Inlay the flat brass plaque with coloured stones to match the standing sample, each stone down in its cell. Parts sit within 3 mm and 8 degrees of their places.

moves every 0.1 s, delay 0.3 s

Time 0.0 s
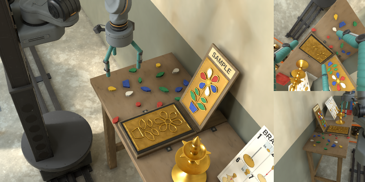C548 R486749515501600500464501593128e447644549

hold
B500496495
B501485484
B503471468
B504458454
B506448444
B509443438
B511444438
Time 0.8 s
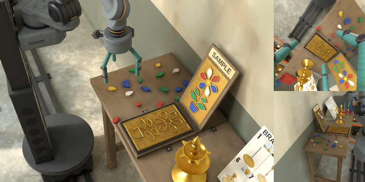C548 R485749501501600499471501596128e449644540

B513449442
B514456449
B512467461
B508480476
B503493491
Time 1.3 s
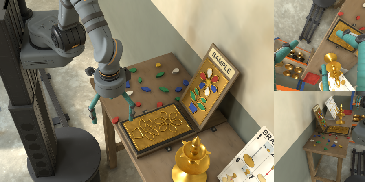C548 R479749451501600500493500600128e452644498

hold
hold
hold
hold
hold
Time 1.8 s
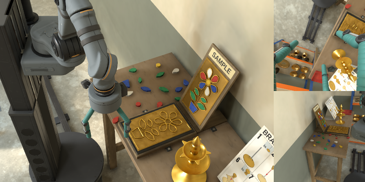C548 R476749440501600500499500600128e452644484

hold
R500500502500500500460
R502500506500500500460
R505500514500500500460
R509500527500501500460
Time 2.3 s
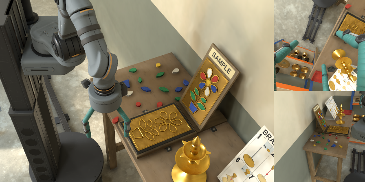C548 R476749440501600499499501600128e452644485

R513500539500502500462
R516500547
R517500551500501500500
R517500552500502500500
R517500552
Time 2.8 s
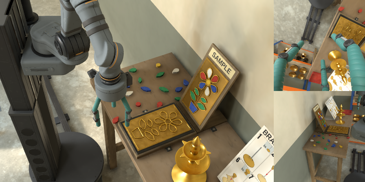C548 R481749453501600499501501600094e453642493

R517500551501501501500
R517500551501502501500
R517500551501502500500
R517500552
R516500552501501500500
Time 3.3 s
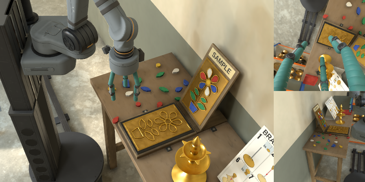C548 R491749482500600499504501600078e455640512

R517500551501502500500
R518500551501502500500
R517500551
R517500551501501500500
R517500551501502499500
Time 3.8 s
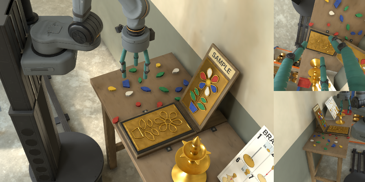C548 R502749511500600499508501600078e457640527

R518500551501502499500
R518500551
R517500552500501500500
R517502551500502500500
R518509551501502499500
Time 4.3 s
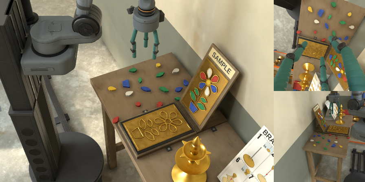C548 R512749539500600499511501599078e463640540

R518518551
R518528551501501499500
R518536552
R517541551501501499500
R516543547501502499500
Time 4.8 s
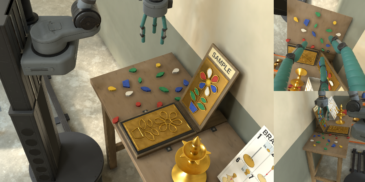C548 R522755568499600499514501599078e475644555

R513540536
R510536524
R506527512
R502517504
R501508499
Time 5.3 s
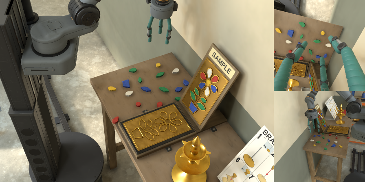C548 R530777592498600499517501599078e493658575

hold
hold
hold
R500501500500500500460
R501504501
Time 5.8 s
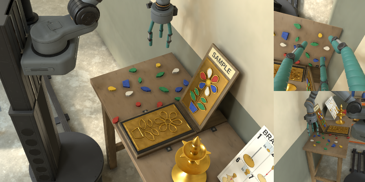C548 R531784594500600500517500599078e498664579

R501515501
R501527501
R502537502500500499500
R502543502
R501544501
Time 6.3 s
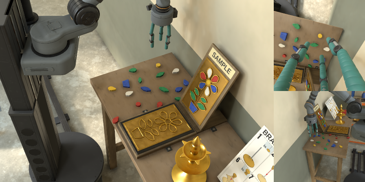C548 R531789594499600500517500599058e499666580

R501541501
R501532501
R500522501501500499500
R500510500
hold
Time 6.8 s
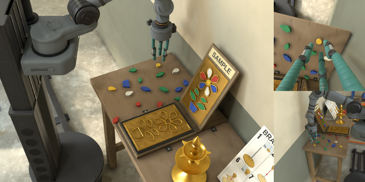C548 R532812595500600499517501599038e508683585

R500500500
hold
hold
hold
hold
hold
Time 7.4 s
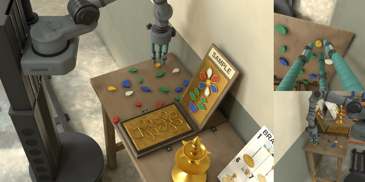C548 R532816595501600500517500599038e510687586

hold
R499506500
R498512500
R499513500
R500510500500500500480
R499506499
R500503500
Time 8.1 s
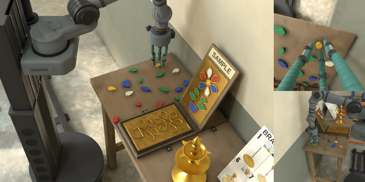C548 R532819595500600500517500599038e511690586

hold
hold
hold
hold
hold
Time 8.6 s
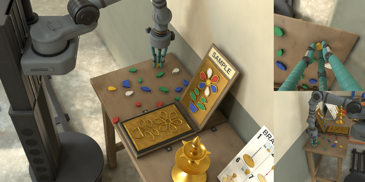C548 R532821595500600500517500599023e512692586

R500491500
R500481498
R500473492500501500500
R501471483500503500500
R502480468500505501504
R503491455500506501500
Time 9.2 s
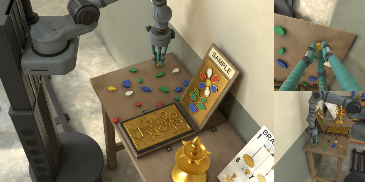C548 R532817595501600500517500599023e511688586

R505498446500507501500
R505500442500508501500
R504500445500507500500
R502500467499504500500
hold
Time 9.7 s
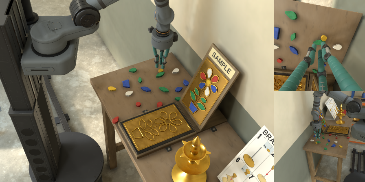C548 R533808575501600500526499597017e512679570

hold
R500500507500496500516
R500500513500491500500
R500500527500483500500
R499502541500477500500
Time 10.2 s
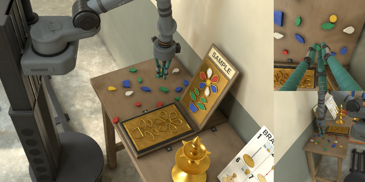C548 R534808560500600500532500595018e515678558

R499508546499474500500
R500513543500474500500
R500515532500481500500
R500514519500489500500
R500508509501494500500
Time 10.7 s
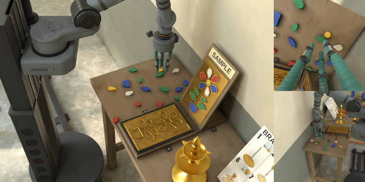C548 R534810577500600500499500600034e513681571

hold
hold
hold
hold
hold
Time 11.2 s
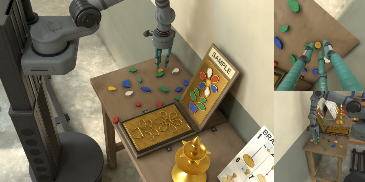C548 R534815587500600500477500597034e513687579

hold
R500500499
hold
hold
hold
R500500500500498500500
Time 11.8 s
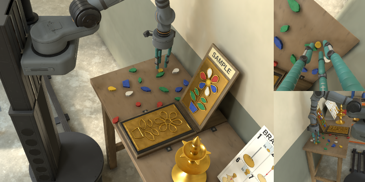C548 R534815586500600500478500597034e513686579

R500500500500496500500
hold
R500500500500499500500
hold
hold
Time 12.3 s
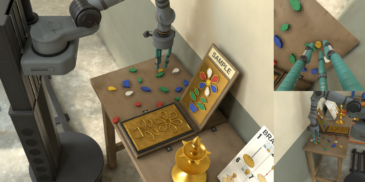C548 R534815586500600500474500597034e513686579

R499507500
R499514500500499500500
R500514501
R501510501500500500488
R500506500500500500500
R500504500
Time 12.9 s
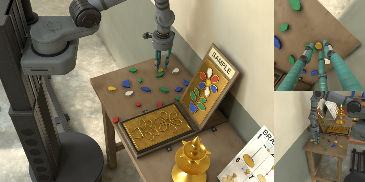C548 R534818586500600500474500596034e514689579

hold
hold
hold
hold
R500501500500500500504
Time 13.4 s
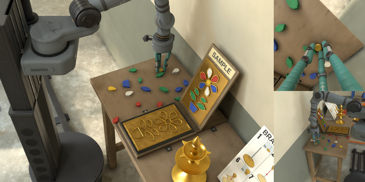C548 R534821586500600500473500596027e515692580

hold
hold
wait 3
R500502504
R500502508
R499502511
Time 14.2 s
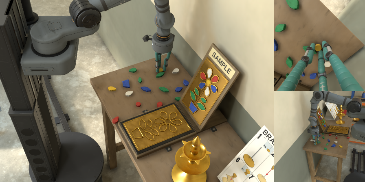C548 R534821586500600500473500596026e515692580

R499502510501500500510
R500502506501500500506
hold
hold
hold
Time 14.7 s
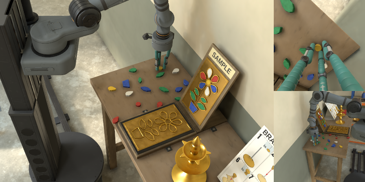C548 R534822590500600500473500596030e514692582

hold
R500493500
R500485499500501500505
R500483496500504500500
R500485494499506501500
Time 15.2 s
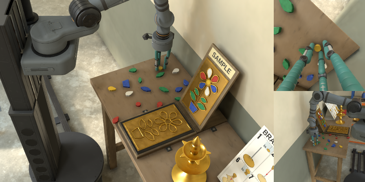C548 R534822590500600500473500596033e514693582

R501492496499504501500
R501498498500501500500
hold
hold
R500507501
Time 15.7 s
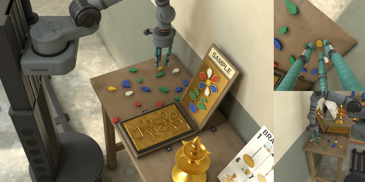C548 R534815589500600500479500598038e512686580

R500514501500501500500
R500515501
R500512500500500500480
R500507500
R500503500
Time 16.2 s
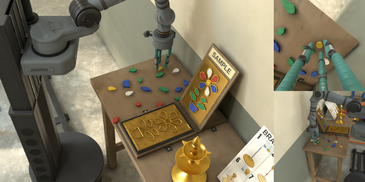C548 R534819589500600500480500598038e513689581

hold
hold
hold
hold
hold
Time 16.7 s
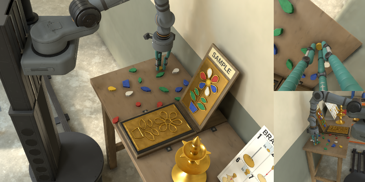C548 R534821589500600500480500598023e514692581

R500491500
R500481499
R500473492
R501471482500501500500
R503480466500502500500
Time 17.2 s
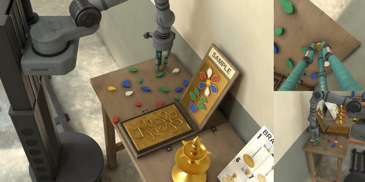C548 R534819589500600500480500598022e514691581

R503491451500503501500
R504497441500504501500
R504500437500504500500
R503500436500504500500
R503500436499504500500
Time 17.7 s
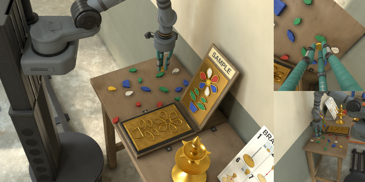C548 R535808571500600500483500599022e514679569

R504500435499504500500
R504500436500504500500
R504500436500504500500
R504500436500504500500
R503503440499504500500
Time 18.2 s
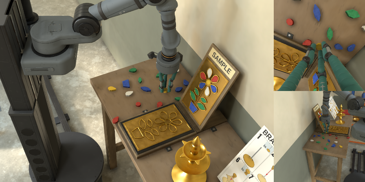C548 R536808535500600500491500600022e518678540

R503506447499504500500
R502508461
R501508477500501500500
R501505490
hold
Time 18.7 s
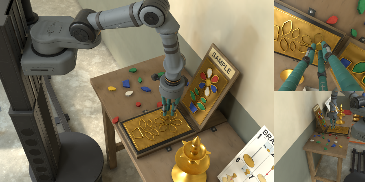C548 R537810503500600500498500600022e516681512

hold
hold
R499503499
R499505498
R500505498
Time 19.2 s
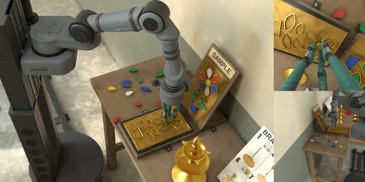C548 R537812499500600500498500600022e516683507

R500504499
R500504500
R500504500500501500510
R500502500500501500506
R500502500500500500500
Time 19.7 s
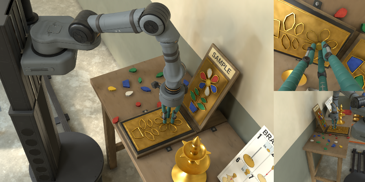C548 R537814498500600500498500600022e517685506

hold
hold
hold
R500494500
R499489500500501500513
R492488501500505500500
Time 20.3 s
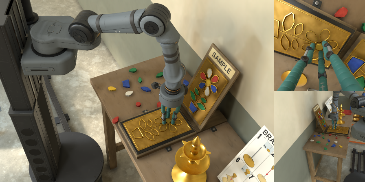C548 R537815498500600500499500600029e517686506

R482491502500510500500
R468495503500520500500
R456499505500529500500
R454500505500529500500
R458500504500526500500
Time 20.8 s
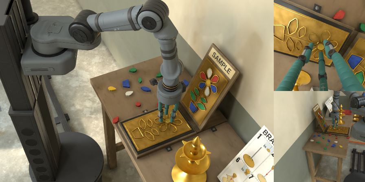C548 R534811498500600500504500600039e514681507

R459500505500526501500
R452500505500531501500e481499488
R444501505500537501500e473503483
R442504507500537500500e467509478
R447508505500533501500e464514478
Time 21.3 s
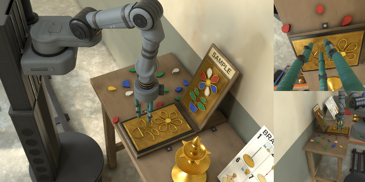C548 R509810501501600500556500583042e508677503

R461511503500525501500
R476511502500516501500
R489508501500507501500
R497503500500502501500e493500506
hold
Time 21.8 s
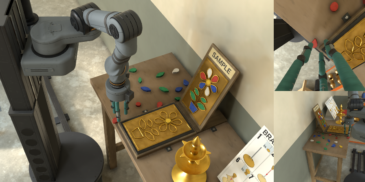C548 R481813505502600499594499534042e491683491

hold
hold
R500500499
hold
R499503500
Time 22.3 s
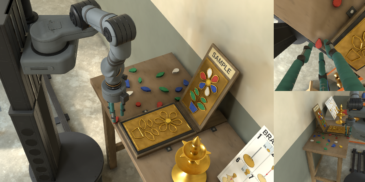C548 R478815505501600499596499528042e487684491

R499510498500499500500
R499514497e495512500
R499513498500499500500e493512505
R499509501500499500481
R500505500
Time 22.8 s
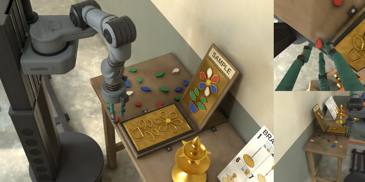C548 R478816505501600499596500528042e487687490

Re499501505
hold
R500500501
hold
hold
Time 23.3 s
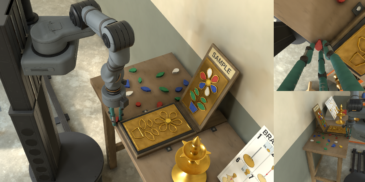C548 R478821504501600500595500530028e486690491

hold
hold
R500491500e494489509
R501481500e492477516
R505473500500495500500e493469523
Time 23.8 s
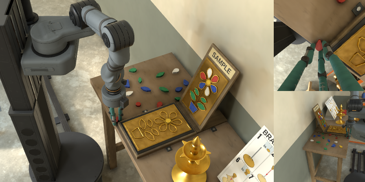C548 R478821504501600500595500530027e486690491

R512472499500489501500e499468529
R525480498500479501500e509477527
R537490497500469500500
R544497496500463500500
R547500495500461500500
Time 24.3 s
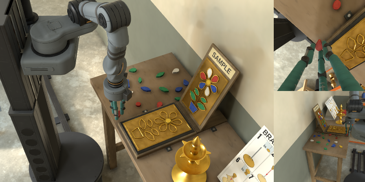C548 R482810504500600499591500541027e483678501

R547501495500460499500
R547501496499459499500e527505508
R548501496500459499500e523507508
R548500497501459499500
R548500496501459499500
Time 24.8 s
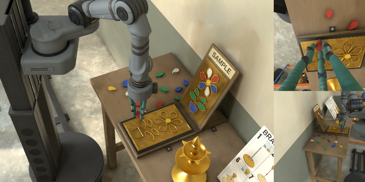C548 R507808501500600500541501591027e497676510

R548500496500460499500
R547500496500461499500
R544501496500463499500
R534503497500471499500
R523506498500480499500
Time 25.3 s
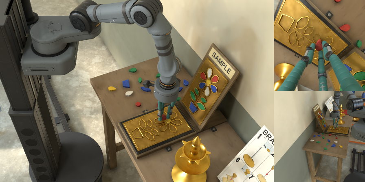C548 R534809499499600500464500593027e510681513

R512508499500489498500
R504508500
R501505500
R500502500500500500500
hold
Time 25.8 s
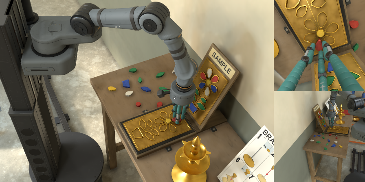C548 R547812497500600499430501571026e516689513

hold
R500501499500503500500
R501502499500505500500
R500504499
R500504500500501500500
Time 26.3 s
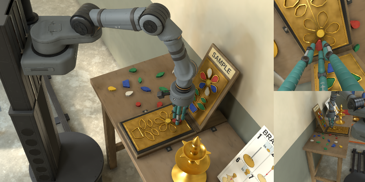C548 R547813497500600499430501572026e517690513

R500504500
R500504500500500500510
R500502500500500500506
hold
R500500500
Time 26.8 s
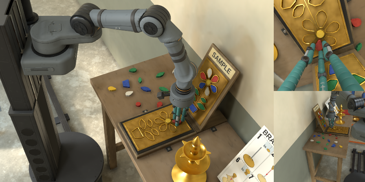C548 R547815497500600500433501574027e517691512

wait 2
R500491500
R500480501500501500509
R498472508500504500500
R496471517500508500500
R494479533500514500500
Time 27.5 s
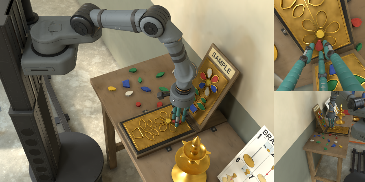C548 R548814497500600500433500574033e517691512

R492490548500521501500
R493497558500526501500
R495499562500527501500
R497499564500528500500
R499499564500529500500
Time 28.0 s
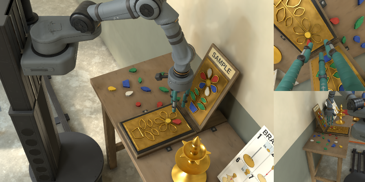C548 R545802511501600500451501587042e513679524

R502500563500529500500
R506501563500528500500
R509505563500528500500
R512510562501528500500
R513519557501526499500
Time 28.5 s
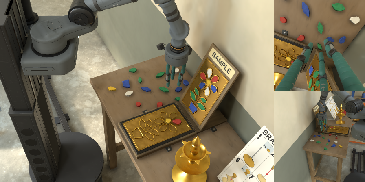C548 R545801546500600499503501600042e512678551

R514527551500524499500
R511526537500518499500
R507520522501511499500
R504512510
R504506504
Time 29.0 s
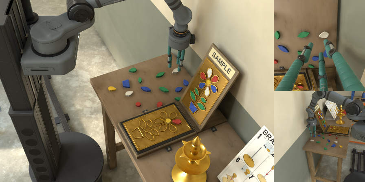C548 R552809579500600499552501586042e513691574

hold
hold
R502511501
R503519501497497505500
R504520501
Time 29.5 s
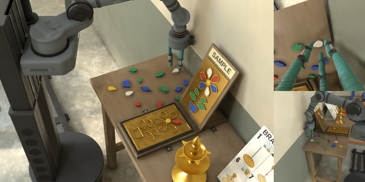C548 R554814585505600502561496579042e513695577

R502518501498497506481
R503513500
R501509500
hold
hold
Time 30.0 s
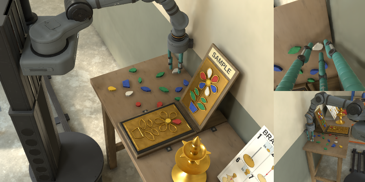C548 R554820585506600502560495580040e514700577

hold
hold
R502495500497499507505
R502485499e500496500
R502473493498497505500e497485496
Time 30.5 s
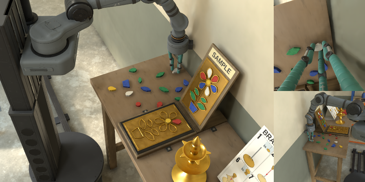C548 R554821585506600502560494580027e514701577

R500465484498495504500
R492474467498494505500
R485489452499493503500
R483495441500492503500
R484496436500491503500
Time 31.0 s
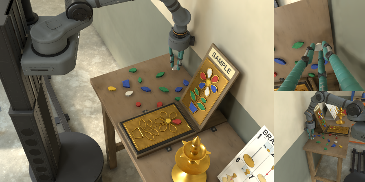C548 R553812582502600501558499582027e513694576

R487498434499491503500
R491499435499491503500
R495499435499491502500
R498498434499491502500
R502498437499492502500
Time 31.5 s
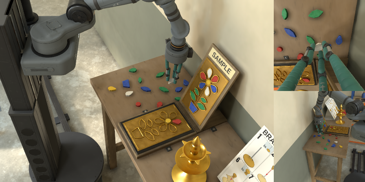C548 R545808551497600500544502590027e514685555

R505500441499492501500
R506503454500494500500
R505506469500496500500
R503508484
R501508495
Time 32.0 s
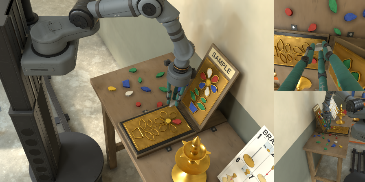C548 R543808519494600498530504595027e515686529

R500505500
hold
hold
hold
R499501501502502497500
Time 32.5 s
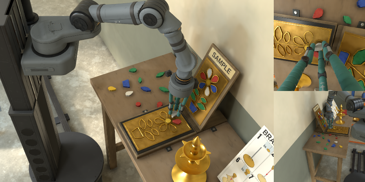C548 R545811507494600498525504597027e517690523

R497502502504504494500
R496502501505505493500
R496502500504505494500
R498501500503503496500
hold
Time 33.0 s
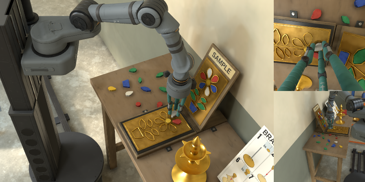C548 R544812507499600500528500596027e515688521

R500500500500500500500
hold
hold
R499501500
R499502499499501501500
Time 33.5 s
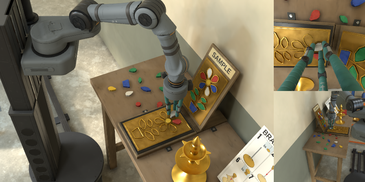C548 R543812507505600504532495594027e513687518

R499503499
R500504500
R500504500
R500504500500500500510
R500503500500500499505
R500501500
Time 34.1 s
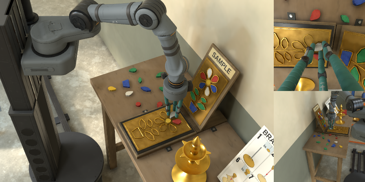C548 R543814507504600503533496594027e514688519

R500500500500500500500
hold
hold
hold
R500494500
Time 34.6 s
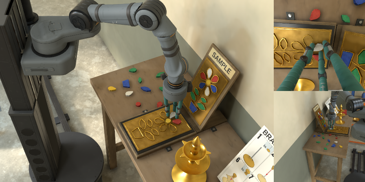C548 R543815507505600503533496594032e514689519

R499489501500500500510
R495489506
R491492513499500501500
R486496527
R484499539499500502500
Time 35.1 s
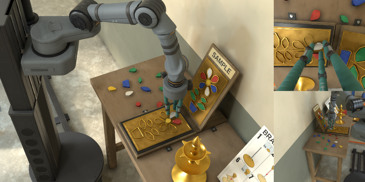C548 R542812507505600503533496594033e513687519

R487500549498500502500e497497542
R495499554498499502500
R508500554
R521501549499500502500
R530505541
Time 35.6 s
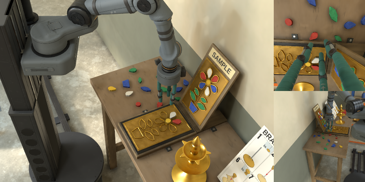C548 R536810527503600501533498594042e511682533

R533509533
R527511521
R518511511
R509507504
hold
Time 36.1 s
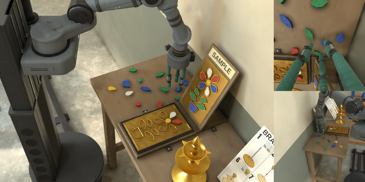C548 R550813550500600499533501595042e516689553

R500500500500500499500
hold
hold
R501507499
R501514499
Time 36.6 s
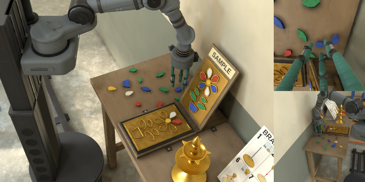C548 R553815552500600500533500594042e518693555

R500515499
R500511500500500500480
R500507500
R500503500
R500502500
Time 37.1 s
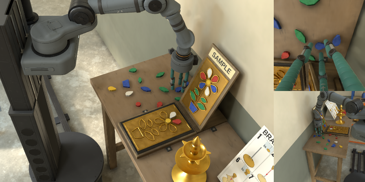C548 R553820552500600500533500594042e519697555

R500501500
hold
hold
R500491500
R499481499
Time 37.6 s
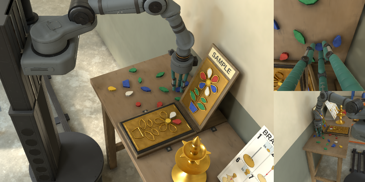C548 R553822552500600500533500594027e519699555

R494474494500502500500
R486472488500505500500
R476480476500510500500
R468491464500515501500
R465497454500517501500
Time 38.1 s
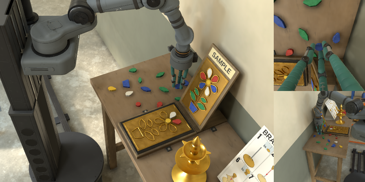C548 R552813550501600500535500594027e517692554

R466499447500519501500
R471500443500519501500
R476501441500519501500
R483504443500518501500
R489507448500516501500e493509461
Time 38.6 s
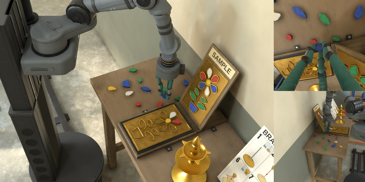C548 R534809527501600500562499579027e510681539

R495508462499511500500e495511474
R498508477499507500500
R499505490
hold
hold
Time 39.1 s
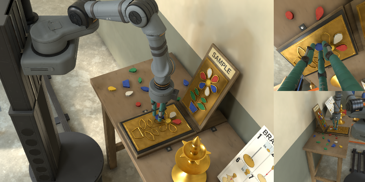C548 R526812500501600500581499558027e506683516

hold
R500501501500502500500
R500502501500503500500
R500503500
R500504500
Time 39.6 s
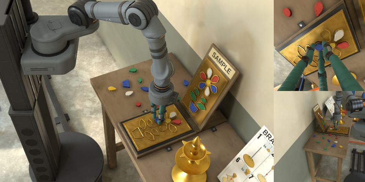C548 R526813499500600500582500557027e506685514

R500504500
R500504500500500500510
R500502500500500500506
hold
hold
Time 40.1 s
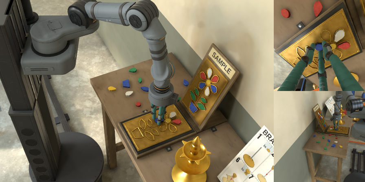C548 R526815499500600500584500555027e506686514

hold
hold
R500494500
R500488501500501500508
R500488508500505499500
R500492517500511500500
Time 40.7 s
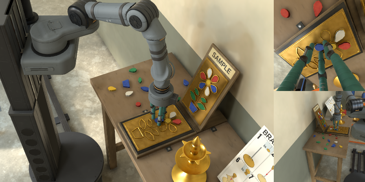C548 R526815499500600500584500555033e506687514

R502496531500522500500
R503500544500531500500
R502505550500534500500
R502510548500534500500
R502512536500526500500
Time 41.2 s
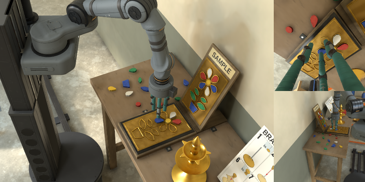C548 R527810510501600500595499532041e505682521

R501512522500516500500
R500507510
hold
hold
hold
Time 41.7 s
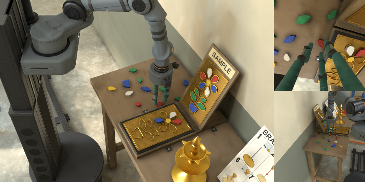C548 R528815529501600499599499486041e507686538

R500500499500501500500
R501504499
R501511499
R501515499
R501514500
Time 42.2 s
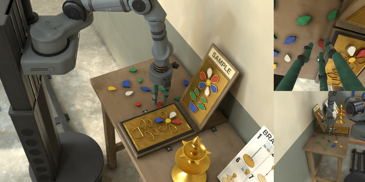C548 R528816529501600500599499485041e507686538

R500509501500500500485
R500505500
hold
hold
hold
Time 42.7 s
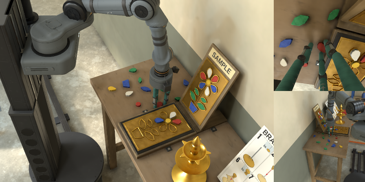C548 R528822529501600500599499485039e509692537

hold
hold
hold
hold
hold
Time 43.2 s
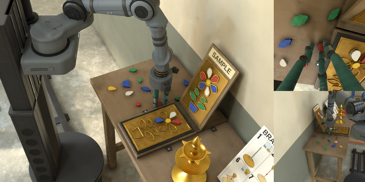C548 R528822529501600500599499485033e509692537

R498500505
R496500508500499499500
R496500509
R496500508500500500510
R497500505500500501509
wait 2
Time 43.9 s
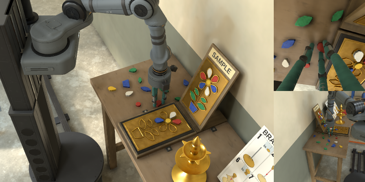C548 R527822532502600499599498486033e509692539

hold
hold
R500493500
R500485500500501500503
R501483500500505500500
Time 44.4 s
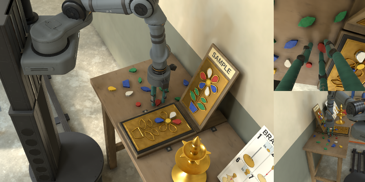C548 R526822533501600499599499486043e509692540

R501486500501511500500
R502492501501522500500
R504497502500531500500
R504500502500535501500
R503501502500534501500
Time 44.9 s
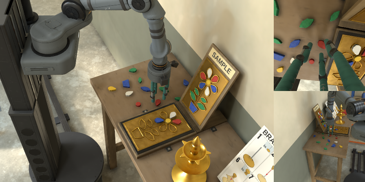C548 R527815533502600500596499473046e507686541

R502500501500525500500
R502500500500515499500
R501500500500507500500
R500500501500502500500
hold
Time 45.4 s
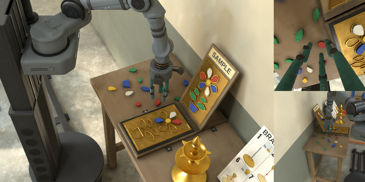C548 R528815534501600500567499426046e506687542

hold
R500507500
R501514501
R501514501
R500511500500499500481
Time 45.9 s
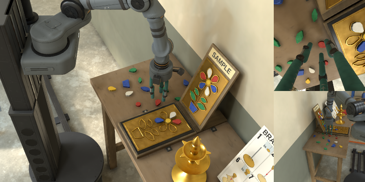C548 R529815534501600500564499423046e506687543

R500507500
R500503500
R500501500
hold
hold
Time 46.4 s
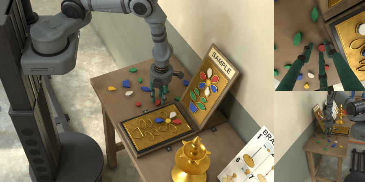C548 R529821534501600500565499424037e508692542

hold
hold
R500491500
R500481499
R500474494500495500500
R500472487500488501500
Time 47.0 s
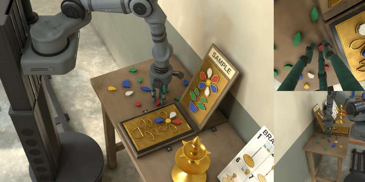C548 R529821534501600500565499424030e508692542

R503480475500477501500
R505492464500467501500
R505501459500463501500
R505506461500465500500
R503508471500473499500
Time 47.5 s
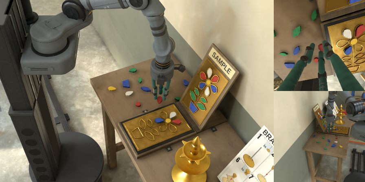C548 R529809526501600500582499443030e505682539

R502508483500483499500
R501505493499492500500
hold
hold
R500500500
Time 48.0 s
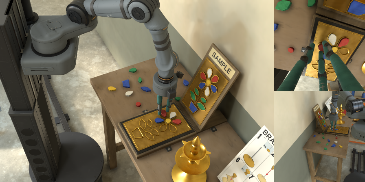C548 R531812510501600500599499490030e508685524

hold
R500501500500499500500
R499502501500498500500
R499504501
R500504500
R501504500
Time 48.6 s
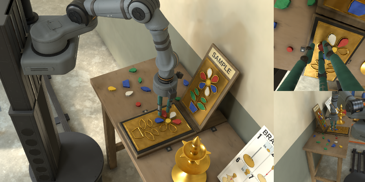C548 R531813510501600499600499491030e508685524

R500504500500500500510
R500502500500500500507
hold
hold
hold
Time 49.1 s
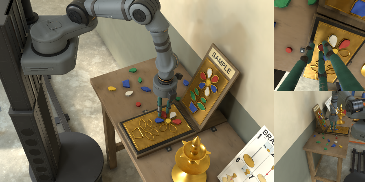C548 R531815510501600499600499492031e509687524

hold
R500493500e495495503
R500487501500499500500
R499485504500495500503
R498487509499488502500
R497493519496477503500
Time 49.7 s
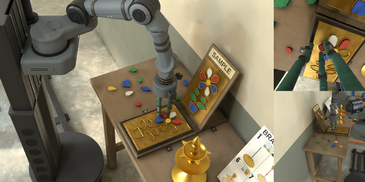C548 R531814510500600499600499492037e508687524

R498498528494468504500
R501500534493462504500
R505500535492458503500
R510500534490457502500
R516499532490457500500
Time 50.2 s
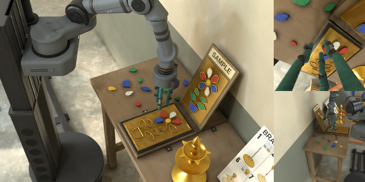C548 R530808519498600494597503525040e507682534

R524499529491457498500
R530500525492458497500
R534500520493458497500
R537500515495458497500
R536505511497460498500
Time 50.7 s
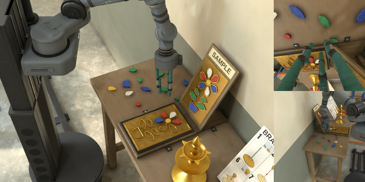C548 R538808537508597478547515587040e505683557

R533511508499464499500
R524513504500474499500
R515512501500484499500
R506507501501493499500
hold
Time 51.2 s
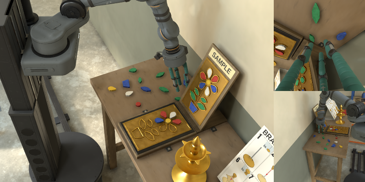C548 R556811545527595484474523594040e508688560

R501499500500500500500
hold
hold
R499505500
R498509500
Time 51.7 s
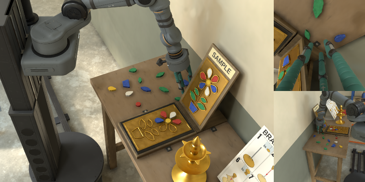C548 R560814546530595489461523589040e510692558

R499512500
R500512500
R500510500
R500507500500501499500
R499503499
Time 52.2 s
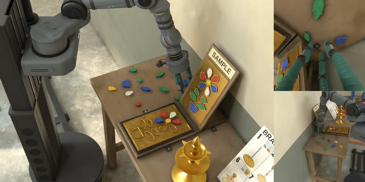C548 R560817545530595489461523589040e510695558

R499501499500500500500
R498500497
R496500495
R495500494
R494500494
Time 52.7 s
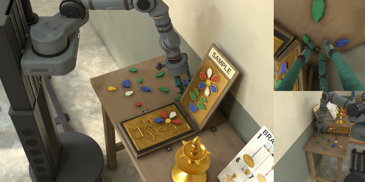C548 R559821545530595489461523589040e510698558

R492500494
R491500494
R489500494
R487500496
R487500497
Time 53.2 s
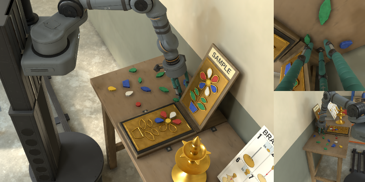C548 R556821542530595489461523589040e507698556

R488501497
R489501496
R492500497
R494500499
R496500500
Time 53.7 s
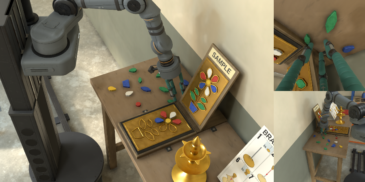C548 R550821540530595489461523589040e501698556

R499499499
R502499500
R502499500
hold
hold
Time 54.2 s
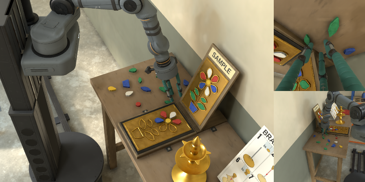C548 R547820539530595489461523589040e498698555

hold
R500491500
R500484500
R500488501500500501500
R499497501
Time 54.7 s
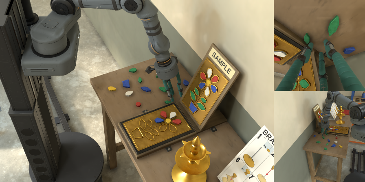C548 R547820539530595489461523589040e499698555

hold
hold
R499500500501500500500e496502500
R499500501e494502501
Re494503502
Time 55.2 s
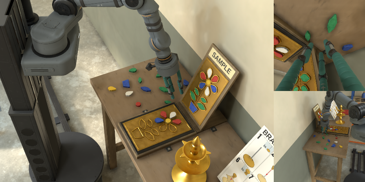C548 R547816539529595489461523589040e499693555

hold
R500500501e496502502
hold
R500500501500500500493
R499494499502500506500e512489494
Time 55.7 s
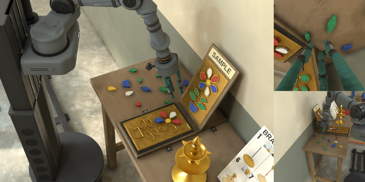C548 R547816539530595489462523589040e498694556

R496485498506500515500e516486489
R495482498508499520500
R489493495508499517500
R481507487505500512500
R482514486503500506500
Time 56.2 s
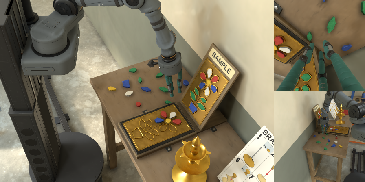C548 R546811538516598493459513590033e500691554

R486513490501500502500
R492508495
hold
hold
hold
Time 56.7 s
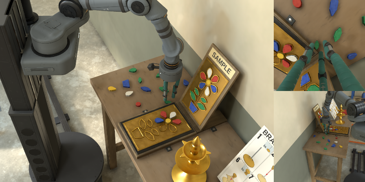C548 R538815533501600500458500591033e506693545

R500493499
R500487499
R500487500
R501490500500500501500
R502500499
R502509499
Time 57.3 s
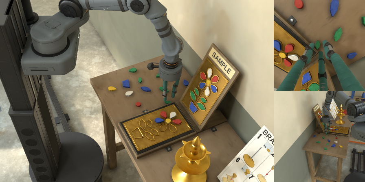C548 R538813533501600500458501591033e505691545

R501513499
R500512500
hold
R500502500
hold
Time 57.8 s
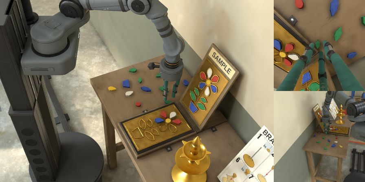C548 R539814533500600500458500591033e506692545

hold
R500507500
R500514501500501500500
R500515501
R500511500500500500486
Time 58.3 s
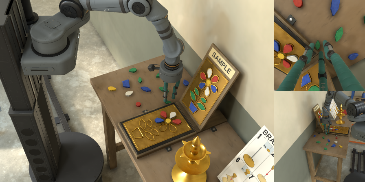C548 R539816533501600500458500591033e506693545

R500507499
R500504500
hold
hold
hold
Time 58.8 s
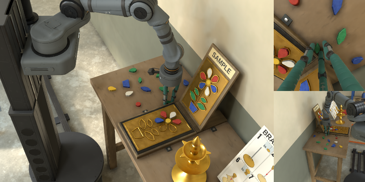C548 R539822533500600500458500591030e508698544

hold
hold
R500501500500500500504
hold
hold
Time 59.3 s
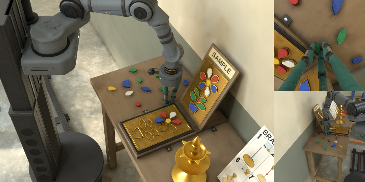C548 R539822533500600500458500591026e508699544

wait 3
R498501504
R496501507
R495501509
R496501509501500500510
R498501505501500500508
hold
R500500500
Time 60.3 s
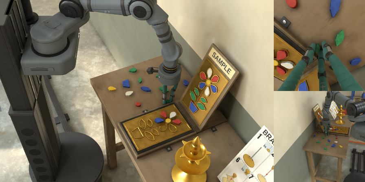C548 R538822535501600500458501591025e507698546

hold
hold
R500491500
R500481499
R501474498499497500503
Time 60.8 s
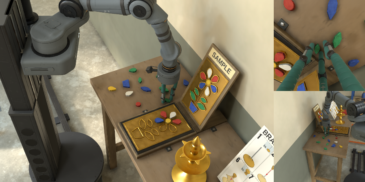C548 R537822537501600501458500591033e507698546

R501473498499494501500
R503486497500491501500
R503502496500491501500
R503510497500494500500
R501511499
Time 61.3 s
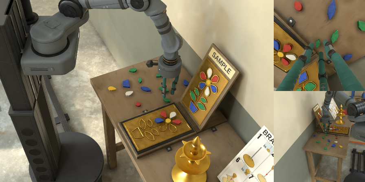C548 R538811536501600500453501588036e505689547

R500507500
R500502500500500500500
hold
hold
R500507499
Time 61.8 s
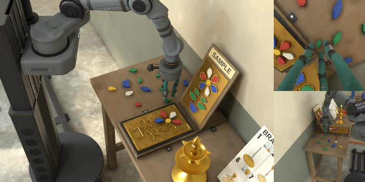C548 R538815535500600500446500584036e507692546

R500514499
R500515500
R501512500500499500479
R500507500
R500504500
hold
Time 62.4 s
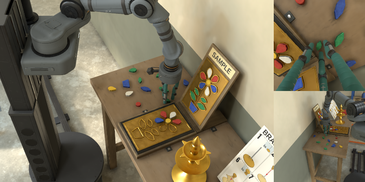C548 R538820535500600500446500584036e508696545

hold
R500491500
R499481499
R497473493500502500500
R495471485500504500500
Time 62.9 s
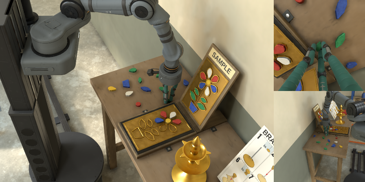C548 R539822535500600500445500584020e509698545

R492480472500507500500e490486483
R488491459500510501500e490494474
R486497451501511500500
R485499448500512500500
R483500446500513500500
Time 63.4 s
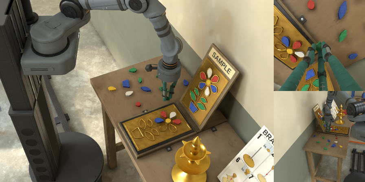C548 R535809525501600500453501588020e504687541

R484501447500513500500
R485503450500512500500
R487506455499511500500
R491508468499508500500
R494509481499504500500
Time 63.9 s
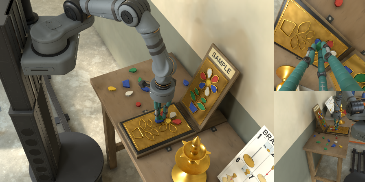C548 R526809497501600501475500597020e499687521

R498505491499502500500
hold
hold
R500500501
hold
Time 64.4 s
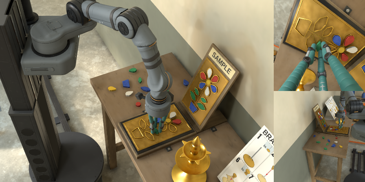C548 R522812484501600500485500599020e497691509

R500501500
R500502501500501500500
R500503501
R500504500
R500504500
R500504500
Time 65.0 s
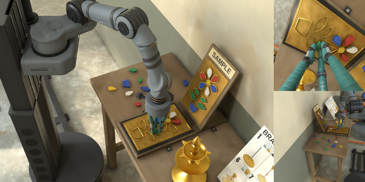C548 R522813484501600500486500599020e497691509

R500504500500500500510
R500502500500500500506
hold
hold
hold
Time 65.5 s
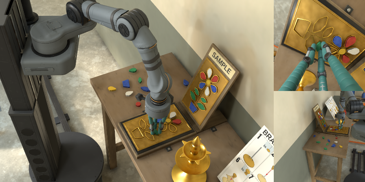C548 R522815484501600500486501599021e498693509

hold
R501494500
R500488501500500500515
R497488507
R492491514500499500500
R486495527500498500500e490491520
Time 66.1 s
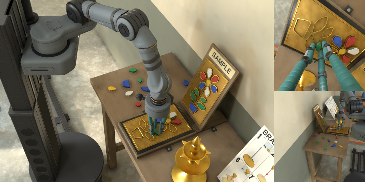C548 R522814484501600500486500599026e498692509

R481498539500497500500
R477499547500496500500
R475500550500496501500
R474500551501496501500
R474500551501496501500
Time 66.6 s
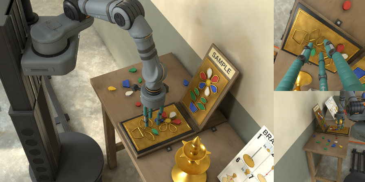C548 R517810496501600500483501599041e493686518

R474500551500496501500
R474501550500496501500
R475505547500497501500e488500532
R479509542501497501500
R484511531
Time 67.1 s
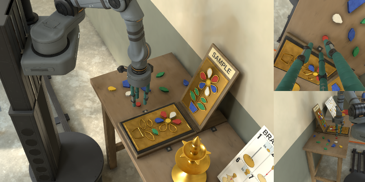C548 R503810524501600499476501597041e487679535

R490511518500498500500
R497506508500499500500
Re483506507
hold
R498499500
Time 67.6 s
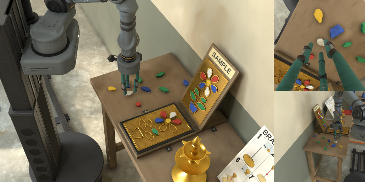C548 R493814544501600499471501596041e485682548

hold
hold
hold
hold
hold
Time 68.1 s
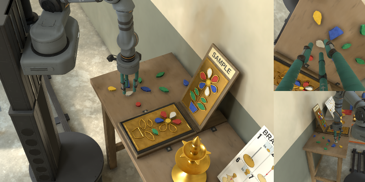C548 R493815545501600500471500596041e480683550

R500500500
hold
hold
R500507500
R500514500
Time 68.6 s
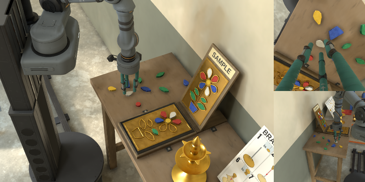C548 R493815545501600500471500596041e480683550

R500515500500501500500
R500512500500501500481
R500507500
R500503500
R501501500
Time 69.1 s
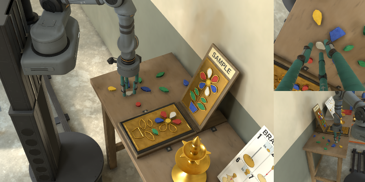C548 R493819545500600500471500596041e482687550

hold
hold
hold
hold
hold
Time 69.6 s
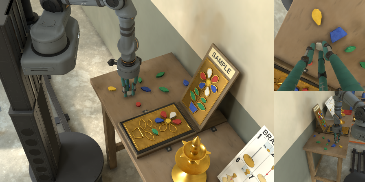C548 R493821545500600500472500596027e483689549

hold
R501501500
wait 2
R501492500e488495503
R500482499
R499473492500498500500
R500471482500496500500
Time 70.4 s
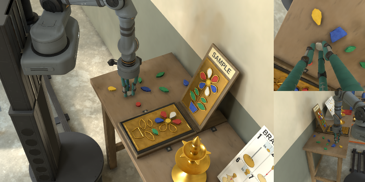C548 R493821545500600500472500596027e483689549

R503481467500494501500
R506491454500491501500
R512497445500489500500
R518500441500489500500e506508464
R526501444499488500500e512513469
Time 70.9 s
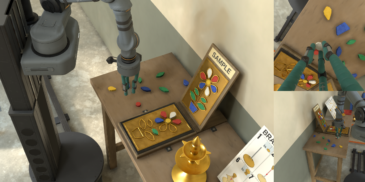C548 R494809534501600500464500593027e477679546

R534500449499488500500e516515475
R542500454499488499500e523517476
R547501460499488499500e527519479
R548503468499488499500
R546506476499490499500
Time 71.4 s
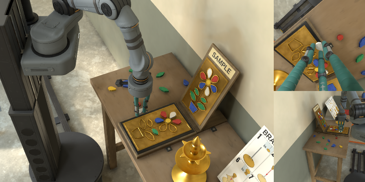C548 R507809504500600500444500583027e482684527

R535509485499493498500
R522509492500496498500
R510505498500498498500
hold
hold
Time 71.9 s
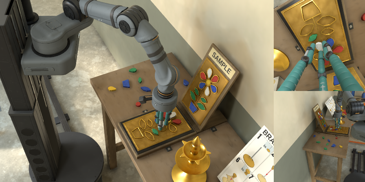C548 R528811490499600500431500572027e497695518

hold
hold
hold
R499501500500501500500
R499503500
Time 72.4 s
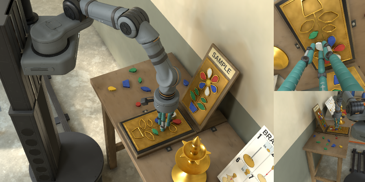C548 R531813489501600499429501571027e499697517

R500504500
R501504500
R500504500
R500504500500500500510
R500502500500500500506
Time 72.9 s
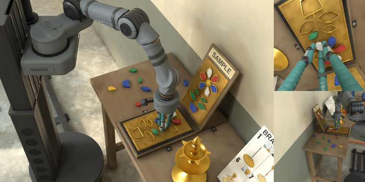C548 R531814489501600500430501571027e499698517

hold
hold
hold
hold
R500494500
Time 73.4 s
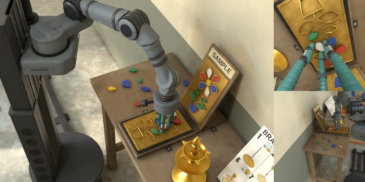C548 R530815489501600500430501571033e499699517

R500489501500500500512
R499488507500499500500
R498491516500497500500
R498495531499493500500
R499499545499490500500
R502500555499489499500e497495539
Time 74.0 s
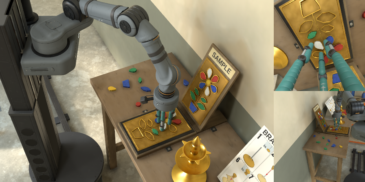C548 R530811491501600500429501570043e498695518

R506500558499488499500e497496542
R512499558499487500500e504498541
R518500557500487500500e508500538
R524500554500488499500e509503536
R529500551500488499500e511508534
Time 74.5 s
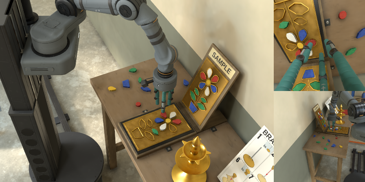C548 R532810515503600498418503557045e497691536

R535499549500487499500
R539501545500487499500
R540505538501489499500
R538509531501490499500
R528511520501492499500
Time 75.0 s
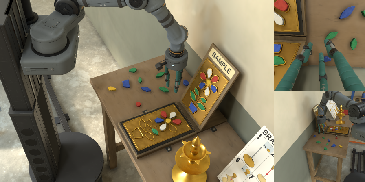C548 R549810547504600497406505532045e503694556

R518511511501495499500
R509506504
R503502501
hold
hold
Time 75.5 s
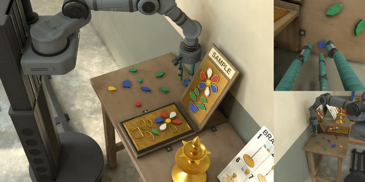C548 R564815560504600498402504518045e513705563

R501507499500500500500
R502514498
R502515499
R501511500500500500482
R500507500
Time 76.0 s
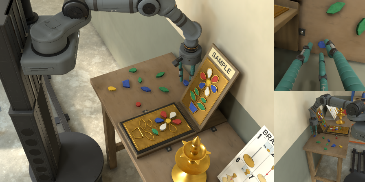C548 R565817559505600499402505518045e514707563

R500504500
hold
hold
hold
hold
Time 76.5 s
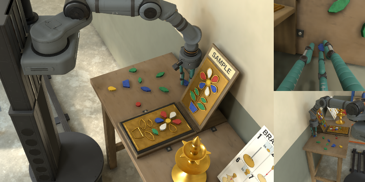C548 R565821559504600499402504518031e515711562

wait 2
R500491500
R499481499
R492473497e491478501
R484471492
R472479483500499500500
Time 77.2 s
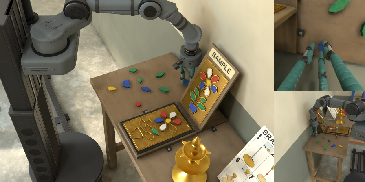C548 R566819559505600499402505518030e515710562

R462490474500498501500
R456498465500498501500
R456500459500498501500
R462500453500498501500
R469500448e486492466
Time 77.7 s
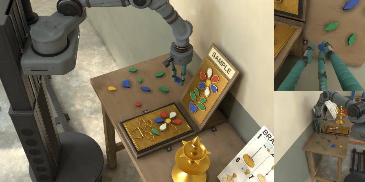C548 R551808550506600499402506516030e506695560

R479501443500498502500e492498462
R488501440e497501460
R500501439499498501500
R508501440499498500500
R516500443
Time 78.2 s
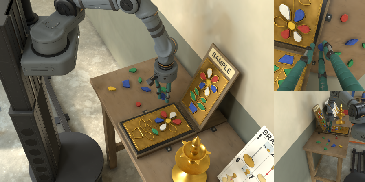C548 R534808522505600500401505513030e497688542

R519501448500499499500
R518503459500498499500
R514506473
R508508487
R503507496
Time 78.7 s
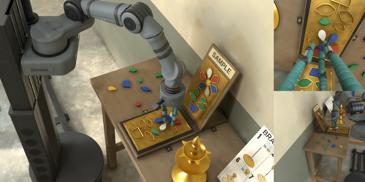C548 R539809491504600500401504510030e502693520

R500504500
hold
hold
hold
R500502500
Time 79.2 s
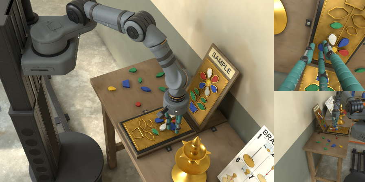C548 R542812486505600499401505509030e504698514

R501503500499501500500
R501504500
R500504500
R500504500
R500504500500500500510
R500503500500500500506
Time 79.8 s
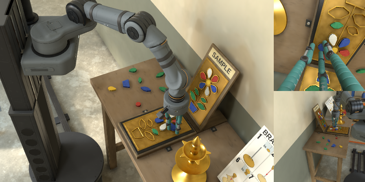C548 R542813486505600498401505510030e504699514

hold
hold
hold
hold
R500494500
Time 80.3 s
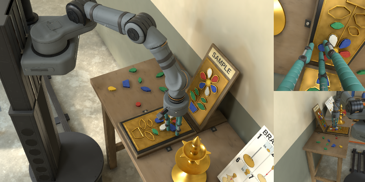C548 R542815486505600498401505510036e505700514

R499489501e496494504
R497488507500505500500
R493491516500511500500
R487495531500520501500
R480499544501530501500
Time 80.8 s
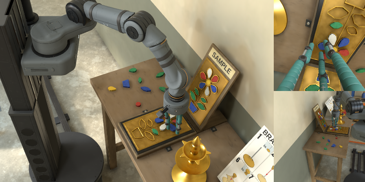C548 R542812486505600499401505511036e504699515

R476500553500536501500
R474500557500539501500
R474500558501540502500
R474500558502541502500
R474500558501541501500e480493539
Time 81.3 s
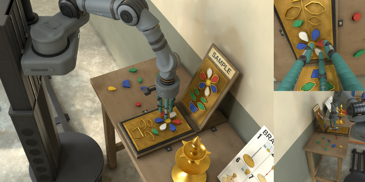C548 R533810508504600497419505559036e498692529

R473500559501541501500
R473500559501540500500
R474501557501540500500
R476505554501538500500
R479510548501534500500
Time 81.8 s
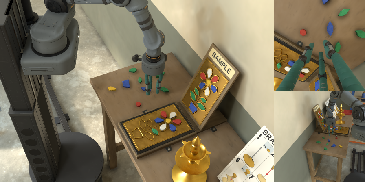C548 R519810541501600498484502599036e488687551

R484512535501525500500
R490511521501515501500
R496507509501507501500
R500502503500502500500
R500500501
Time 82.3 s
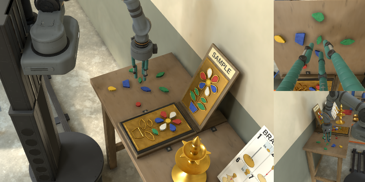C548 R508814566501600499542501591036e481687569

hold
R500501500
R501507500500501500500
R501513500
R501514501500501500500
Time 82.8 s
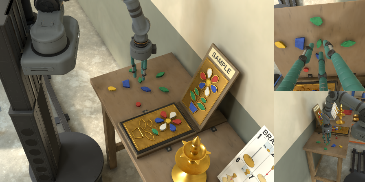C548 R507815568501600499545501589036e481688571

R501511501500501500480
R500506500
R500503499e497504499
hold
hold
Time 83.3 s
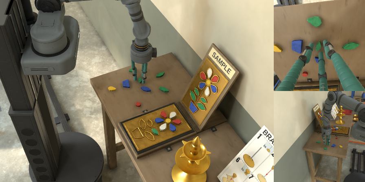C548 R508821568501600499547501588036e483693571

hold
hold
hold
hold
R500491500
R500481499
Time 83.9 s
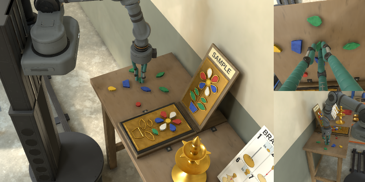C548 R508822568501600499547501588020e482694571

R500474493
R502472483501499500500
R505480468501498501500
R507491454500497501500
R508498444500497501500
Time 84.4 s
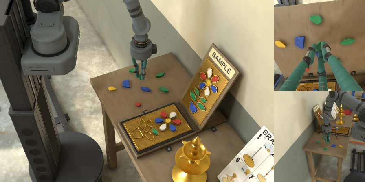C548 R508813566501600499547500588020e480688570

R509499440500496500500e505505460
R508500439500496500500
R508500439499496500500
R510501439499496500500
R510501439500497500500
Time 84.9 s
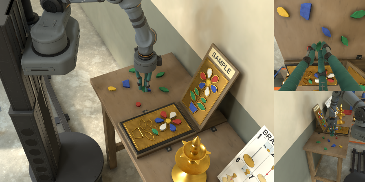C548 R511809541501600500541500591020e482684553

R508504443500497499500
R507506449499497499500
R505508464499498499500e503514478
R504508479e503513486
R502505490499499500500e501507495
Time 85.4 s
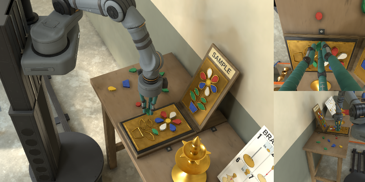C548 R515810505500600500535500594020e487689530

hold
hold
hold
R500501501
R500503500500499500500
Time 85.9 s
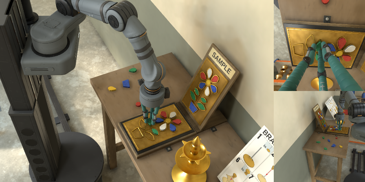C548 R517813496501600499532501595020e488694523

R500504500
R500504500
R500504500
R500504500500500500510
R500502500500500500506
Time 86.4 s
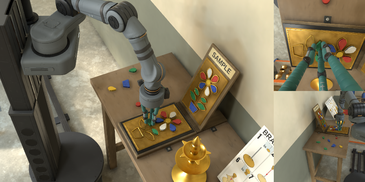C548 R516814496501600499532501595020e488694523

hold
hold
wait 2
R500494500
R500488501500500500516
R501488507
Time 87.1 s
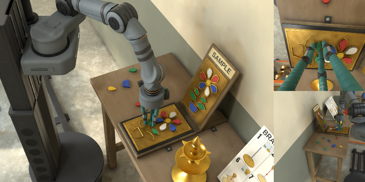C548 R516815496501600499532501595027e489696523

R502492517500501500500
R505495531
R508498545500502500500
R510499554500502500500
R510500558500502500500
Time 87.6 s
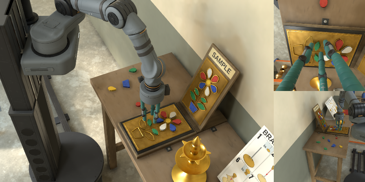C548 R517811500501600499532501595041e488691526

R511500559500502500500e502500540
R510499559500502500500e499501541
R510499560501502500500
R511500560501502500500
R511500559500502500500
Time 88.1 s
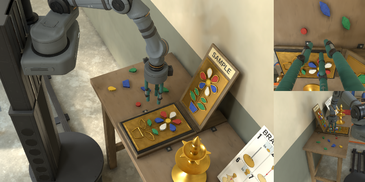C548 R523810528501600499536501593043e489689545

R510501558500502500500
R509504555501502499500
R508509549501502500500
R506512535
R505512521500501499500
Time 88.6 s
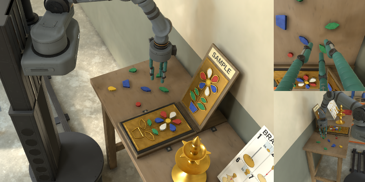C548 R529810558501600499539501592043e491691568

R502507509
hold
hold
R501500499501500500500e497502498
hold
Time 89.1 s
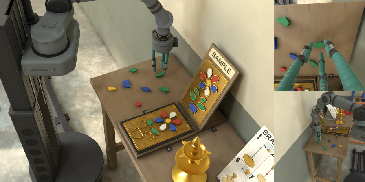C548 R533815579501600499542501591043e493697579

hold
R499507499500501500500
R500514498
R501515499500501500500
R501512500500501500480
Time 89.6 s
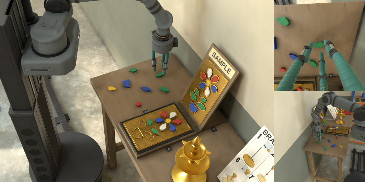C548 R533815578501600500542500591043e492697578

R500507500
R499503500
R500501500
hold
hold
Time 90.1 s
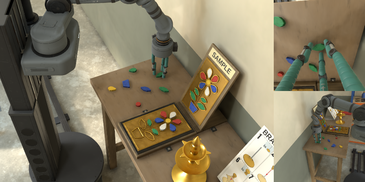C548 R533821578500600500544500590043e494702578

R500500500
hold
hold
R500490500
R500480499
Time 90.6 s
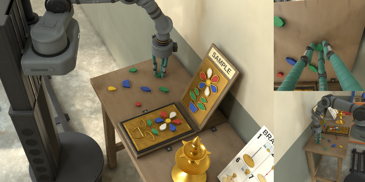C548 R533822578501600500544500590028e494702578

R498471492500503500500
R496467483500507500500
R495473468500514500500
R493484454500520501500
R492494444500524501500e497493466
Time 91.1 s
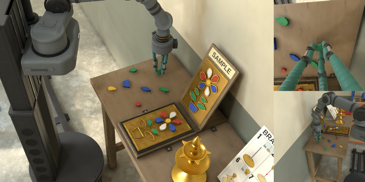C548 R533814577501600500545500589027e492696577

R492498440500526501500e497498462
R491500439500527501500e499500461
R491500439499527500500e499500462
R491501439499526500500e496501463
R491501439500526500500
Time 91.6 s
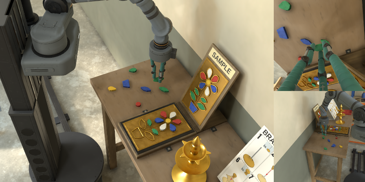C548 R528806551501600500575499566027e488688561

R490500439500526500500
R491499438499526500500
R491500439499526500500
R492502440499526500500
R493507443499525500500
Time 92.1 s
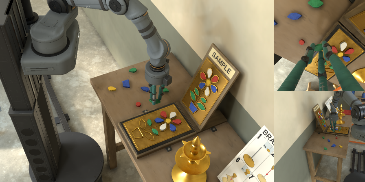C548 R523806521501600500597499525027e487689539

R493513449500522500500e500519466
R495515463500516499500e498520475
R497513478499509499500
R499507490498504499500
hold
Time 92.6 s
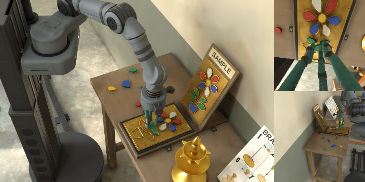C548 R517809485500600500596500472027e487695517

hold
hold
R500501500500502501500
R500502500500504501500
R500503501
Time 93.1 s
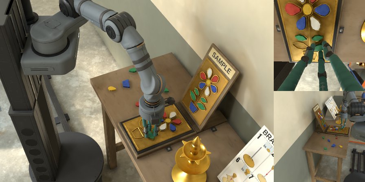C548 R516813479501600499593499464027e487699514

R500504501
R500504500
R500504500500500499510
R500503500500500499506
hold
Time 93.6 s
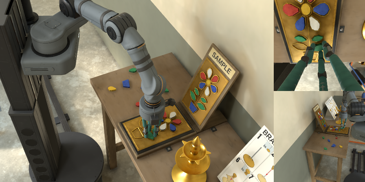C548 R516814479500600499592499461027e487700514

hold
hold
hold
R500494501
R500488502500500500509
R502487508500499500500
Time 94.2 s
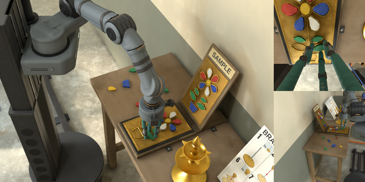C548 R516815479501600499592499461033e487701513

R504491517501497501500
R509495532500495501500
R513499547500493500500
R514500558500491500500
R515500561500490500500
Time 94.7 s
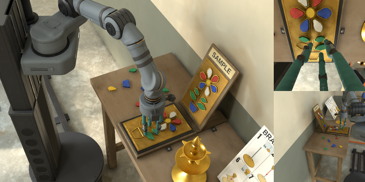C548 R517810483501600500593499463042e487696516

R516500563500490500500
R517500563501490500500
R516500563501490500500e503503540
R516501562500491500500
R515505558500491500500
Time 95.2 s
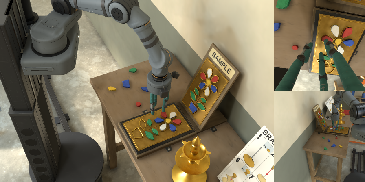C548 R526810514501600499598499479042e490693537

R513509551501492500500
R510512537501494500500
R506511522500496499500
R503506510
hold
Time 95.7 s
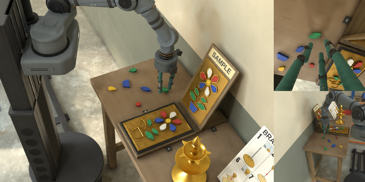C548 R535812546501600500600499496042e494696558

R500500500501500500500
hold
hold
R499508499
R499515499
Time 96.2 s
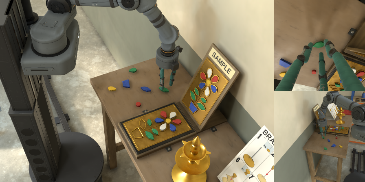C548 R536815553501600500600499500042e495698561

R500515499
R501511500500500500480
R500507500
R500504500
hold
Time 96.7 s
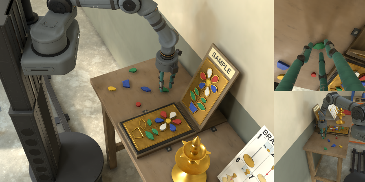C548 R536820552501600500600499500042e497702561

hold
R500492500
R499481499500501500500
R496473492500503500500e488480497
R492471484500507500500
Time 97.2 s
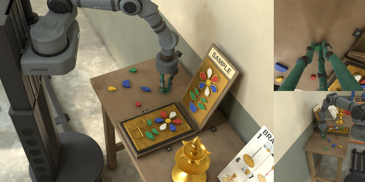C548 R536822552501600500600499499027e497704561

R486479470500513500500
R481491456500518501500
R477498447501522501500
R475499443500524500500
R474500442500524500500
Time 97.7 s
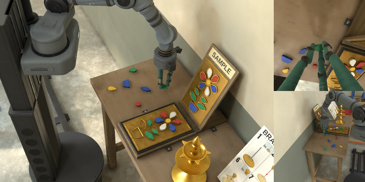C548 R533809545502600500599498488027e491694557

R474500443500524500500
R475500444499523500500e487501465
R476501447499522501500e488504468
R481503459500517501500
R488506471500512500500
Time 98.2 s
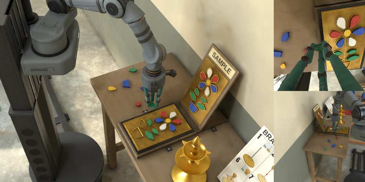C548 R518809514502600500584498446027e484690536

R494508485499506500500
R498508496499502500500
R500505500
hold
hold
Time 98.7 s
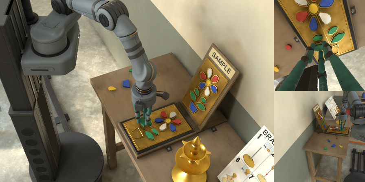C548 R509811494502600500566499425027e480693523

R500501500
R501503500
R501504500
R500504500
R500504500
R500504500500500500510
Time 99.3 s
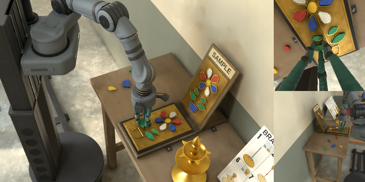C548 R509813494502600500565498424027e481695523

R500502500500500500506
hold
hold
R500500500
hold
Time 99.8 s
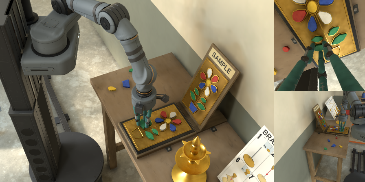C548 R509815494502600500565499424031e481696523

hold
R500494500
R500489501500500500520
R498488507500497500500
R495491516500493500500
R490495530500488500500
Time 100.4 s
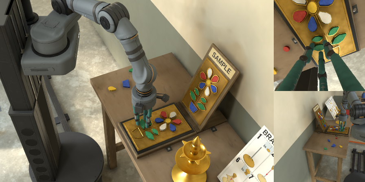C548 R509813494502600499565498424033e481695523

R486499543500482501500
R483500552500478501500e487490531
R482500556500476500500e486489533
R481500557500476500500e495485531
R482499557500476501500e500485532
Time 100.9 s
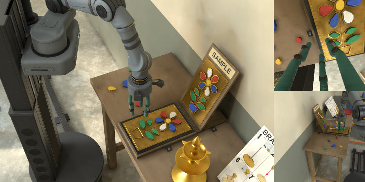C548 R504810510502600499581498441053e477688531

R483500557500476501500e500487534
R482501556500476501500e504491534
R482505553500477501500
R484509547500480501500
R488512534501486501500
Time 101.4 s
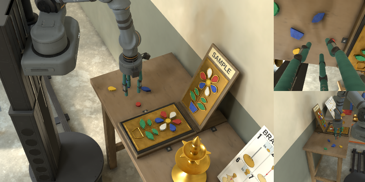C548 R495810542502600499599498484053e474681550

R493511520501491500500
R497507509
hold
hold
R499500500
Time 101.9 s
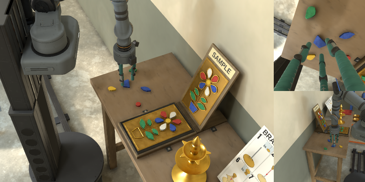C548 R489815561502600499599498513053e475683564

R499502500
R499508500
R499513500
R500513500500499500500
R500511500500499500480
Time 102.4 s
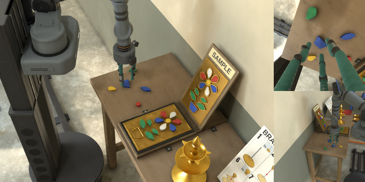C548 R489816562502600499599498512053e475684565

R500507499
R500503499
R500501500
hold
hold
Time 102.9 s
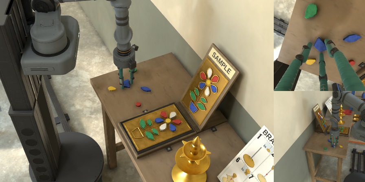C548 R489822561501600500599499513044e477689564

hold
hold
R500491500
R501481499
R502474492
R503472482500498501500
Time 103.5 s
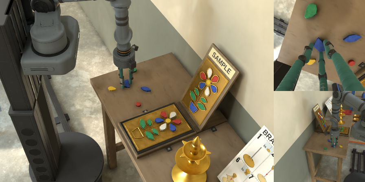C548 R489822561502600500599499513038e477689564

R506480466500496501500
R508491451500495501500
R511497440500494500500
R512499435500493500500
R511500435500493500500
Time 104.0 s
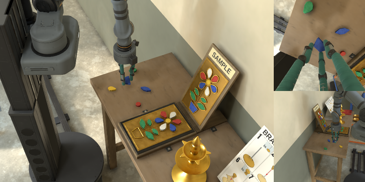C548 R490809553502600499599499517038e474678558

R511500435499493500500
R512501435499493500500
R512501435499493500500
R511500436499493499500
R510500441499494499500
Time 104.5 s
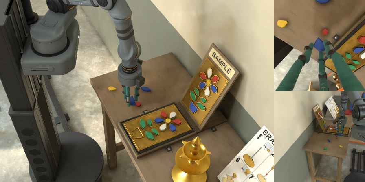C548 R495809518501600500596499529038e478680533

R508503454499495500500
R506506468499496500500
R503508484
R501508495
R500505500
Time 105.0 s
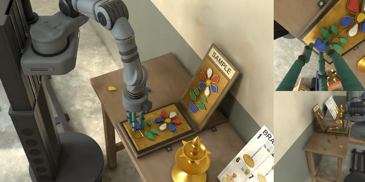C548 R500809486500600500592500540038e481686513

hold
hold
hold
hold
hold
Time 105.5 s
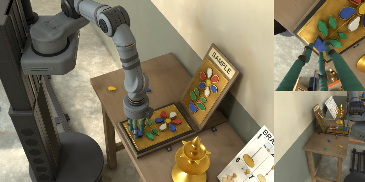C548 R501813481501600499591500542038e482689509

R501499502
hold
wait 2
R500501500
R500503500
R500504500
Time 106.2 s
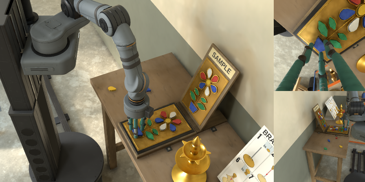C548 R501812482501600499591500542038e482689510

R500504500
R500504500
R500504500500500500510
R501502500500500500505
hold
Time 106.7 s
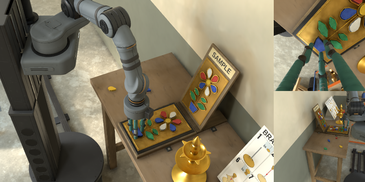C548 R501814482501600499591500542038e482690509

hold
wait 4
R499501498
hold
R499500499
hold
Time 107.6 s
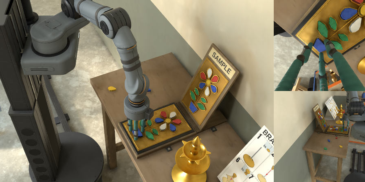C548 R501815482501600499591500542043e483691509

hold
R500491500
R500480501500500500540
R501467507500500500540
R502458515500500500540
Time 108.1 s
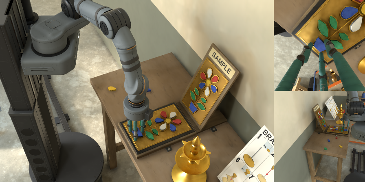C548 R501815481501600499591500542043e482691509

R504455529501500500540
R506458542501500501540
R508468550501500501540
R509480554501500501540
R508491552501500501540
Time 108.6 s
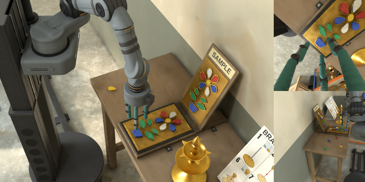C548 R502796488502600499591499542068e479675518

R507498546501500501534e499497530
R505500533
R503500520
R502500508
hold
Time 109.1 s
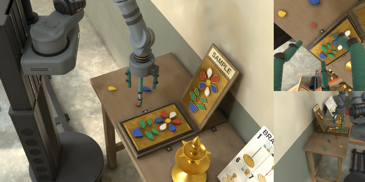C548 R507786515501600499591499542112e477666538

hold
R500500500
hold
hold
hold
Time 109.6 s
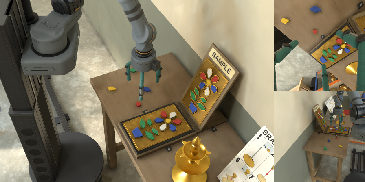C548 R508786520501600500591499542128e478666542

hold
hold
hold
hold
hold
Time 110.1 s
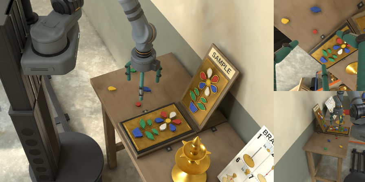C548 R508786520501600500591499542128e478666542

hold
hold
hold
hold
hold
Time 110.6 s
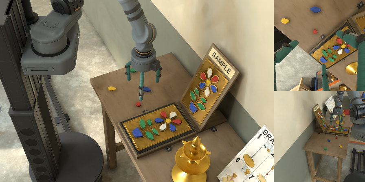C548 R508786520501600500591499542128e478666542

done
